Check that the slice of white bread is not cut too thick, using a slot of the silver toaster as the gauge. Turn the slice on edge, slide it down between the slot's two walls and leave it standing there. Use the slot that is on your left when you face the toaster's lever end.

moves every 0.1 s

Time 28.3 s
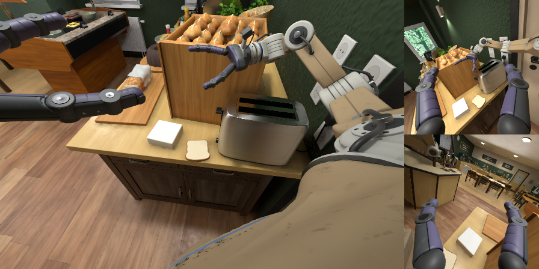C547 R498552364405509470469470590126t500426646i500574647e590558335 L469518294564507576572527437126t500575646i500426647e384545228

R500498497 L500499498
R500496497 L500496498
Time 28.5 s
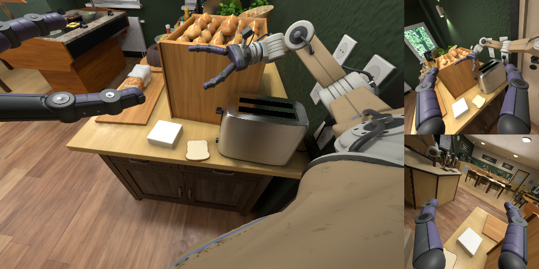C547 R498552364405509470469470590126t500426646i500574647e590558335 L469518294564507576572527437126t500575646i500426647e384545228

R500490498e496493502 L500490498e499492499
R500483498e495485502 L500483497e499483497
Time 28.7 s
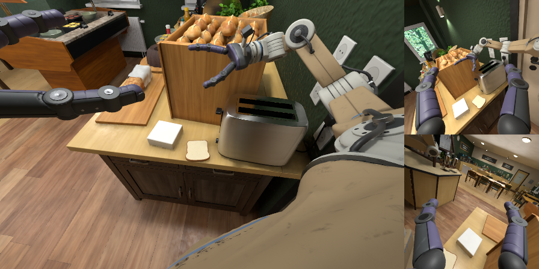C548 R498551364405509470469470590126t500426646i500574647e589559335 L469517294564507576572527437126t500575646i500426647e384545228

R500475497e495479502 L500476497e498476497
R500471497e495477503 L500472497e499473499
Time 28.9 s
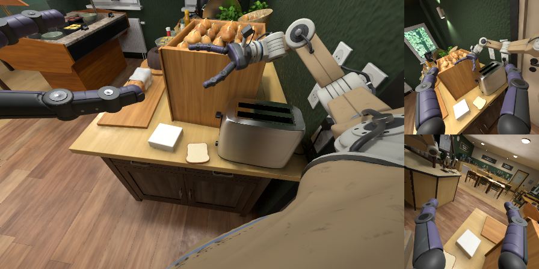C547 R498551364405509470469470590126t500426646i500574647e589559335 L469516294564507576572527437126t500575646i500426647e383545227

R499474497e496478503 L500474498e500476499
R499478497e497480502 L499478499e500480499
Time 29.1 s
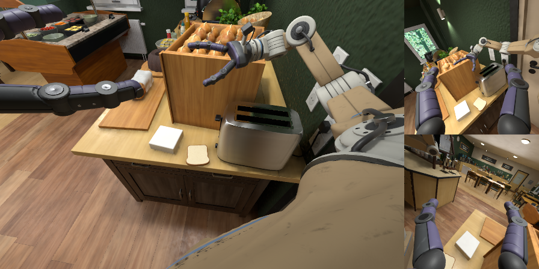C547 R498550364405509470469469590126t500426646i500574647e588558336 L469516294564507576572527437126t500575646i500426647e383542227

R500481497e497481501 L499480498e500483499
R500478498e497479501 L500478498e500481499
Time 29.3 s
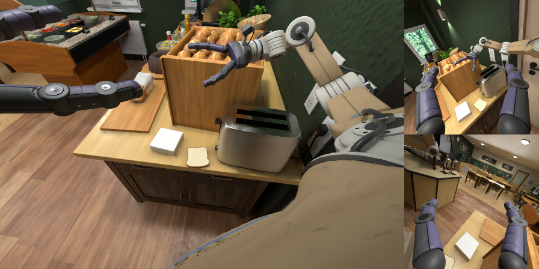C547 R498551364405509470469470590126t500426646i500574647e588559336 L469516294564507576572527437126t500575646i500426647e383543227

R500478498e497479502 L500478498e500480499
R500478497e497480502 L500479498e499481499
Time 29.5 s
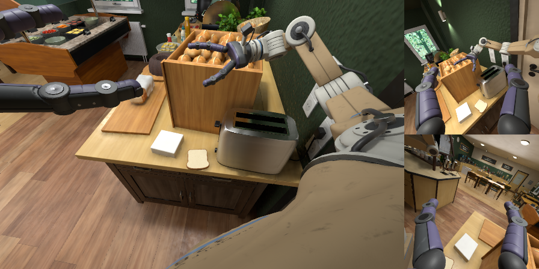C547 R498550364405509470469470590126t500426646i500574647e587558336 L469516294564507576572527437126t500575646i500426647e383542227

R500480497e496481501 L500480497e499482499
R500485497e497482500 L500485497e499487498
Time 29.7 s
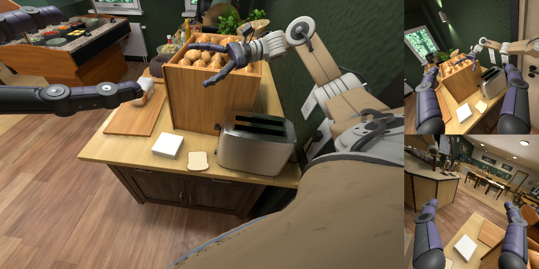C547 R498551364405509470469470590126t500426646i500574647e587560336 L469516294564507576572527437126t500575646i500426647e383543227

Le498493497
R499497497 L500498498
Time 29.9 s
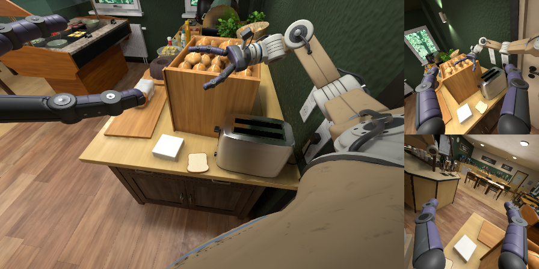C547 R498553364405509470469470590126t500426646i500574647e587560336 L469518294564507576572527437126t500575646i500426647e382543226

hold
hold
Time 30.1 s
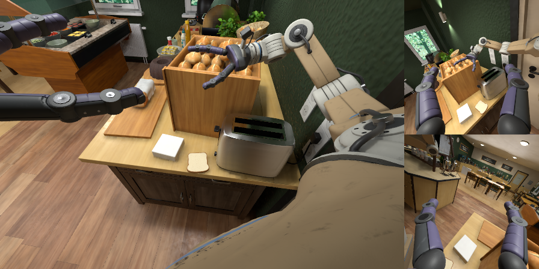C547 R498552364405509470469470590126t500426646i500574647e587560336 L469518294564507576572527437126t500575646i500426647e382543226

hold
R498507497499504498500
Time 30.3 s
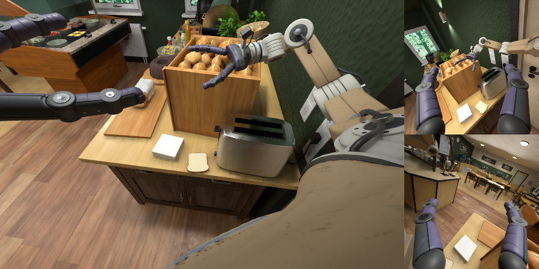C547 R498552364405509470469470590126t500426646i500574647e587560336 L469518294564507576572527437126t500575646i500426647e382543226

R495517497497508496500
R492527497495512494500
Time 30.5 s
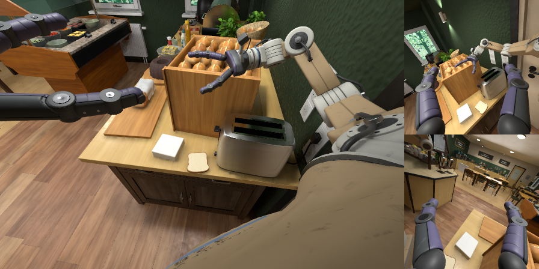C547 R497556364404511475473472592126t500426646i500574647e588564333 L469518294564507576572527437126t500575646i500426647e382543226

R491531497494514493500e508526482
R491535497493516492500
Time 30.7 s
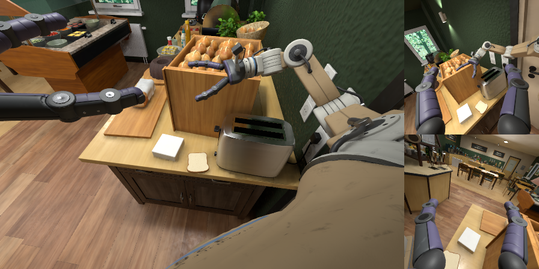C547 R495563364402515484481478596126t500426646i500574647e590569330 L469518294564507576572527437126t500575646i500426647e382543226

R491535497493516492500
R491534496493516492500
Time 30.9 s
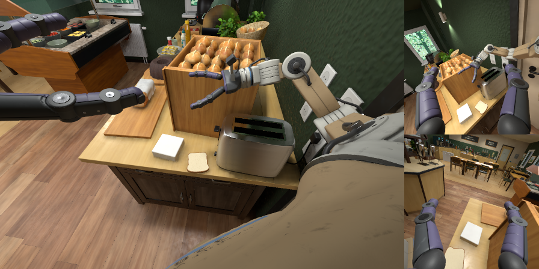C547 R493571364402521495491484598126t500426646i500574647e591575326 L469518294564507576572527437126t500575646i500426647e382543226

R492533495493516492500
R493533495493516492500
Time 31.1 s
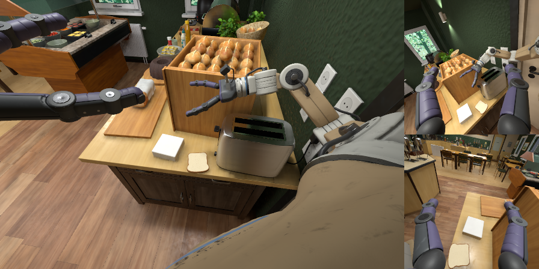C547 R491581364404528507505490599126t500426646i500574647e591579322 L469518294564507576572527437126t500575646i500426647e382543226

R493533495494516492500
R492533494494516492500
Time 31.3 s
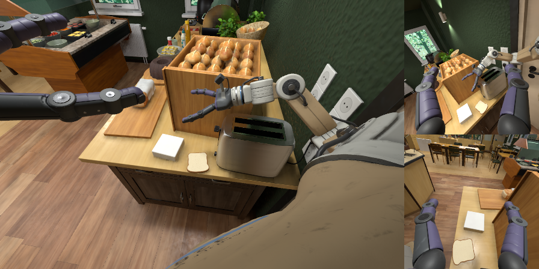C547 R489588364407534517516494599126t500426646i500574647e591583318 L469518294564507576572527437126t500575646i500426647e382543226

R493533493493515492500
R493533493493515492500
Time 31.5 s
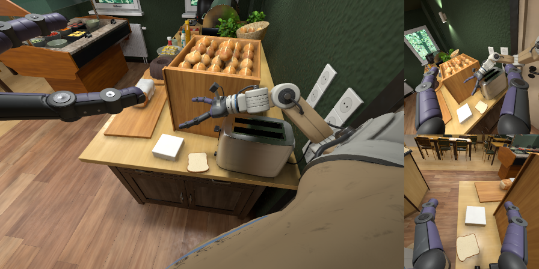C547 R488596363412540524526498597126t500426646i500574647e590587315 L469518294564507576572527437126t500575646i500426647e382543226

R493533493493516492500
R494532493494516492500
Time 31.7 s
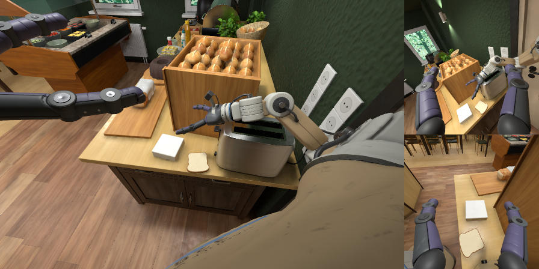C547 R486603362417546532537501593126t500426646i500574647e588590313 L469518294564507576572527437126t500575646i500426647e382543226

R494532492494516491500
R494532492493516491500
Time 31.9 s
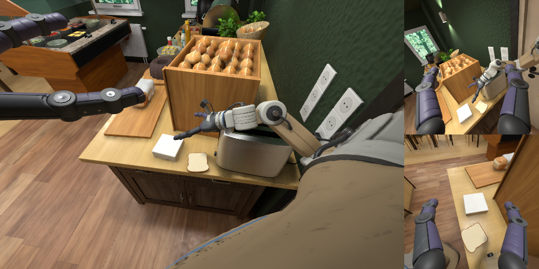C547 R485610361425553539547503588126t500426646i500574647e585594311 L469518294564507576572527437126t500575646i500426647e382543226

R494532492493516492500
R495532492493516492500
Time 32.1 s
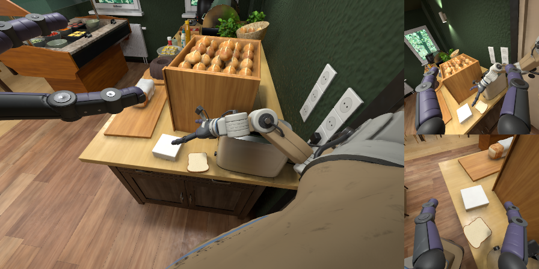C547 R485616360431558543555504583126t500425646i500574647e581598308 L469518294564507576572527437126t500575646i500426647e382543226

R496531492494516492500
R496531491494516492500
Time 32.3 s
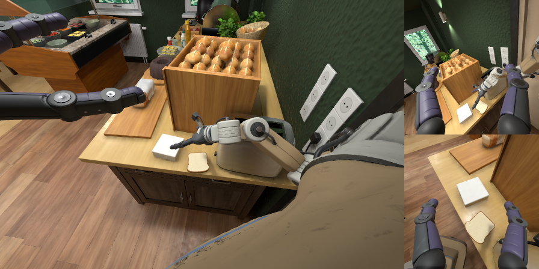C547 R484623359439563548565505576126t500425646i500574647e576601304 L469518294564507576572527437126t500575646i500426647e382543226

R496532490493515491500e481510489
R496532490493516491500e486503501
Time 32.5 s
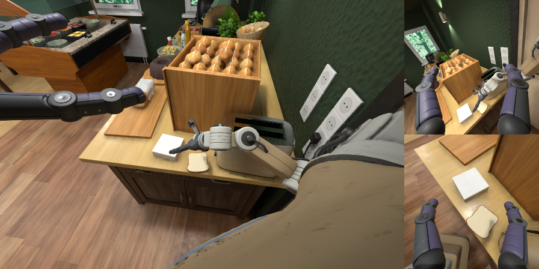C547 R483632357451571551575504566126t500425646i500574647e572604301 L469518294564507576572527437126t500575646i500426647e382543227

R496530491494516492500e489497512
R498526492495513493500e489495516
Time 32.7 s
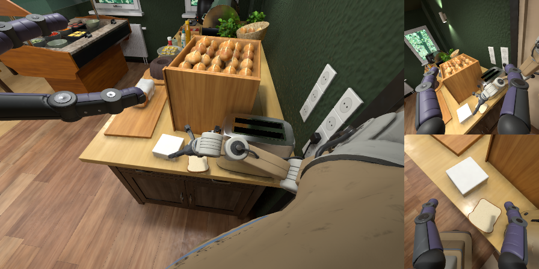C547 R482639355461576552582502557126t500425646i500574647e570604303 L469518294564507576572527437126t500575646i500426647e383543226

R500520494496510495500e489495515
R500513495497507497500
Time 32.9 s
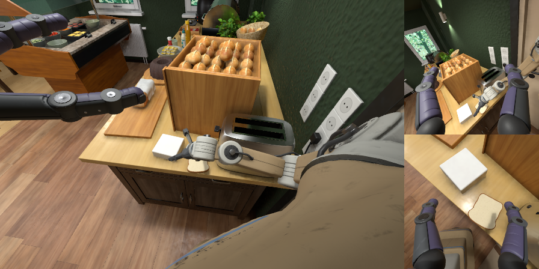C547 R483643354467579553586501552126t500425646i500574647e568602306 L469518294564507576572527437126t500575646i500426647e383543226

R500507496498505498500
hold
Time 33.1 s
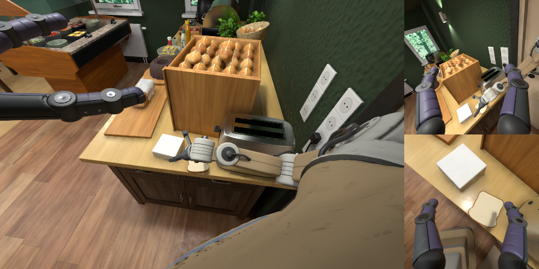C547 R483645353470580553587500549126t500425646i500574647e567602307 L469518294564507576572527437126t500575646i500426647e382543226

R500500499
hold
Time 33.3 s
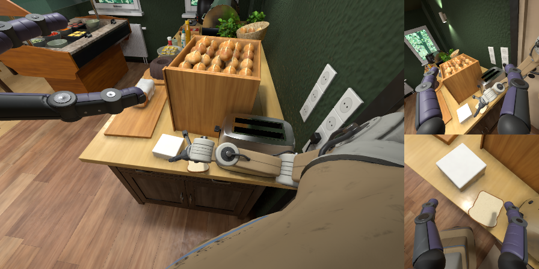C547 R483645354470580553587500549126t500425646i500574647e567602308 L469518294564507576572527437126t500575646i500426647e383543226

hold
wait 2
R500498498
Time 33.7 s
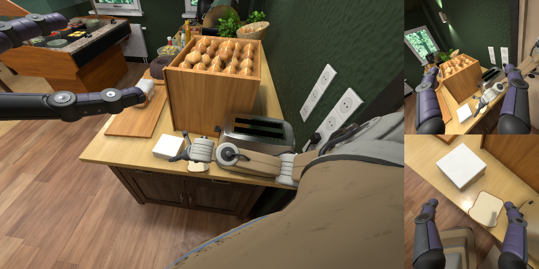C547 R483645353470580552587500549126t500425646i500574647e567602307 L469518294564507576572527437126t500575646i500426647e383543226

R501497497
hold
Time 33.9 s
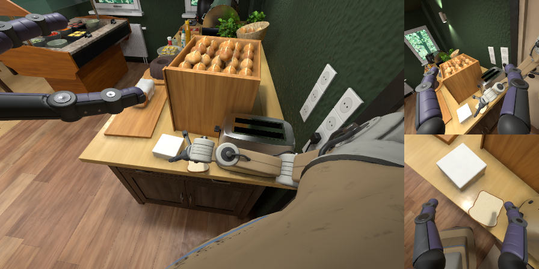C547 R483645353470580552587500549126t500425646i500574647e567602307 L469518294564507576572527437126t500575646i500426647e383543226

hold
hold
R506506497500506499500t500503501i500495502
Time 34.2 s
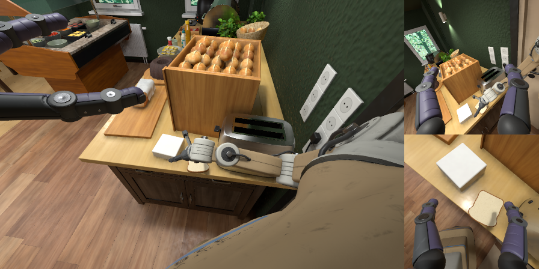C547 R483645353470580552587500549126t500425646i500574647e567602307 L469518294564507576572527437126t500575646i500426647e382543226

R512514496499512499500t500514504i500479505
R517520497499515500500t500505502i500493503e499494511
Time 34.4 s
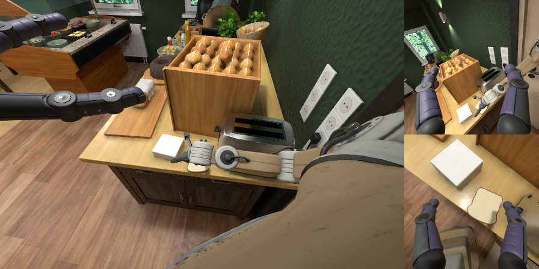C547 R485647353474580554590500544126t500427647i500572648e567600311 L469518294564507576572527437126t500575646i500426647e383543226

R519525497499517500500t500515503i500476504e496498505
R519528498499518499500t500499499i500501499e490502500
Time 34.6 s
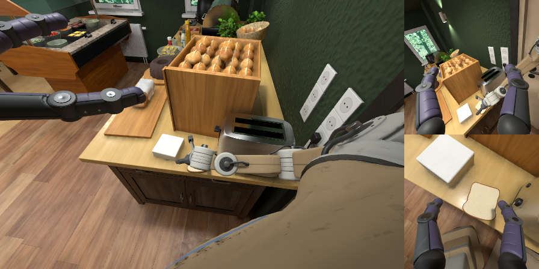C547 R489653352482581556595501530109t500435649i500560651e567600312 L469518294564507576572527437126t500575646i500426647e382543226

R517530500499517499500t500511501i500483501e486507492
R512531502499514500500t500490496i500516495e483510485
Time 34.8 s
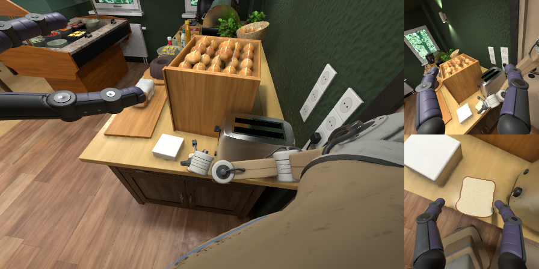C547 R493660353489581557598500518100t500438649i500555651e564601310 L469518294564507576572527437126t500575646i500426647e382543226

R507530504499511500500e483510485
R503524505e486507489
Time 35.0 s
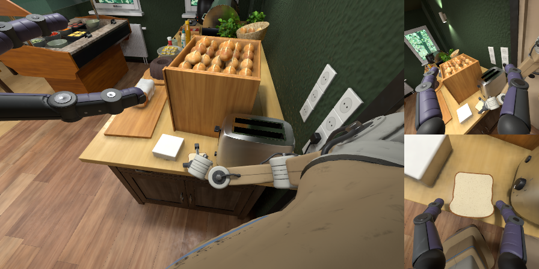C547 R495667354494582557600500510112t500433647i500562649e561603307 L469518294564507576572527437126t500575646i500426647e383543226

R501516503500502500500e490505493
R501508502i500503499e493504494
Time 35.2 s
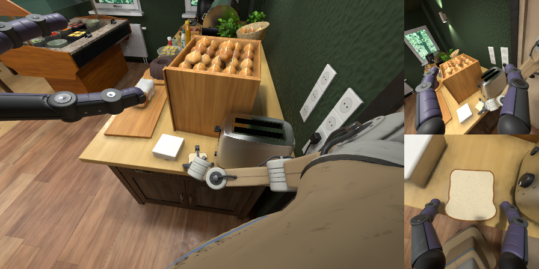C547 R495671355495582557600500508122t500430646i500568647e560604305 L469518294564507576572527437126t500575646i500426647e383543226

R500503500e495503495
Re496502496
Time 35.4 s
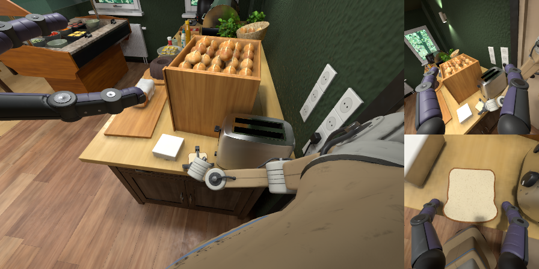C547 R495672355495582557600500508124t500429646i500569647e559605304 L469518294564507576572527437126t500575646i500426647e383543226

R500499499
hold
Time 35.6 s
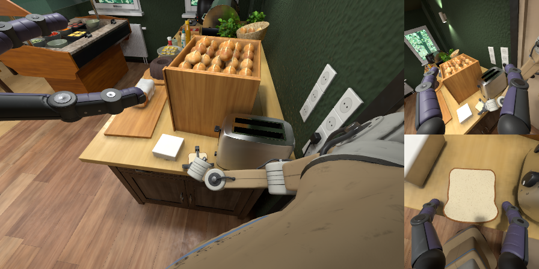C547 R495672355495582557600500508124t500429646i500570647e559605304 L469518294564507576572527437126t500575646i500426647e383543226

hold
hold
R501499499t500507501i500496500
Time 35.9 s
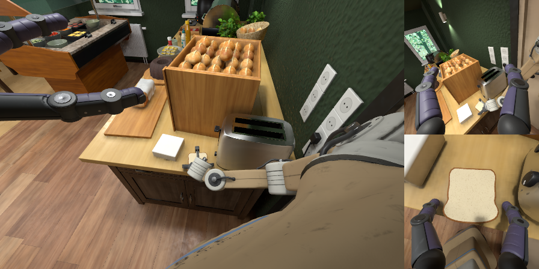C547 R495672355495582557600500508124t500429646i500570647e559605304 L469518294564507576572527437126t500575646i500426647e383543226

R500500499
Rt500506500i500496500
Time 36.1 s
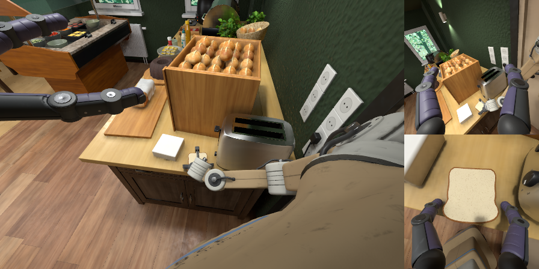C547 R495672355495582557600500508114t500435647i500566647e559605303 L469518294564507576572527437126t500575646i500426647e383543226

Ri500496500
Ri500496500
Rt500501500i500496500
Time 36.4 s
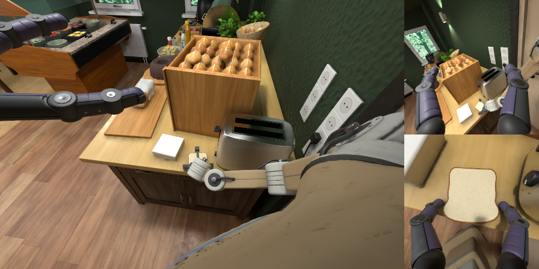C547 R495672355495582557600500508108t500437646i500562647e559605303 L469518294564507576572527437126t500575646i500426647e383543226

Rt500503500i500497500
Rt500503500i500496500
Rt500499500i500500499
Rt500500501i500498500
Rt500502500i500497500
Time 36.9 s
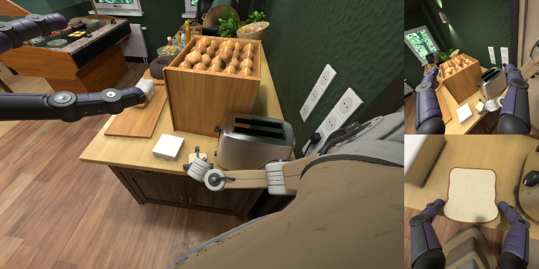C547 R495672355495582557600500508107t500437646i500561646e559605303 L469518294564507576572527437126t500575646i500426647e383543226

Rt500503500
hold
Ri500497501
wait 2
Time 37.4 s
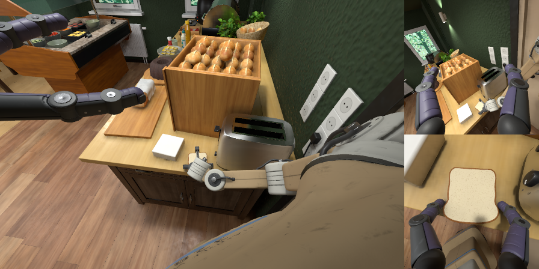C547 R495672355495582557600500508105t500438646i500560647e559605303 L469518294564507576572527437126t500575646i500426647e383543226

R501492497501498500500
R501488495501495500500
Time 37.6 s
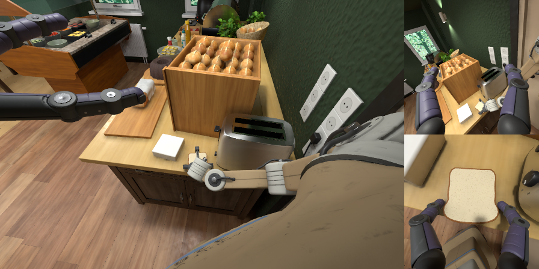C547 R495671355495582557600500509105t500439646i500560647e559605304 L469518294564507576572527437126t500575646i500426647e383543226

R501490492501490500500
R502496491501486500500
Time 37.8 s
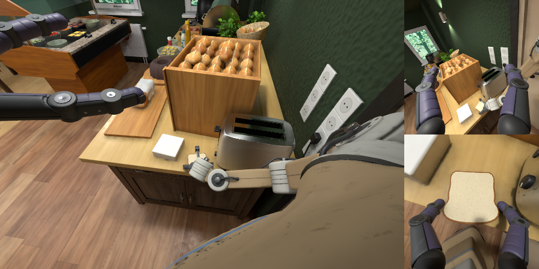C547 R495669354491581557599500515105t500439646i500560647e563604304 L469518294564507576572527437126t500575646i500426647e383543226

R502498490501483500500
R502499490501482500500
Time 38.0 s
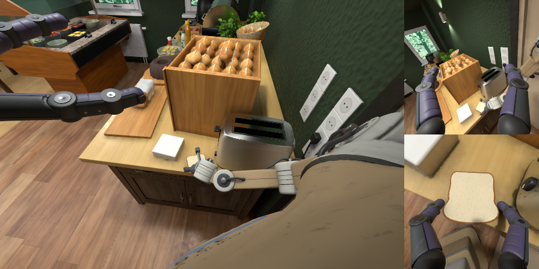C547 R495669352484581557596500527104t500439646i500560647e567604304 L469518294564507576572527437126t500575646i500426647e382543226

R502499491501482500500
R502500492501484501500i500498500
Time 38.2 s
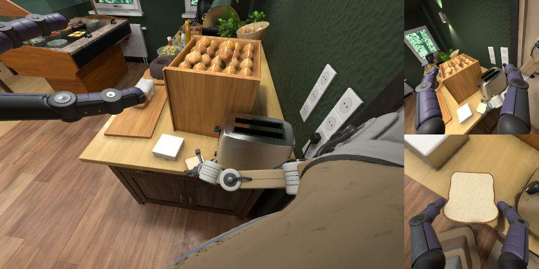C547 R495669350479581555593500537104t500439646i500559647e572603303 L469518294564507576572527437126t500575646i500426647e382543226

R501503493501488501500
R501505495500492501500
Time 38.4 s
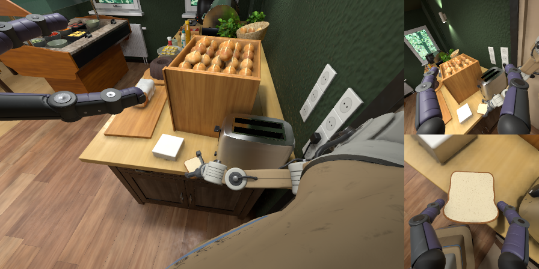C547 R495670349471580553588500548104t500439646i500559647e575603302 L469518294564507576572527437126t500575646i500426647e382543226

R501504497500496500500t500502500
Ri500498500
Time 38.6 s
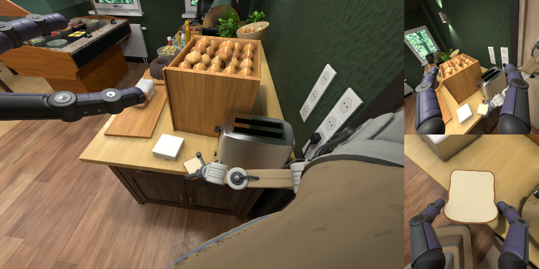C547 R495671348469580551586500551104t500439646i500559647e575602302 L469518294564507576572527437126t500575646i500426647e382543226

L500498498
R500498499i500497500
Ri500498500
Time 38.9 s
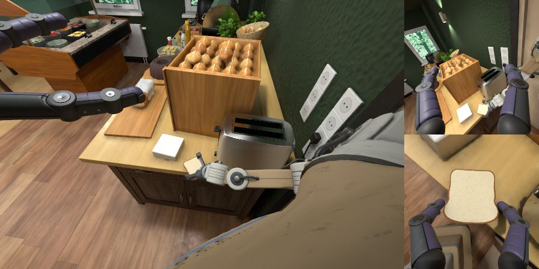C547 R495672348470580551586500551103t500439646i500559647e575602302 L469518294564507576572527437126t500575646i500426647e382543226

Rt500501500i500499500
Rt500499500i500502500
Rt500496500i500504500
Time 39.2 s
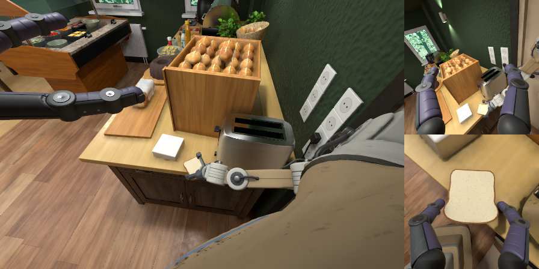C547 R495672348469580551586500551104t500439646i500560646e575602302 L469518294564507576572527437126t500575646i500426647e382543226

Rt500494500i500506500
Ri500505500
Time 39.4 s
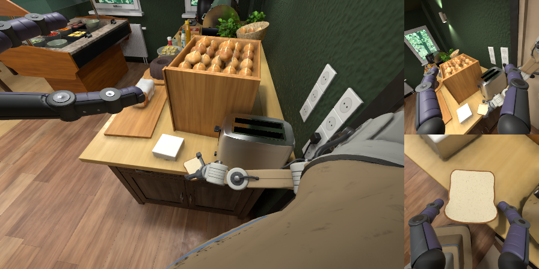C547 R495672348470580551586500551110t500436646i500563647e575602302 L469518294564507576572527437126t500575646i500426647e382543226

hold
hold
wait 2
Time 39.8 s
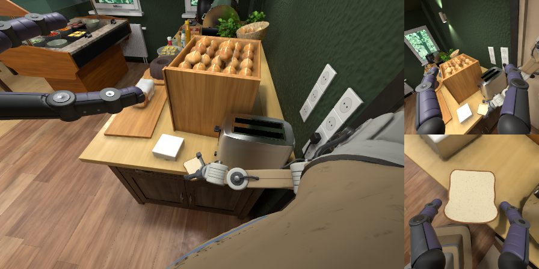C547 R495672348470580551586500551116t500433646i500566647e575602302 L469518294564507576572527437126t500575646i500426647e382543226

R500497498
R501487497
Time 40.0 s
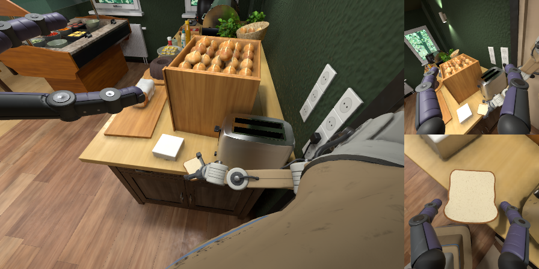C547 R495671348469580551586500551116t500433646i500566647e576602302 L469518294564507576572527437126t500575646i500426647e382543226

R502478495
R502479496
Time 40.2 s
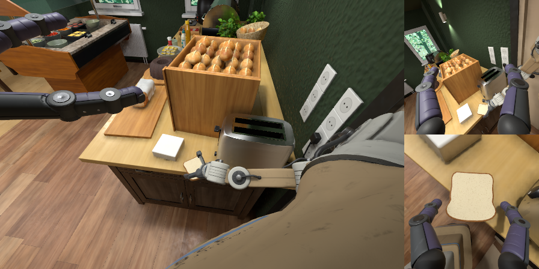C547 R496667347470580551586500551116t500433646i500566647e577602302 L469518294564507576572527437126t500575646i500426647e382543226

R501486497
R500493499
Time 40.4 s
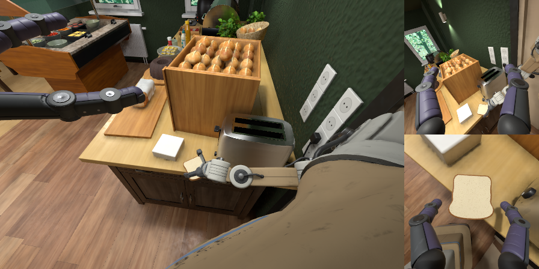C547 R496664347469580551586500551116t500433646i500566647e578601303 L469518294564507576572527437126t500575646i500426647e382543226

R500496499
hold
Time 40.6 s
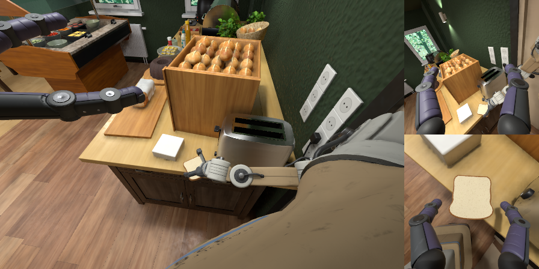C547 R496664347469580551586500551116t500433646i500566647e578601303 L469518294564507576572527437126t500575646i500426647e382543226

hold
hold
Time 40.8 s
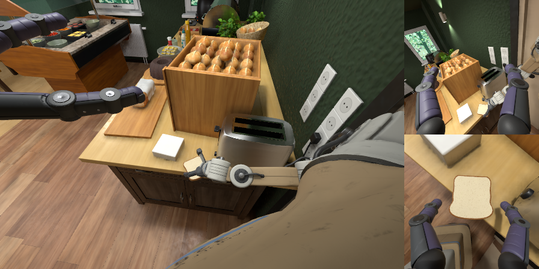C547 R496663347470580551586500551116t500433646i500566647e578601303 L469518294564507576572527437126t500575646i500426647e382543226

R502498492503497499500t500514500i500488500
R504497486506493498500
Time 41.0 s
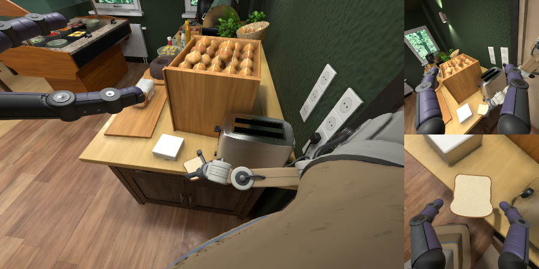C547 R496663345469579553584497554103t500440646i500560647e579601303 L469518294564507576572527437126t500575646i500426647e382543226

R504498486508489497500t500512500i500488500
R504500490510487497500t500505500i500488500e504494509
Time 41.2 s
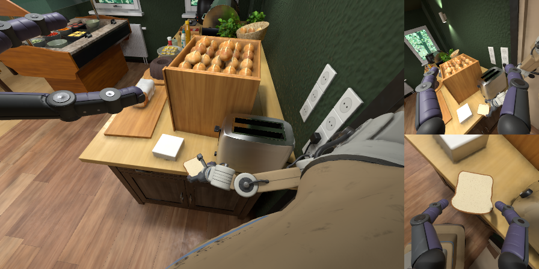C547 R497663342466577554579492561090t500447646i500553647e580600305 L469518294564507576572527437126t500575646i500426647e382543226

R504502492511487496500t500503500i500488500
R504502491511487495500t500503500i500488500
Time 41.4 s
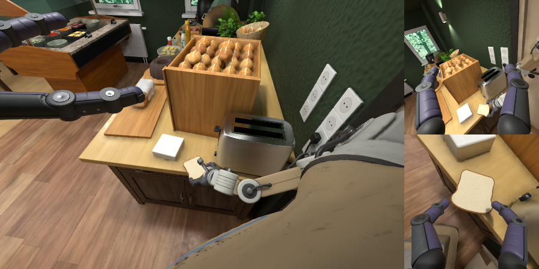C547 R498664341462573557572485567080t500449646i500546647e581598306 L469517294564507576572527437126t500575646i500426647e382543226

R503502491511487495500t500506500i500488500
R504502491512487495500t500508500i500488500
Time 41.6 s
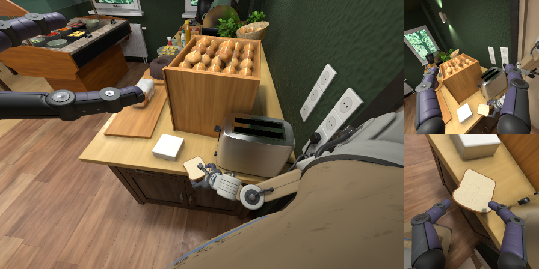C547 R498664340460571558567479571074t500451646i500541647e581598306 L469517294564507576572527437126t500575646i500426647e382543226

R504502491513488495500t500509500i500488500
R503502491513488495500t500508500i500489500
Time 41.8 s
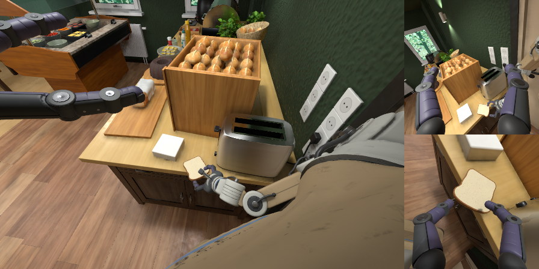C547 R499665338457567561559470575061t500457646i500534647e582599305 L469517294564507576572527437126t500575646i500426647e382543226

R503502491513488495500t500511500i500495500
R504502492513489495500t500512500i500496500
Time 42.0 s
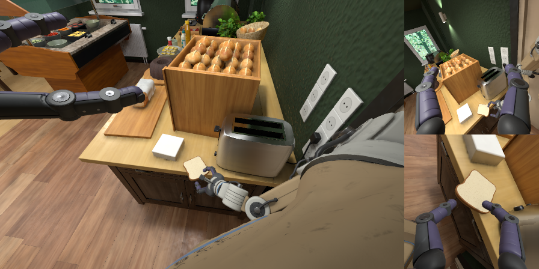C547 R500665337454562563551460576050t500462646i500528647e582599304 L469517294564507576572527437126t500575646i500426647e382543226

R504503491513489495500t500511500
R503503491513489495500t500505499i500487497
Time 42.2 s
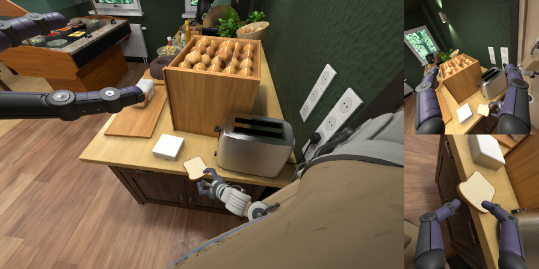C547 R500666335450557565541449576039t500471646i500527647e582600302 L469517294564507576572527437126t500575646i500426647e382543226

R503503491514490494500t500504500i500499500
R504504492514491494500t500509498i500488497e494505494
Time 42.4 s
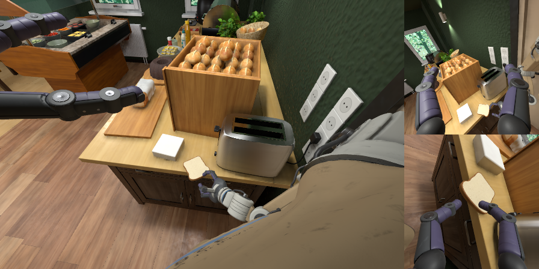C547 R501667333448553567533440573033t500473646i500522646e581601300 L469517294564507576572527437126t500575646i500426647e382543226

R503504492514491494500t500501500i500505501
R503504493514491494500t500499501
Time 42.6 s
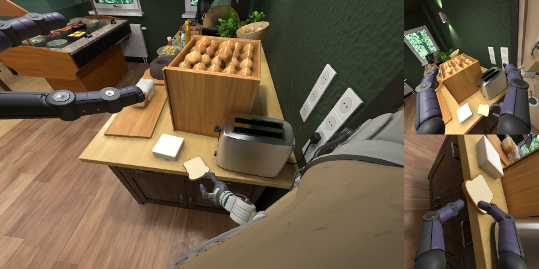C547 R502668332445548569525432568028t500476645i500521645e580602299 L469517294564507576572527437126t500575646i500426647e382543226

R503506495514492493500
R502507498515492493500
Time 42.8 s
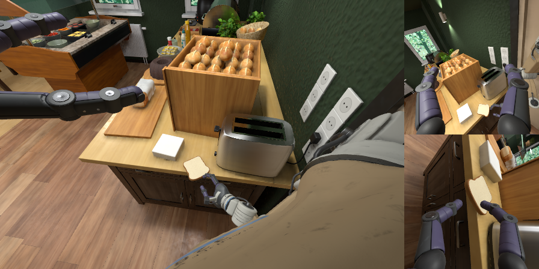C547 R502670331443543570518424562035t500474646i500525646e579603297 L469517294564507576572527437126t500575646i500426647e382543226

R500506502515493493500
R499505504515493493500
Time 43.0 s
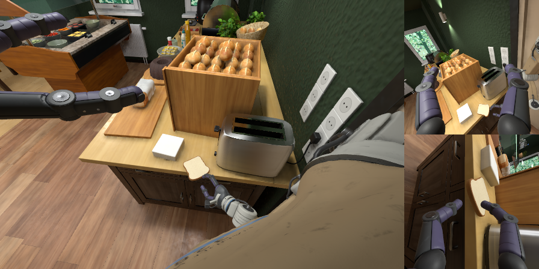C547 R502671332441538571511416554036t500473646i500526646e577605295 L469517294564507576572527437126t500575646i500426647e382543227

R498504506515494493500
R498503507515494493500
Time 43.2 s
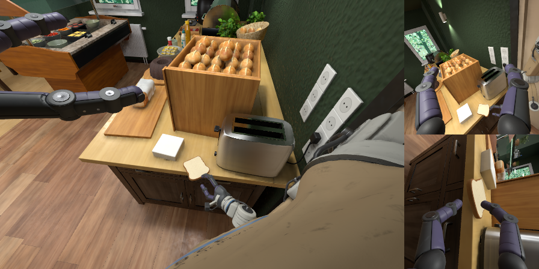C547 R501672333440534572506412547036t500473646i500526646e574606293 L469517295564507576572527437126t500575646i500426647e382543227

R498502507515495493500
R499502507515496493500
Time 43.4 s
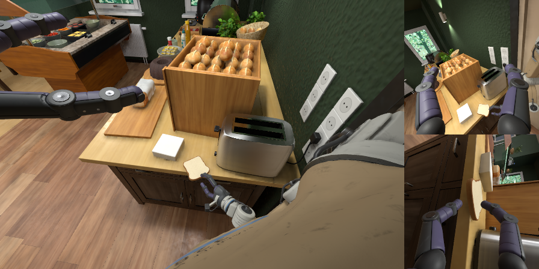C547 R501672336438528574498406534036t500473646i500526646e571608291 L469517294564507576572527437126t500575646i500426647e382543226

R499502508515496493500
R498501508514497493500
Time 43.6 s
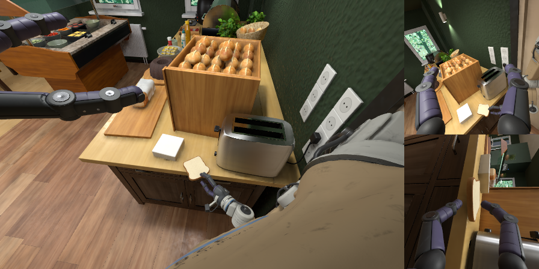C547 R501673338437522575493403523036t500473646i500526646e567609289 L469517294564507576572527437126t500575646i500426647e382543227

R497501509509499495500
R498501510
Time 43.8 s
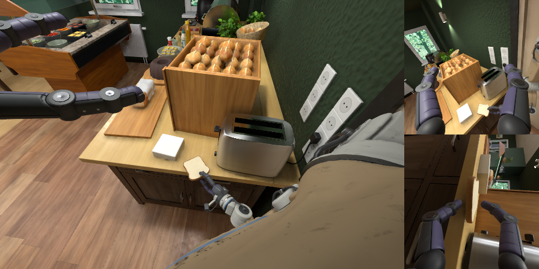C547 R500673340438520575490402517036t500473646i500526646e563610286 L469517294564507576572527437126t500575646i500426647e382543227

R499500507
R499500504
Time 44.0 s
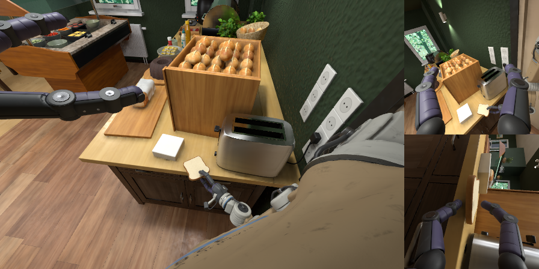C547 R500673341438520575489402518036t500473646i500526646e562610287 L469517294564507576572527437126t500575646i500426647e382543227

hold
R500499500
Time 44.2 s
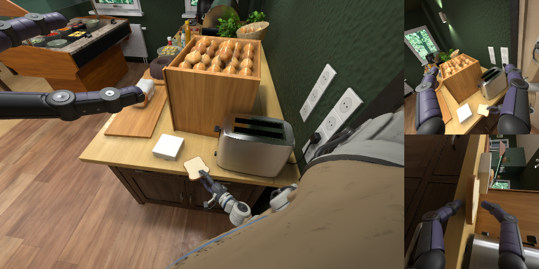C547 R499674342438520576490402518036t500473646i500526646e561610286 L469517294564507576572527437126t500575646i500426647e382543227

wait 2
R501499500t500506499i500496500
R501500501
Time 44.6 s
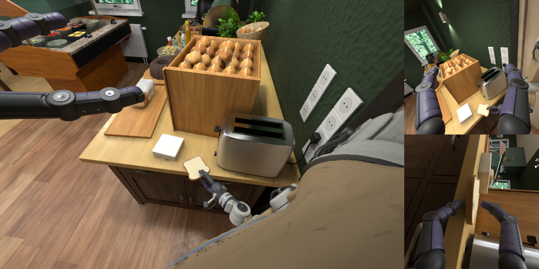C547 R499674342438520576490402518034t500475646i500525646e561610286 L469517294564507576572527437126t500575646i500426647e382543227

Rt500506500i500496500
Rt500504500i500496500
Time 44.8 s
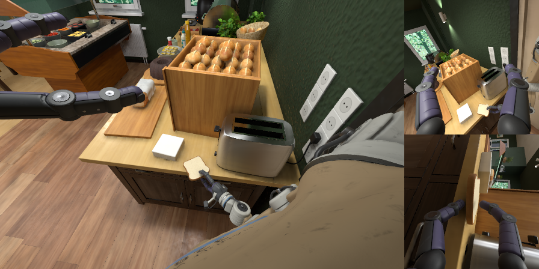C547 R499674342438520576490402518027t500479646i500522646e561610286 L469517294564507576572527437126t500575646i500426647e382543227

Rt500504500i500496500
Rt500505500i500496500
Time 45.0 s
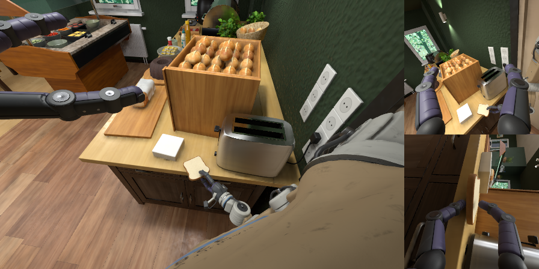C547 R499674342438520576490402518022t500481646i500520646e561610286 L469517294564507576572527437126t500575646i500426647e382543227

Rt500504500i500496500
Rt500504500i500496500
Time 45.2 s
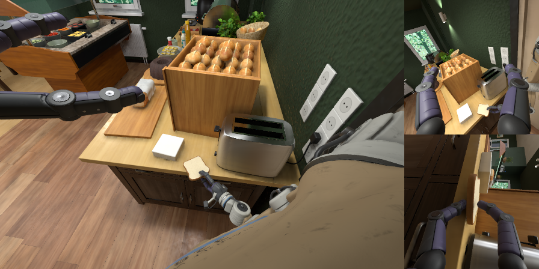C547 R499674342438520576490402518017t500484646i500518646e561610286 L469517294564507576572527437126t500575646i500426647e382543227

Rt500505500i500496500
Ri500496500
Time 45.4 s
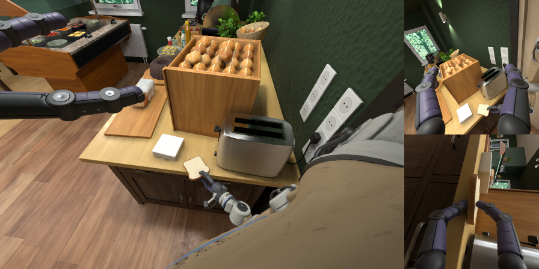C547 R499674342438520576490402518013t500486646i500516646e561610286 L469517294564507576572527437126t500575646i500426647e382543227

Rt500505500i500496500
Rt500502499i500497499
Rt500502498i500495498
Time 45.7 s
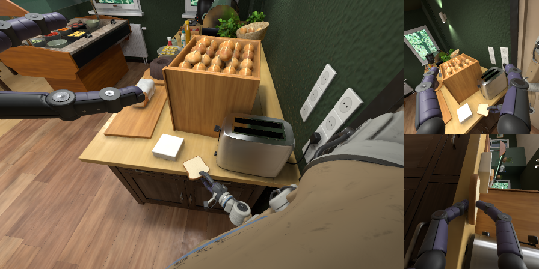C547 R499674342438520576490402518010t500488646i500515647e561610286 L469517294564507576572527437126t500575646i500426647e382543227

Rt500504498i500493497
Ri500494498
hold
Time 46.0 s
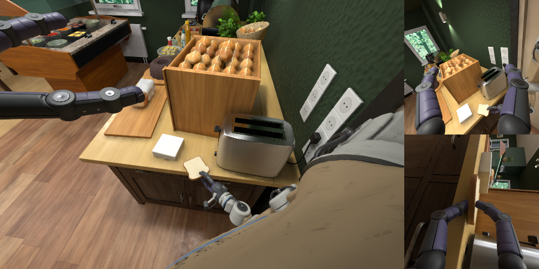C547 R499674342438520576490402518009t500489646i500514646e561610286 L469517294564507576572527437126t500575646i500426647e382543227

hold
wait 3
R498488501497500499500e516493526
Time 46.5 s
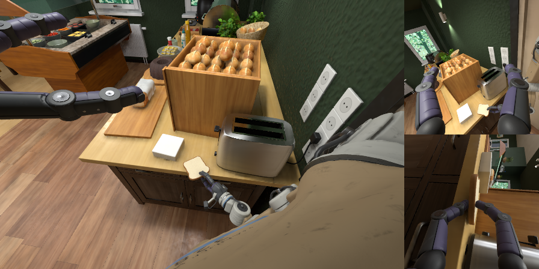C547 R499674342438520576490402518009t500489646i500514646e561610286 L469517294564507576572527437126t500575646i500426647e382543227

R498479502494500497500e531484545
R501475503489501494500
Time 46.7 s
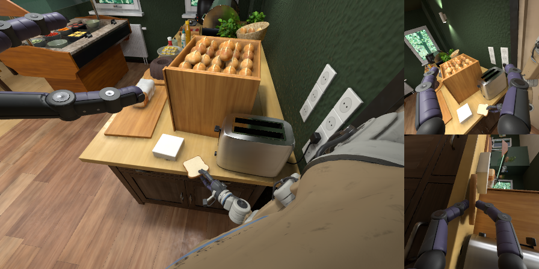C547 R499670343439525575487403522008t500489646i500514646e567607296 L469517294564507576572527437126t500575646i500426647e382543227

R500472505487500493500
R498473506486500492500
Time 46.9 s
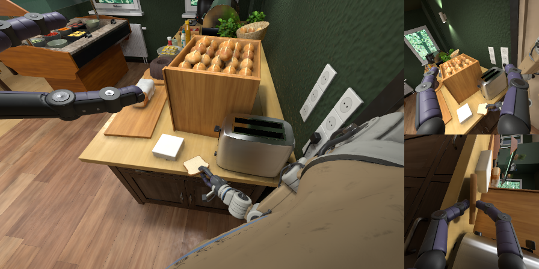C547 R499666343441533573484406529008t500489646i500514646e574602305 L469517294564507576572527437126t500575646i500426647e382543226

R497476507485500492500
R496480507484499492500
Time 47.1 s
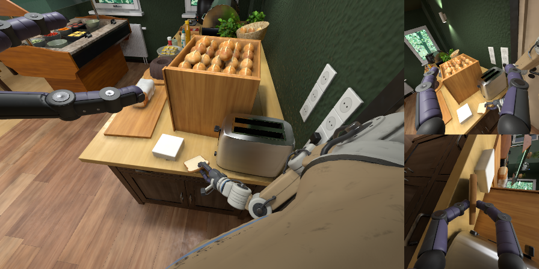C547 R498661345444547568477412542008t500490646i500514646e578596312 L469517294564507576572527437126t500575646i500426647e382543226

R496482507485499492500
R496482508485500492500
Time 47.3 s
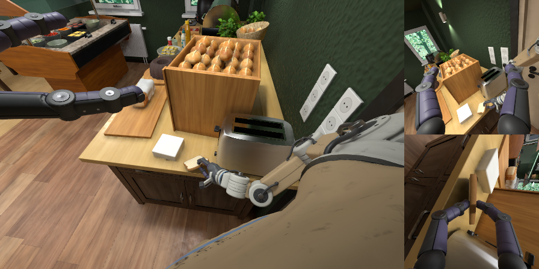C547 R498658346447557562471419551008t500490646i500514646e581590318 L469517294564507576572527437126t500575646i500426647e382543226

R495483508484500492500e507466529
R495483508484500492500e504466528
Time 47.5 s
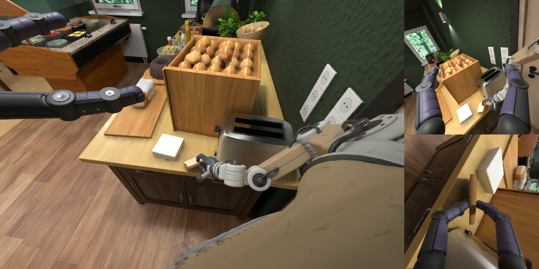C547 R497656347450565557468424557008t500490646i500514646e582584324 L469517294564507576572527437126t500575646i500426647e382543226

R496483509485500492500e498469526
R497484511485500492500e490475523
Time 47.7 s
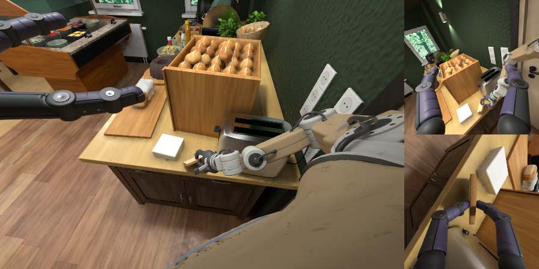C547 R495652349454575548463435566008t500490646i500514646e582577329 L469517294564507576572527437126t500575646i500426647e382543226

R497484514484500492500
R497483517483501491500
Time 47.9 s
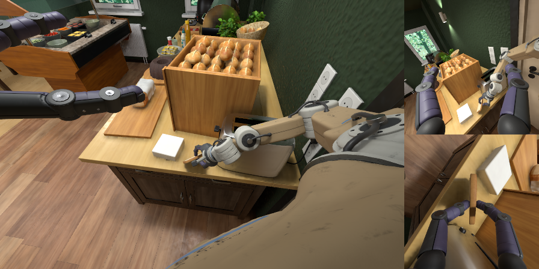C547 R495649352458581540460443572008t500490646i500514646e580573333 L469517294564507576572527437126t500575646i500426647e382542226

R496483518483501490500
R495483518483502490500
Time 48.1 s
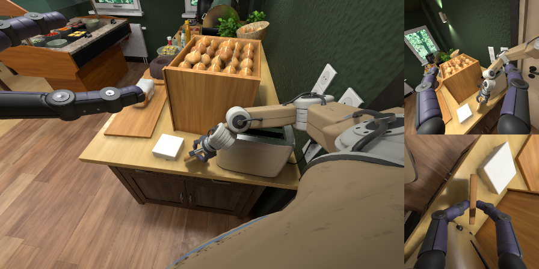C547 R494646356464588531457455578008t500490646i500514646e574570336 L469517294564507576572527437126t500575646i500426647e382542226

R494483518483502490500
R493484516485502492500
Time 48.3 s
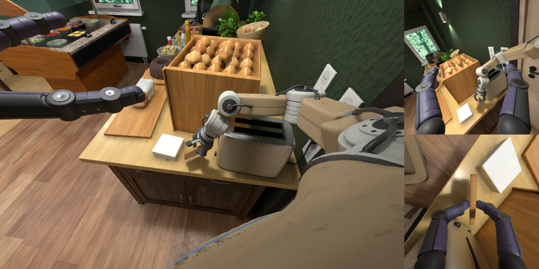C547 R494643360470593521455467583008t500490646i500514646e567567339 L469517294564507576573527437126t500575646i500426647e382542226

R494486513487501493500
R496490507492501496500
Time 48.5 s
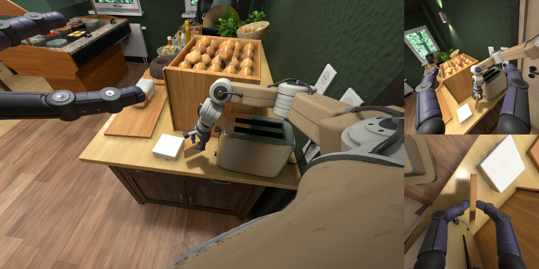C547 R492640363475596512454477586008t500490646i500514646e561565341 L469517294564507576573527437126t500575646i500426647e383542226

R498494503496501498500e485491504
R499496500
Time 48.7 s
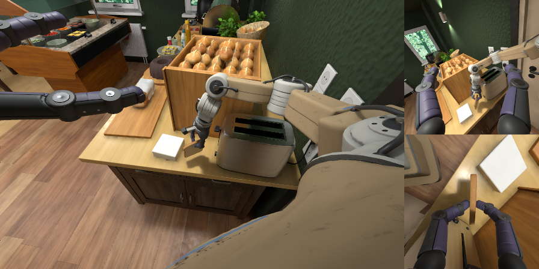C547 R492639363477597509454481587008t500490646i500514646e559563342 L469517294564507576572527437126t500575646i500426647e383542226

hold
R500499498500500499500
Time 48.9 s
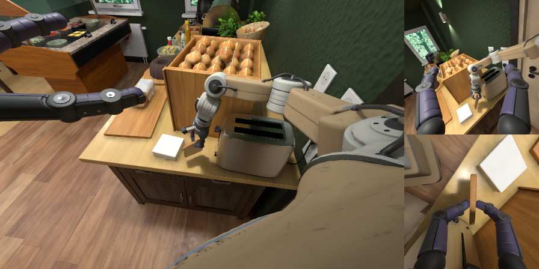C547 R492639364477597509454481587008t500490646i500514646e558563342 L469518294564507576572527437126t500575646i500426647e383543226

hold
R500498499500500500500
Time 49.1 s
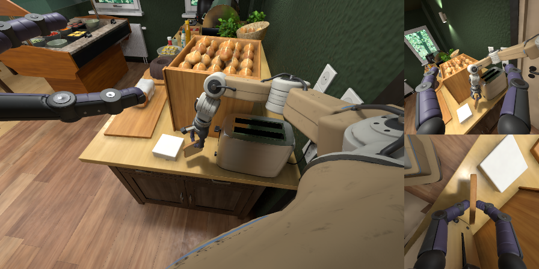C547 R492639364478597509454481587008t500490646i500514646e557562342 L469518294564507576572527437126t500575646i500426647e382543226

hold
R501488498499502500500e497492503
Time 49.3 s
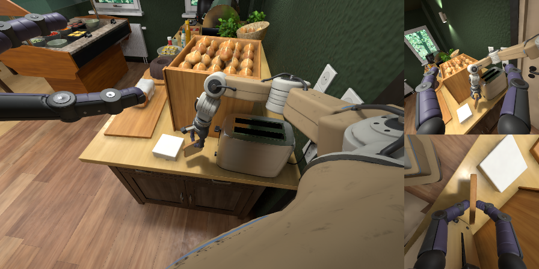C547 R492639364477597509454481587008t500490646i500514646e558562342 L469518294564507576572527437126t500575646i500426647e383543226

R501474498497505499500e494479507
R501458500495508498500e490464510
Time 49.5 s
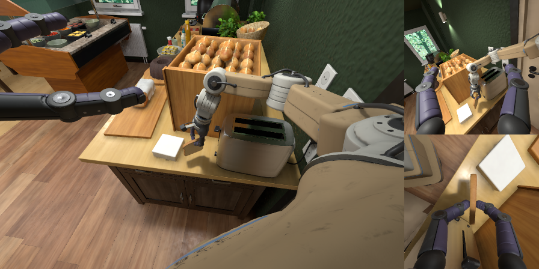C547 R492634364478597508457483589008t500490646i500514646e557558343 L469517294564507576572527437126t500575646i500426647e382542226

R502449501493510497500e488457509
R502444502492511497500e488454506
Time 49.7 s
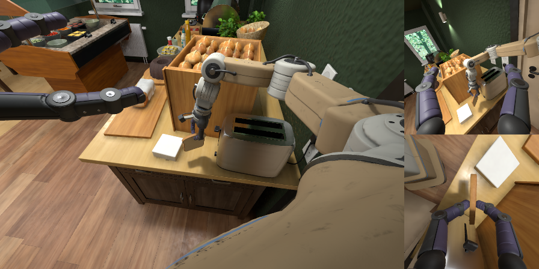C547 R492624364480598505463488592008t500490646i500514646e556550345 L469518294564507576572527437126t500575646i500426647e382543226

R502442502492511497500e486449504 Le500502500
R502443502492511497500e484446499
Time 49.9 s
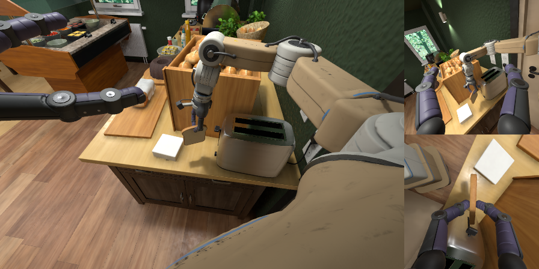C547 R493616365482598502469492595008t500490646i500514646e554540346 L469518294564507576572527437126t500575646i500426647e383542226

R503441502492511497500e484444495
R509445503492511498500t500502500i500493498e491450492
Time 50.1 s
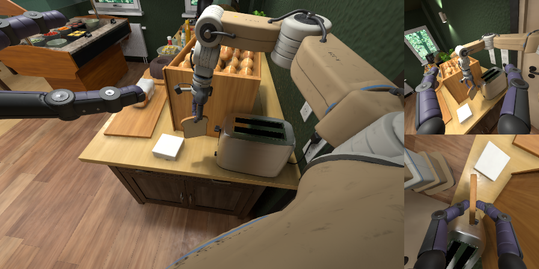C547 R493600366484599497478500598008t500490646i500514646e552527345 L469517294564507576572527437126t500575646i500426647e383542226

R518449504493512499500e500455490
R532463504496511499500e517468491
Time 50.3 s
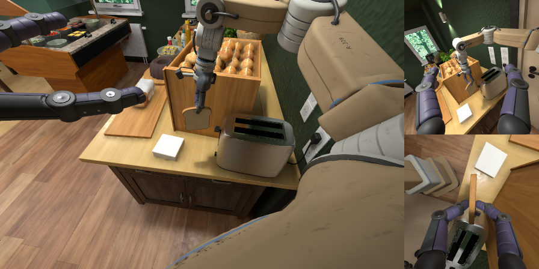C547 R497590367484598493487505599008t500489646i500513646e553518343 L469517294564507576572527437126t500575646i500426647e383542226

R546479505499510499500e533478491
R555491505501509499500e543485490
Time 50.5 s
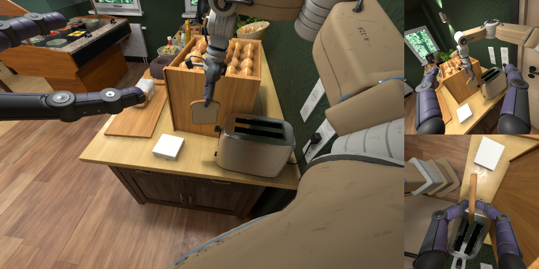C547 R506585368484598493495506600008t500488647i500513646e561513342 L469517294564507576572527437126t500575646i500426647e383542226

R556497504501508500500e543493490
R556498504502508500500e542497489
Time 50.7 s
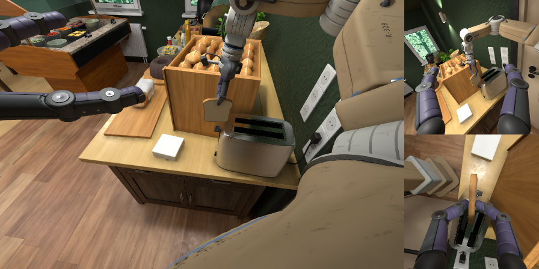C547 R517585370483598495501505600008t500488647i500513646e571511339 L469517294564507576572527437126t500575646i500426647e382542226

R555499504502508499500e539502488
R555498504502508499500
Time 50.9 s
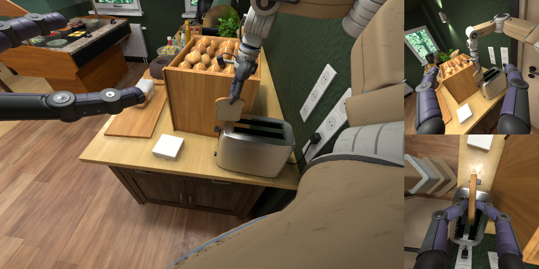C547 R526585371483598497505504600008t500488647i500513646e580512336 L469518294564507576572527437126t500575646i500426647e382543226

R555498505502509499500e533509487
R548498504502508499500e526504487
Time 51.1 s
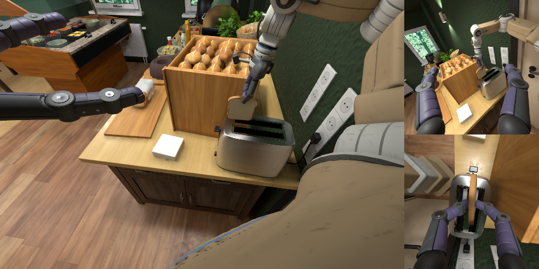C547 R541585373483598500513503599008t500488647i500513646e589514334 L469517294564507576572527437126t500575646i500426647e382543226

R539498502502506498500t500504498i500496498e519500488
R527498501501504498500e510497492
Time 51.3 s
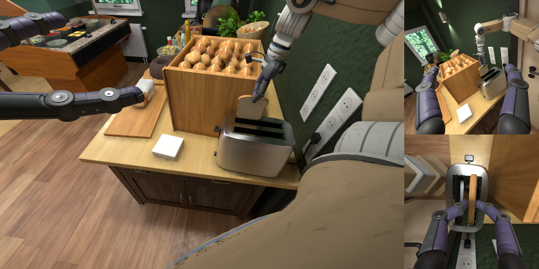C547 R549585374483598502518501598008t500488647i500513646e594515331 L469517294564507576572527437126t500575646i500426647e382543226

R517498500501503499500e505498496
R509498500501502499500e501499499 L499499498
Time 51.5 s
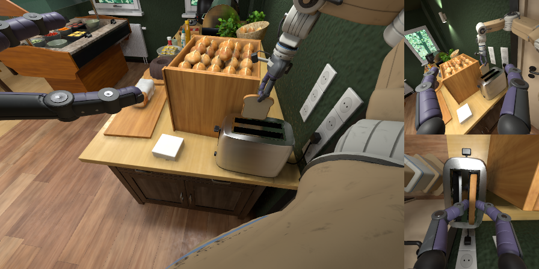C547 R553585374483599502520501598008t500489646i500514646e595515329 L469517294564507576572527437126t500575646i500426647e382543226

Re499498500
hold
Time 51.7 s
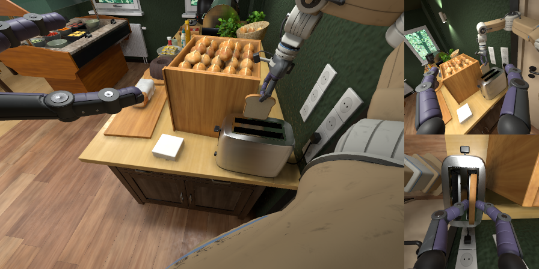C547 R554585375484599503521500598008t500489646i500514646e596515329 L469518294564507576572527437126t500575646i500426647e382543226

hold
R500498498
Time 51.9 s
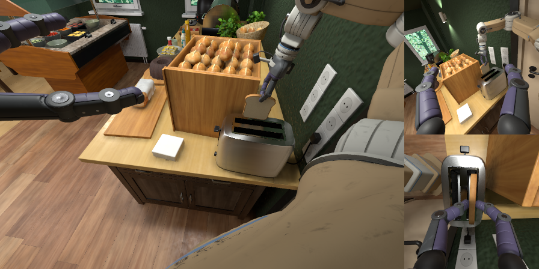C547 R554585375484599503521500598008t500489646i500514646e596515329 L469518294564507576572527437126t500575646i500426647e382543226

hold
hold
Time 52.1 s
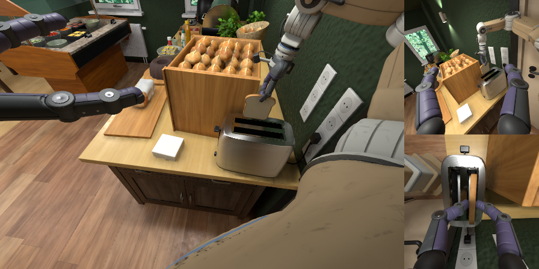C547 R554585375484599503521500598008t500489646i500514646e596515329 L469518294564507576572527437126t500575646i500426647e382543226

hold
hold
R499497497
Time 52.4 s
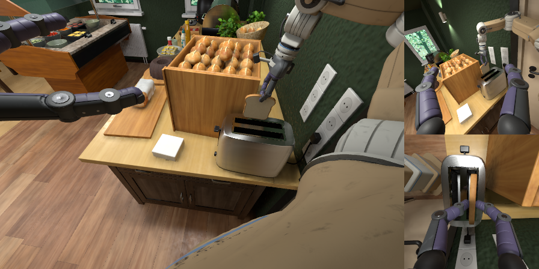C547 R554585375484599503521500598008t500489646i500514646e596515329 L469518294564507576572527437126t500575646i500426647e382543226

hold
hold
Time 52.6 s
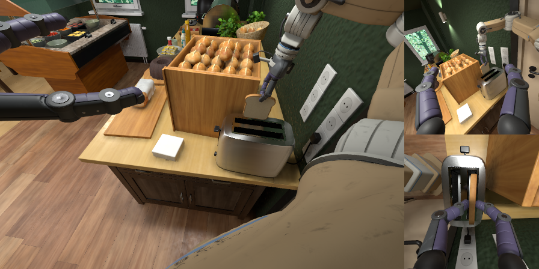C547 R554585374484599503521500598008t500489646i500514646e596514329 L469518294564507576572527437126t500575646i500426647e382543226

hold
R499501497
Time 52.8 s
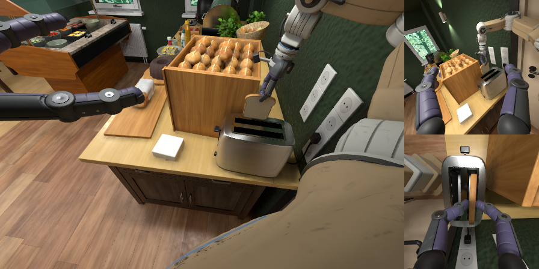C547 R554585374484599503521500598008t500489646i500514646e596514329 L469518294564507576572527437126t500575646i500426647e382543226

R498503496
R497507497
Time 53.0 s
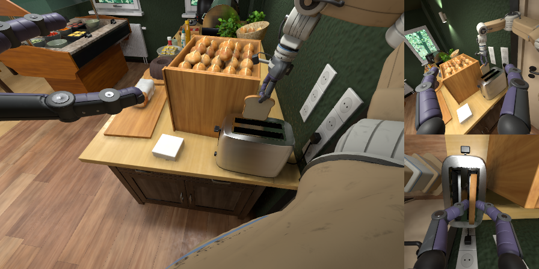C547 R553586374484599503520500598008t500489646i500514646e596515329 L469518294564507576572527437126t500575646i500426647e382543226

R497511498
R498513499e499511505
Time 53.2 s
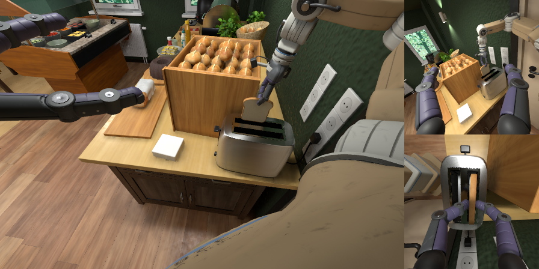C547 R553588374484599503521500598008t500489646i500514646e596516330 L469518294564507576572527437126t500575646i500426647e382543226

R499514499
R500517498
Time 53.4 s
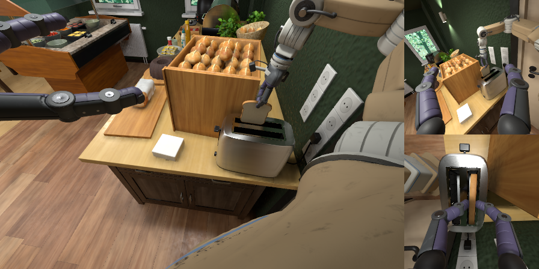C547 R553593374484599503521500598008t500489646i500514646e596519330 L469518294564507576572527437126t500575646i500426647e382543226

R500520497
R500522498e500514504
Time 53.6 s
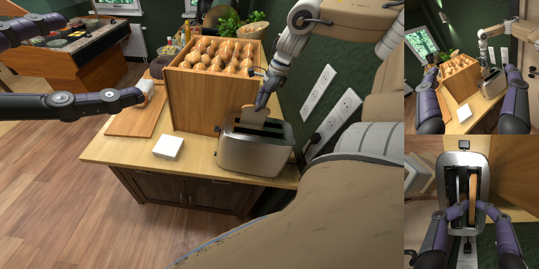C547 R553598374484599503521500598008t500489646i500514646e597521331 L469518294564507576572527437126t500575646i500426647e382543226

R500523498e499517505
R500524498e499515504
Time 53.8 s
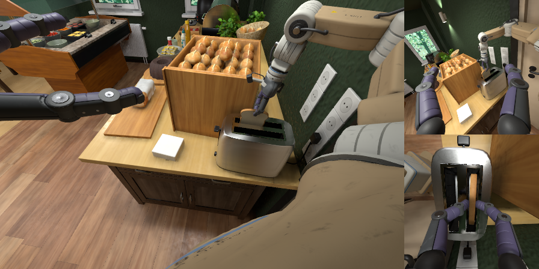C547 R553603374484599503521501598008t500489646i500514646e597525332 L469518294564507576572527437126t500575646i500426647e382543226

R500523498e500514503
R500520498e499512503
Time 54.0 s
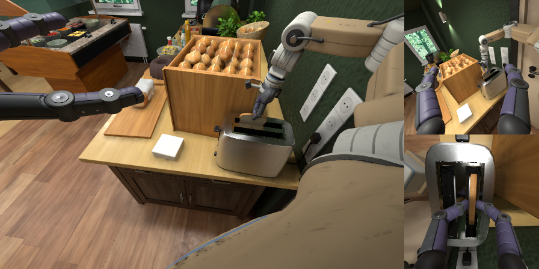C547 R553607374484599503521501598008t500489646i500514646e597528332 L469518294564507576572527437126t500575646i500426647e382543226

R500516498e500510502
R500511498e498505502
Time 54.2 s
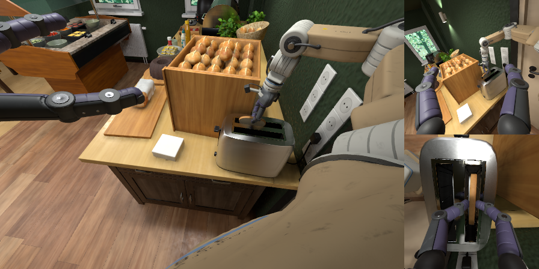C547 R553612374484599503521500598008t500489646i500514646e597530332 L469518294564507576572527437126t500575646i500426647e382543226

R500505498e497502502
hold
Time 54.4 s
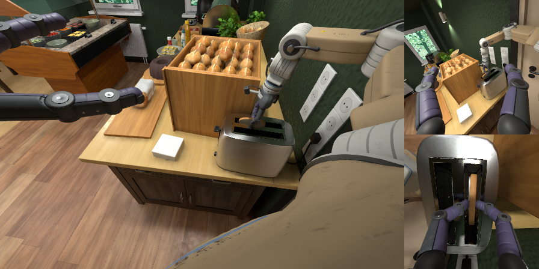C547 R553613374484599503521500598008t500489646i500514646e597530332 L469518294564507576572527437126t500575646i500426647e382543226

hold
hold
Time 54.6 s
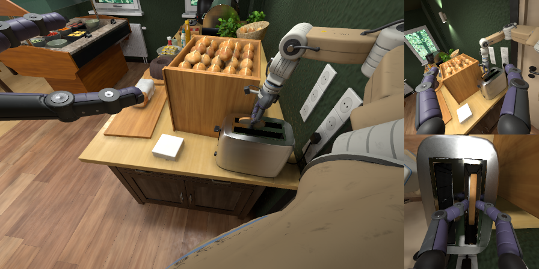C547 R553613374484599503521500598008t500489646i500514646e597531332 L469518294564507576572527437126t500575646i500426647e382543226

Rt500501500i500497499
Rt500499500i500499500
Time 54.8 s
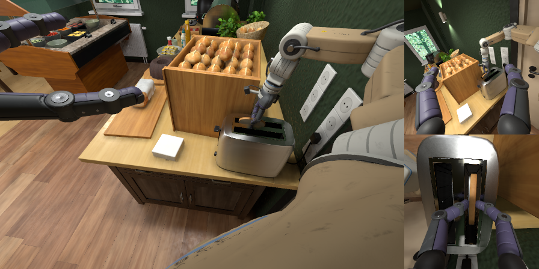C547 R553613374484599503521500598009t500489646i500514646e597531332 L469518294564507576572527437126t500575646i500426647e382543226

Rt500498500i500502500
Rt500496500i500505500
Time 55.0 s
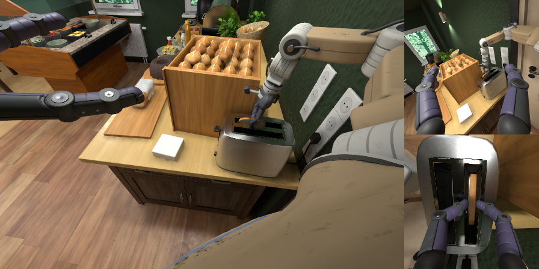C547 R553613374484599503521500598011t500487646i500515647e597531332 L469518294564507576572527437126t500575646i500426647e382543226

Rt500488500i500511500
Rt500490500i500509500
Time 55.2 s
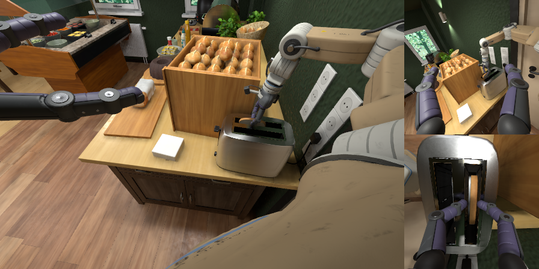C547 R553613374484599503521500598024t500481646i500520647e597531332 L469518294564507576572527437126t500575646i500426647e382543226

R500499498i500505500
Ri500501500
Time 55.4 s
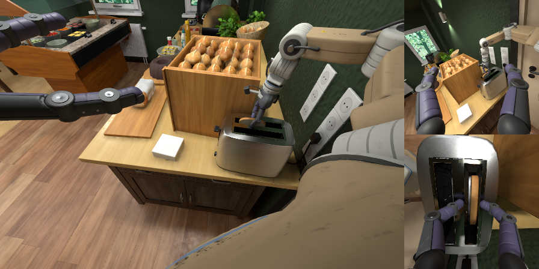C547 R553613374484599503521500598030t500477646i500523647e597531332 L469518294564507576572527437126t500575646i500426647e382543226

R500494497
R500485496
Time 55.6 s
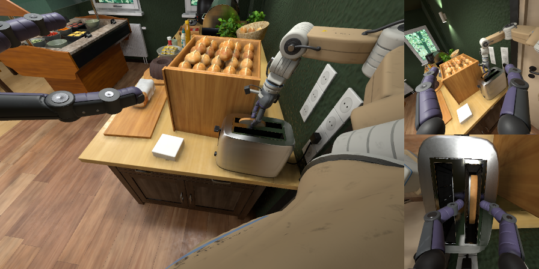C547 R553612374484599503521500598030t500477646i500523647e598531332 L469518294564507576572527437126t500575646i500426647e382543226

R498476495
R494469495
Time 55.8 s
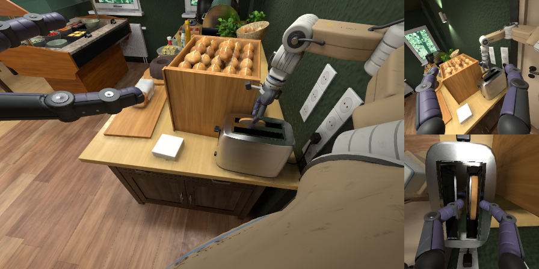C547 R552607373484599503521500598030t500477646i500523647e598530332 L469518294564507576572527437126t500575646i500426647e382543226

R486466494
R479467493
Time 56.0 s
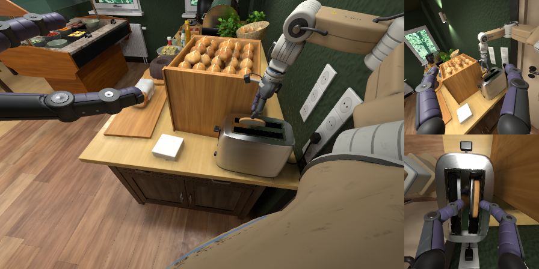C547 R550601373484599504521500598030t500477646i500523647e597527332 L469518294564507576572527437126t500575646i500426647e382543226

R478473493
R481480493
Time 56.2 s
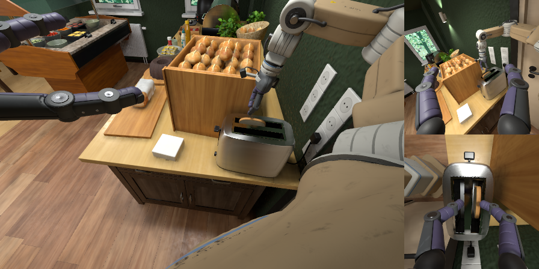C547 R545596372484599504521500598030t500477646i500523647e595524333 L469518294564507576572527437126t500575646i500426647e382543226

R487486495
hold
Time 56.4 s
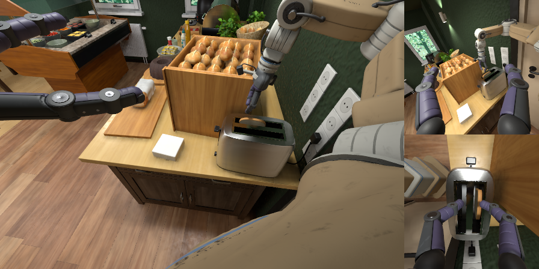C547 R543593371484599503521500598030t500477646i500523647e593522334 L469518294564507576572527437126t500575646i500426647e382543226

R499497498
R500499498
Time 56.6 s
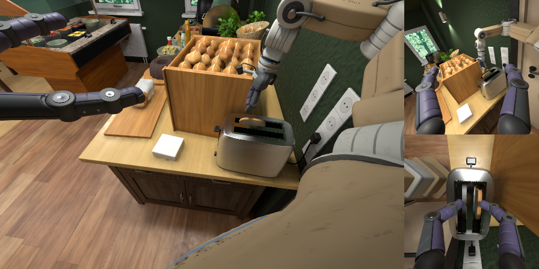C547 R542592371484599503521500598030t500477646i500523647e593522334 L469518294564507576572527437126t500575646i500426647e382543226

hold
hold
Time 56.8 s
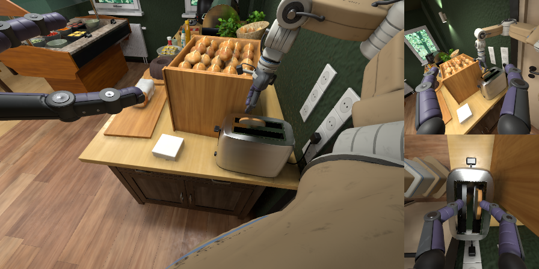C547 R542592371484599503521500598030t500477646i500523647e593522334 L469518294564507576572527437126t500575646i500426647e382543226

hold
hold
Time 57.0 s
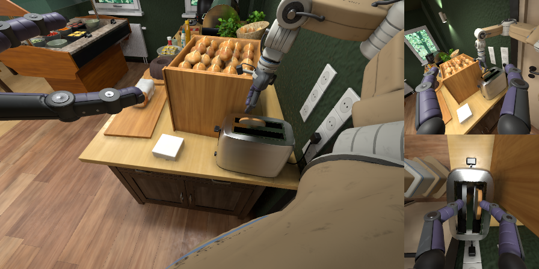C547 R542592371484599503521500598030t500477646i500523647e593522334 L469518294564507576572527437126t500575646i500426647e382543226

hold
hold
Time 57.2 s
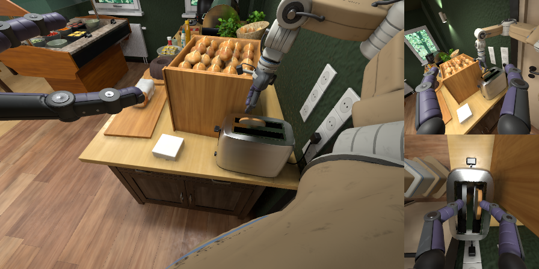C547 R542592371484599503521500598030t500477646i500523647e593522334 L469518294564507576572527437126t500575646i500426647e382543226

done
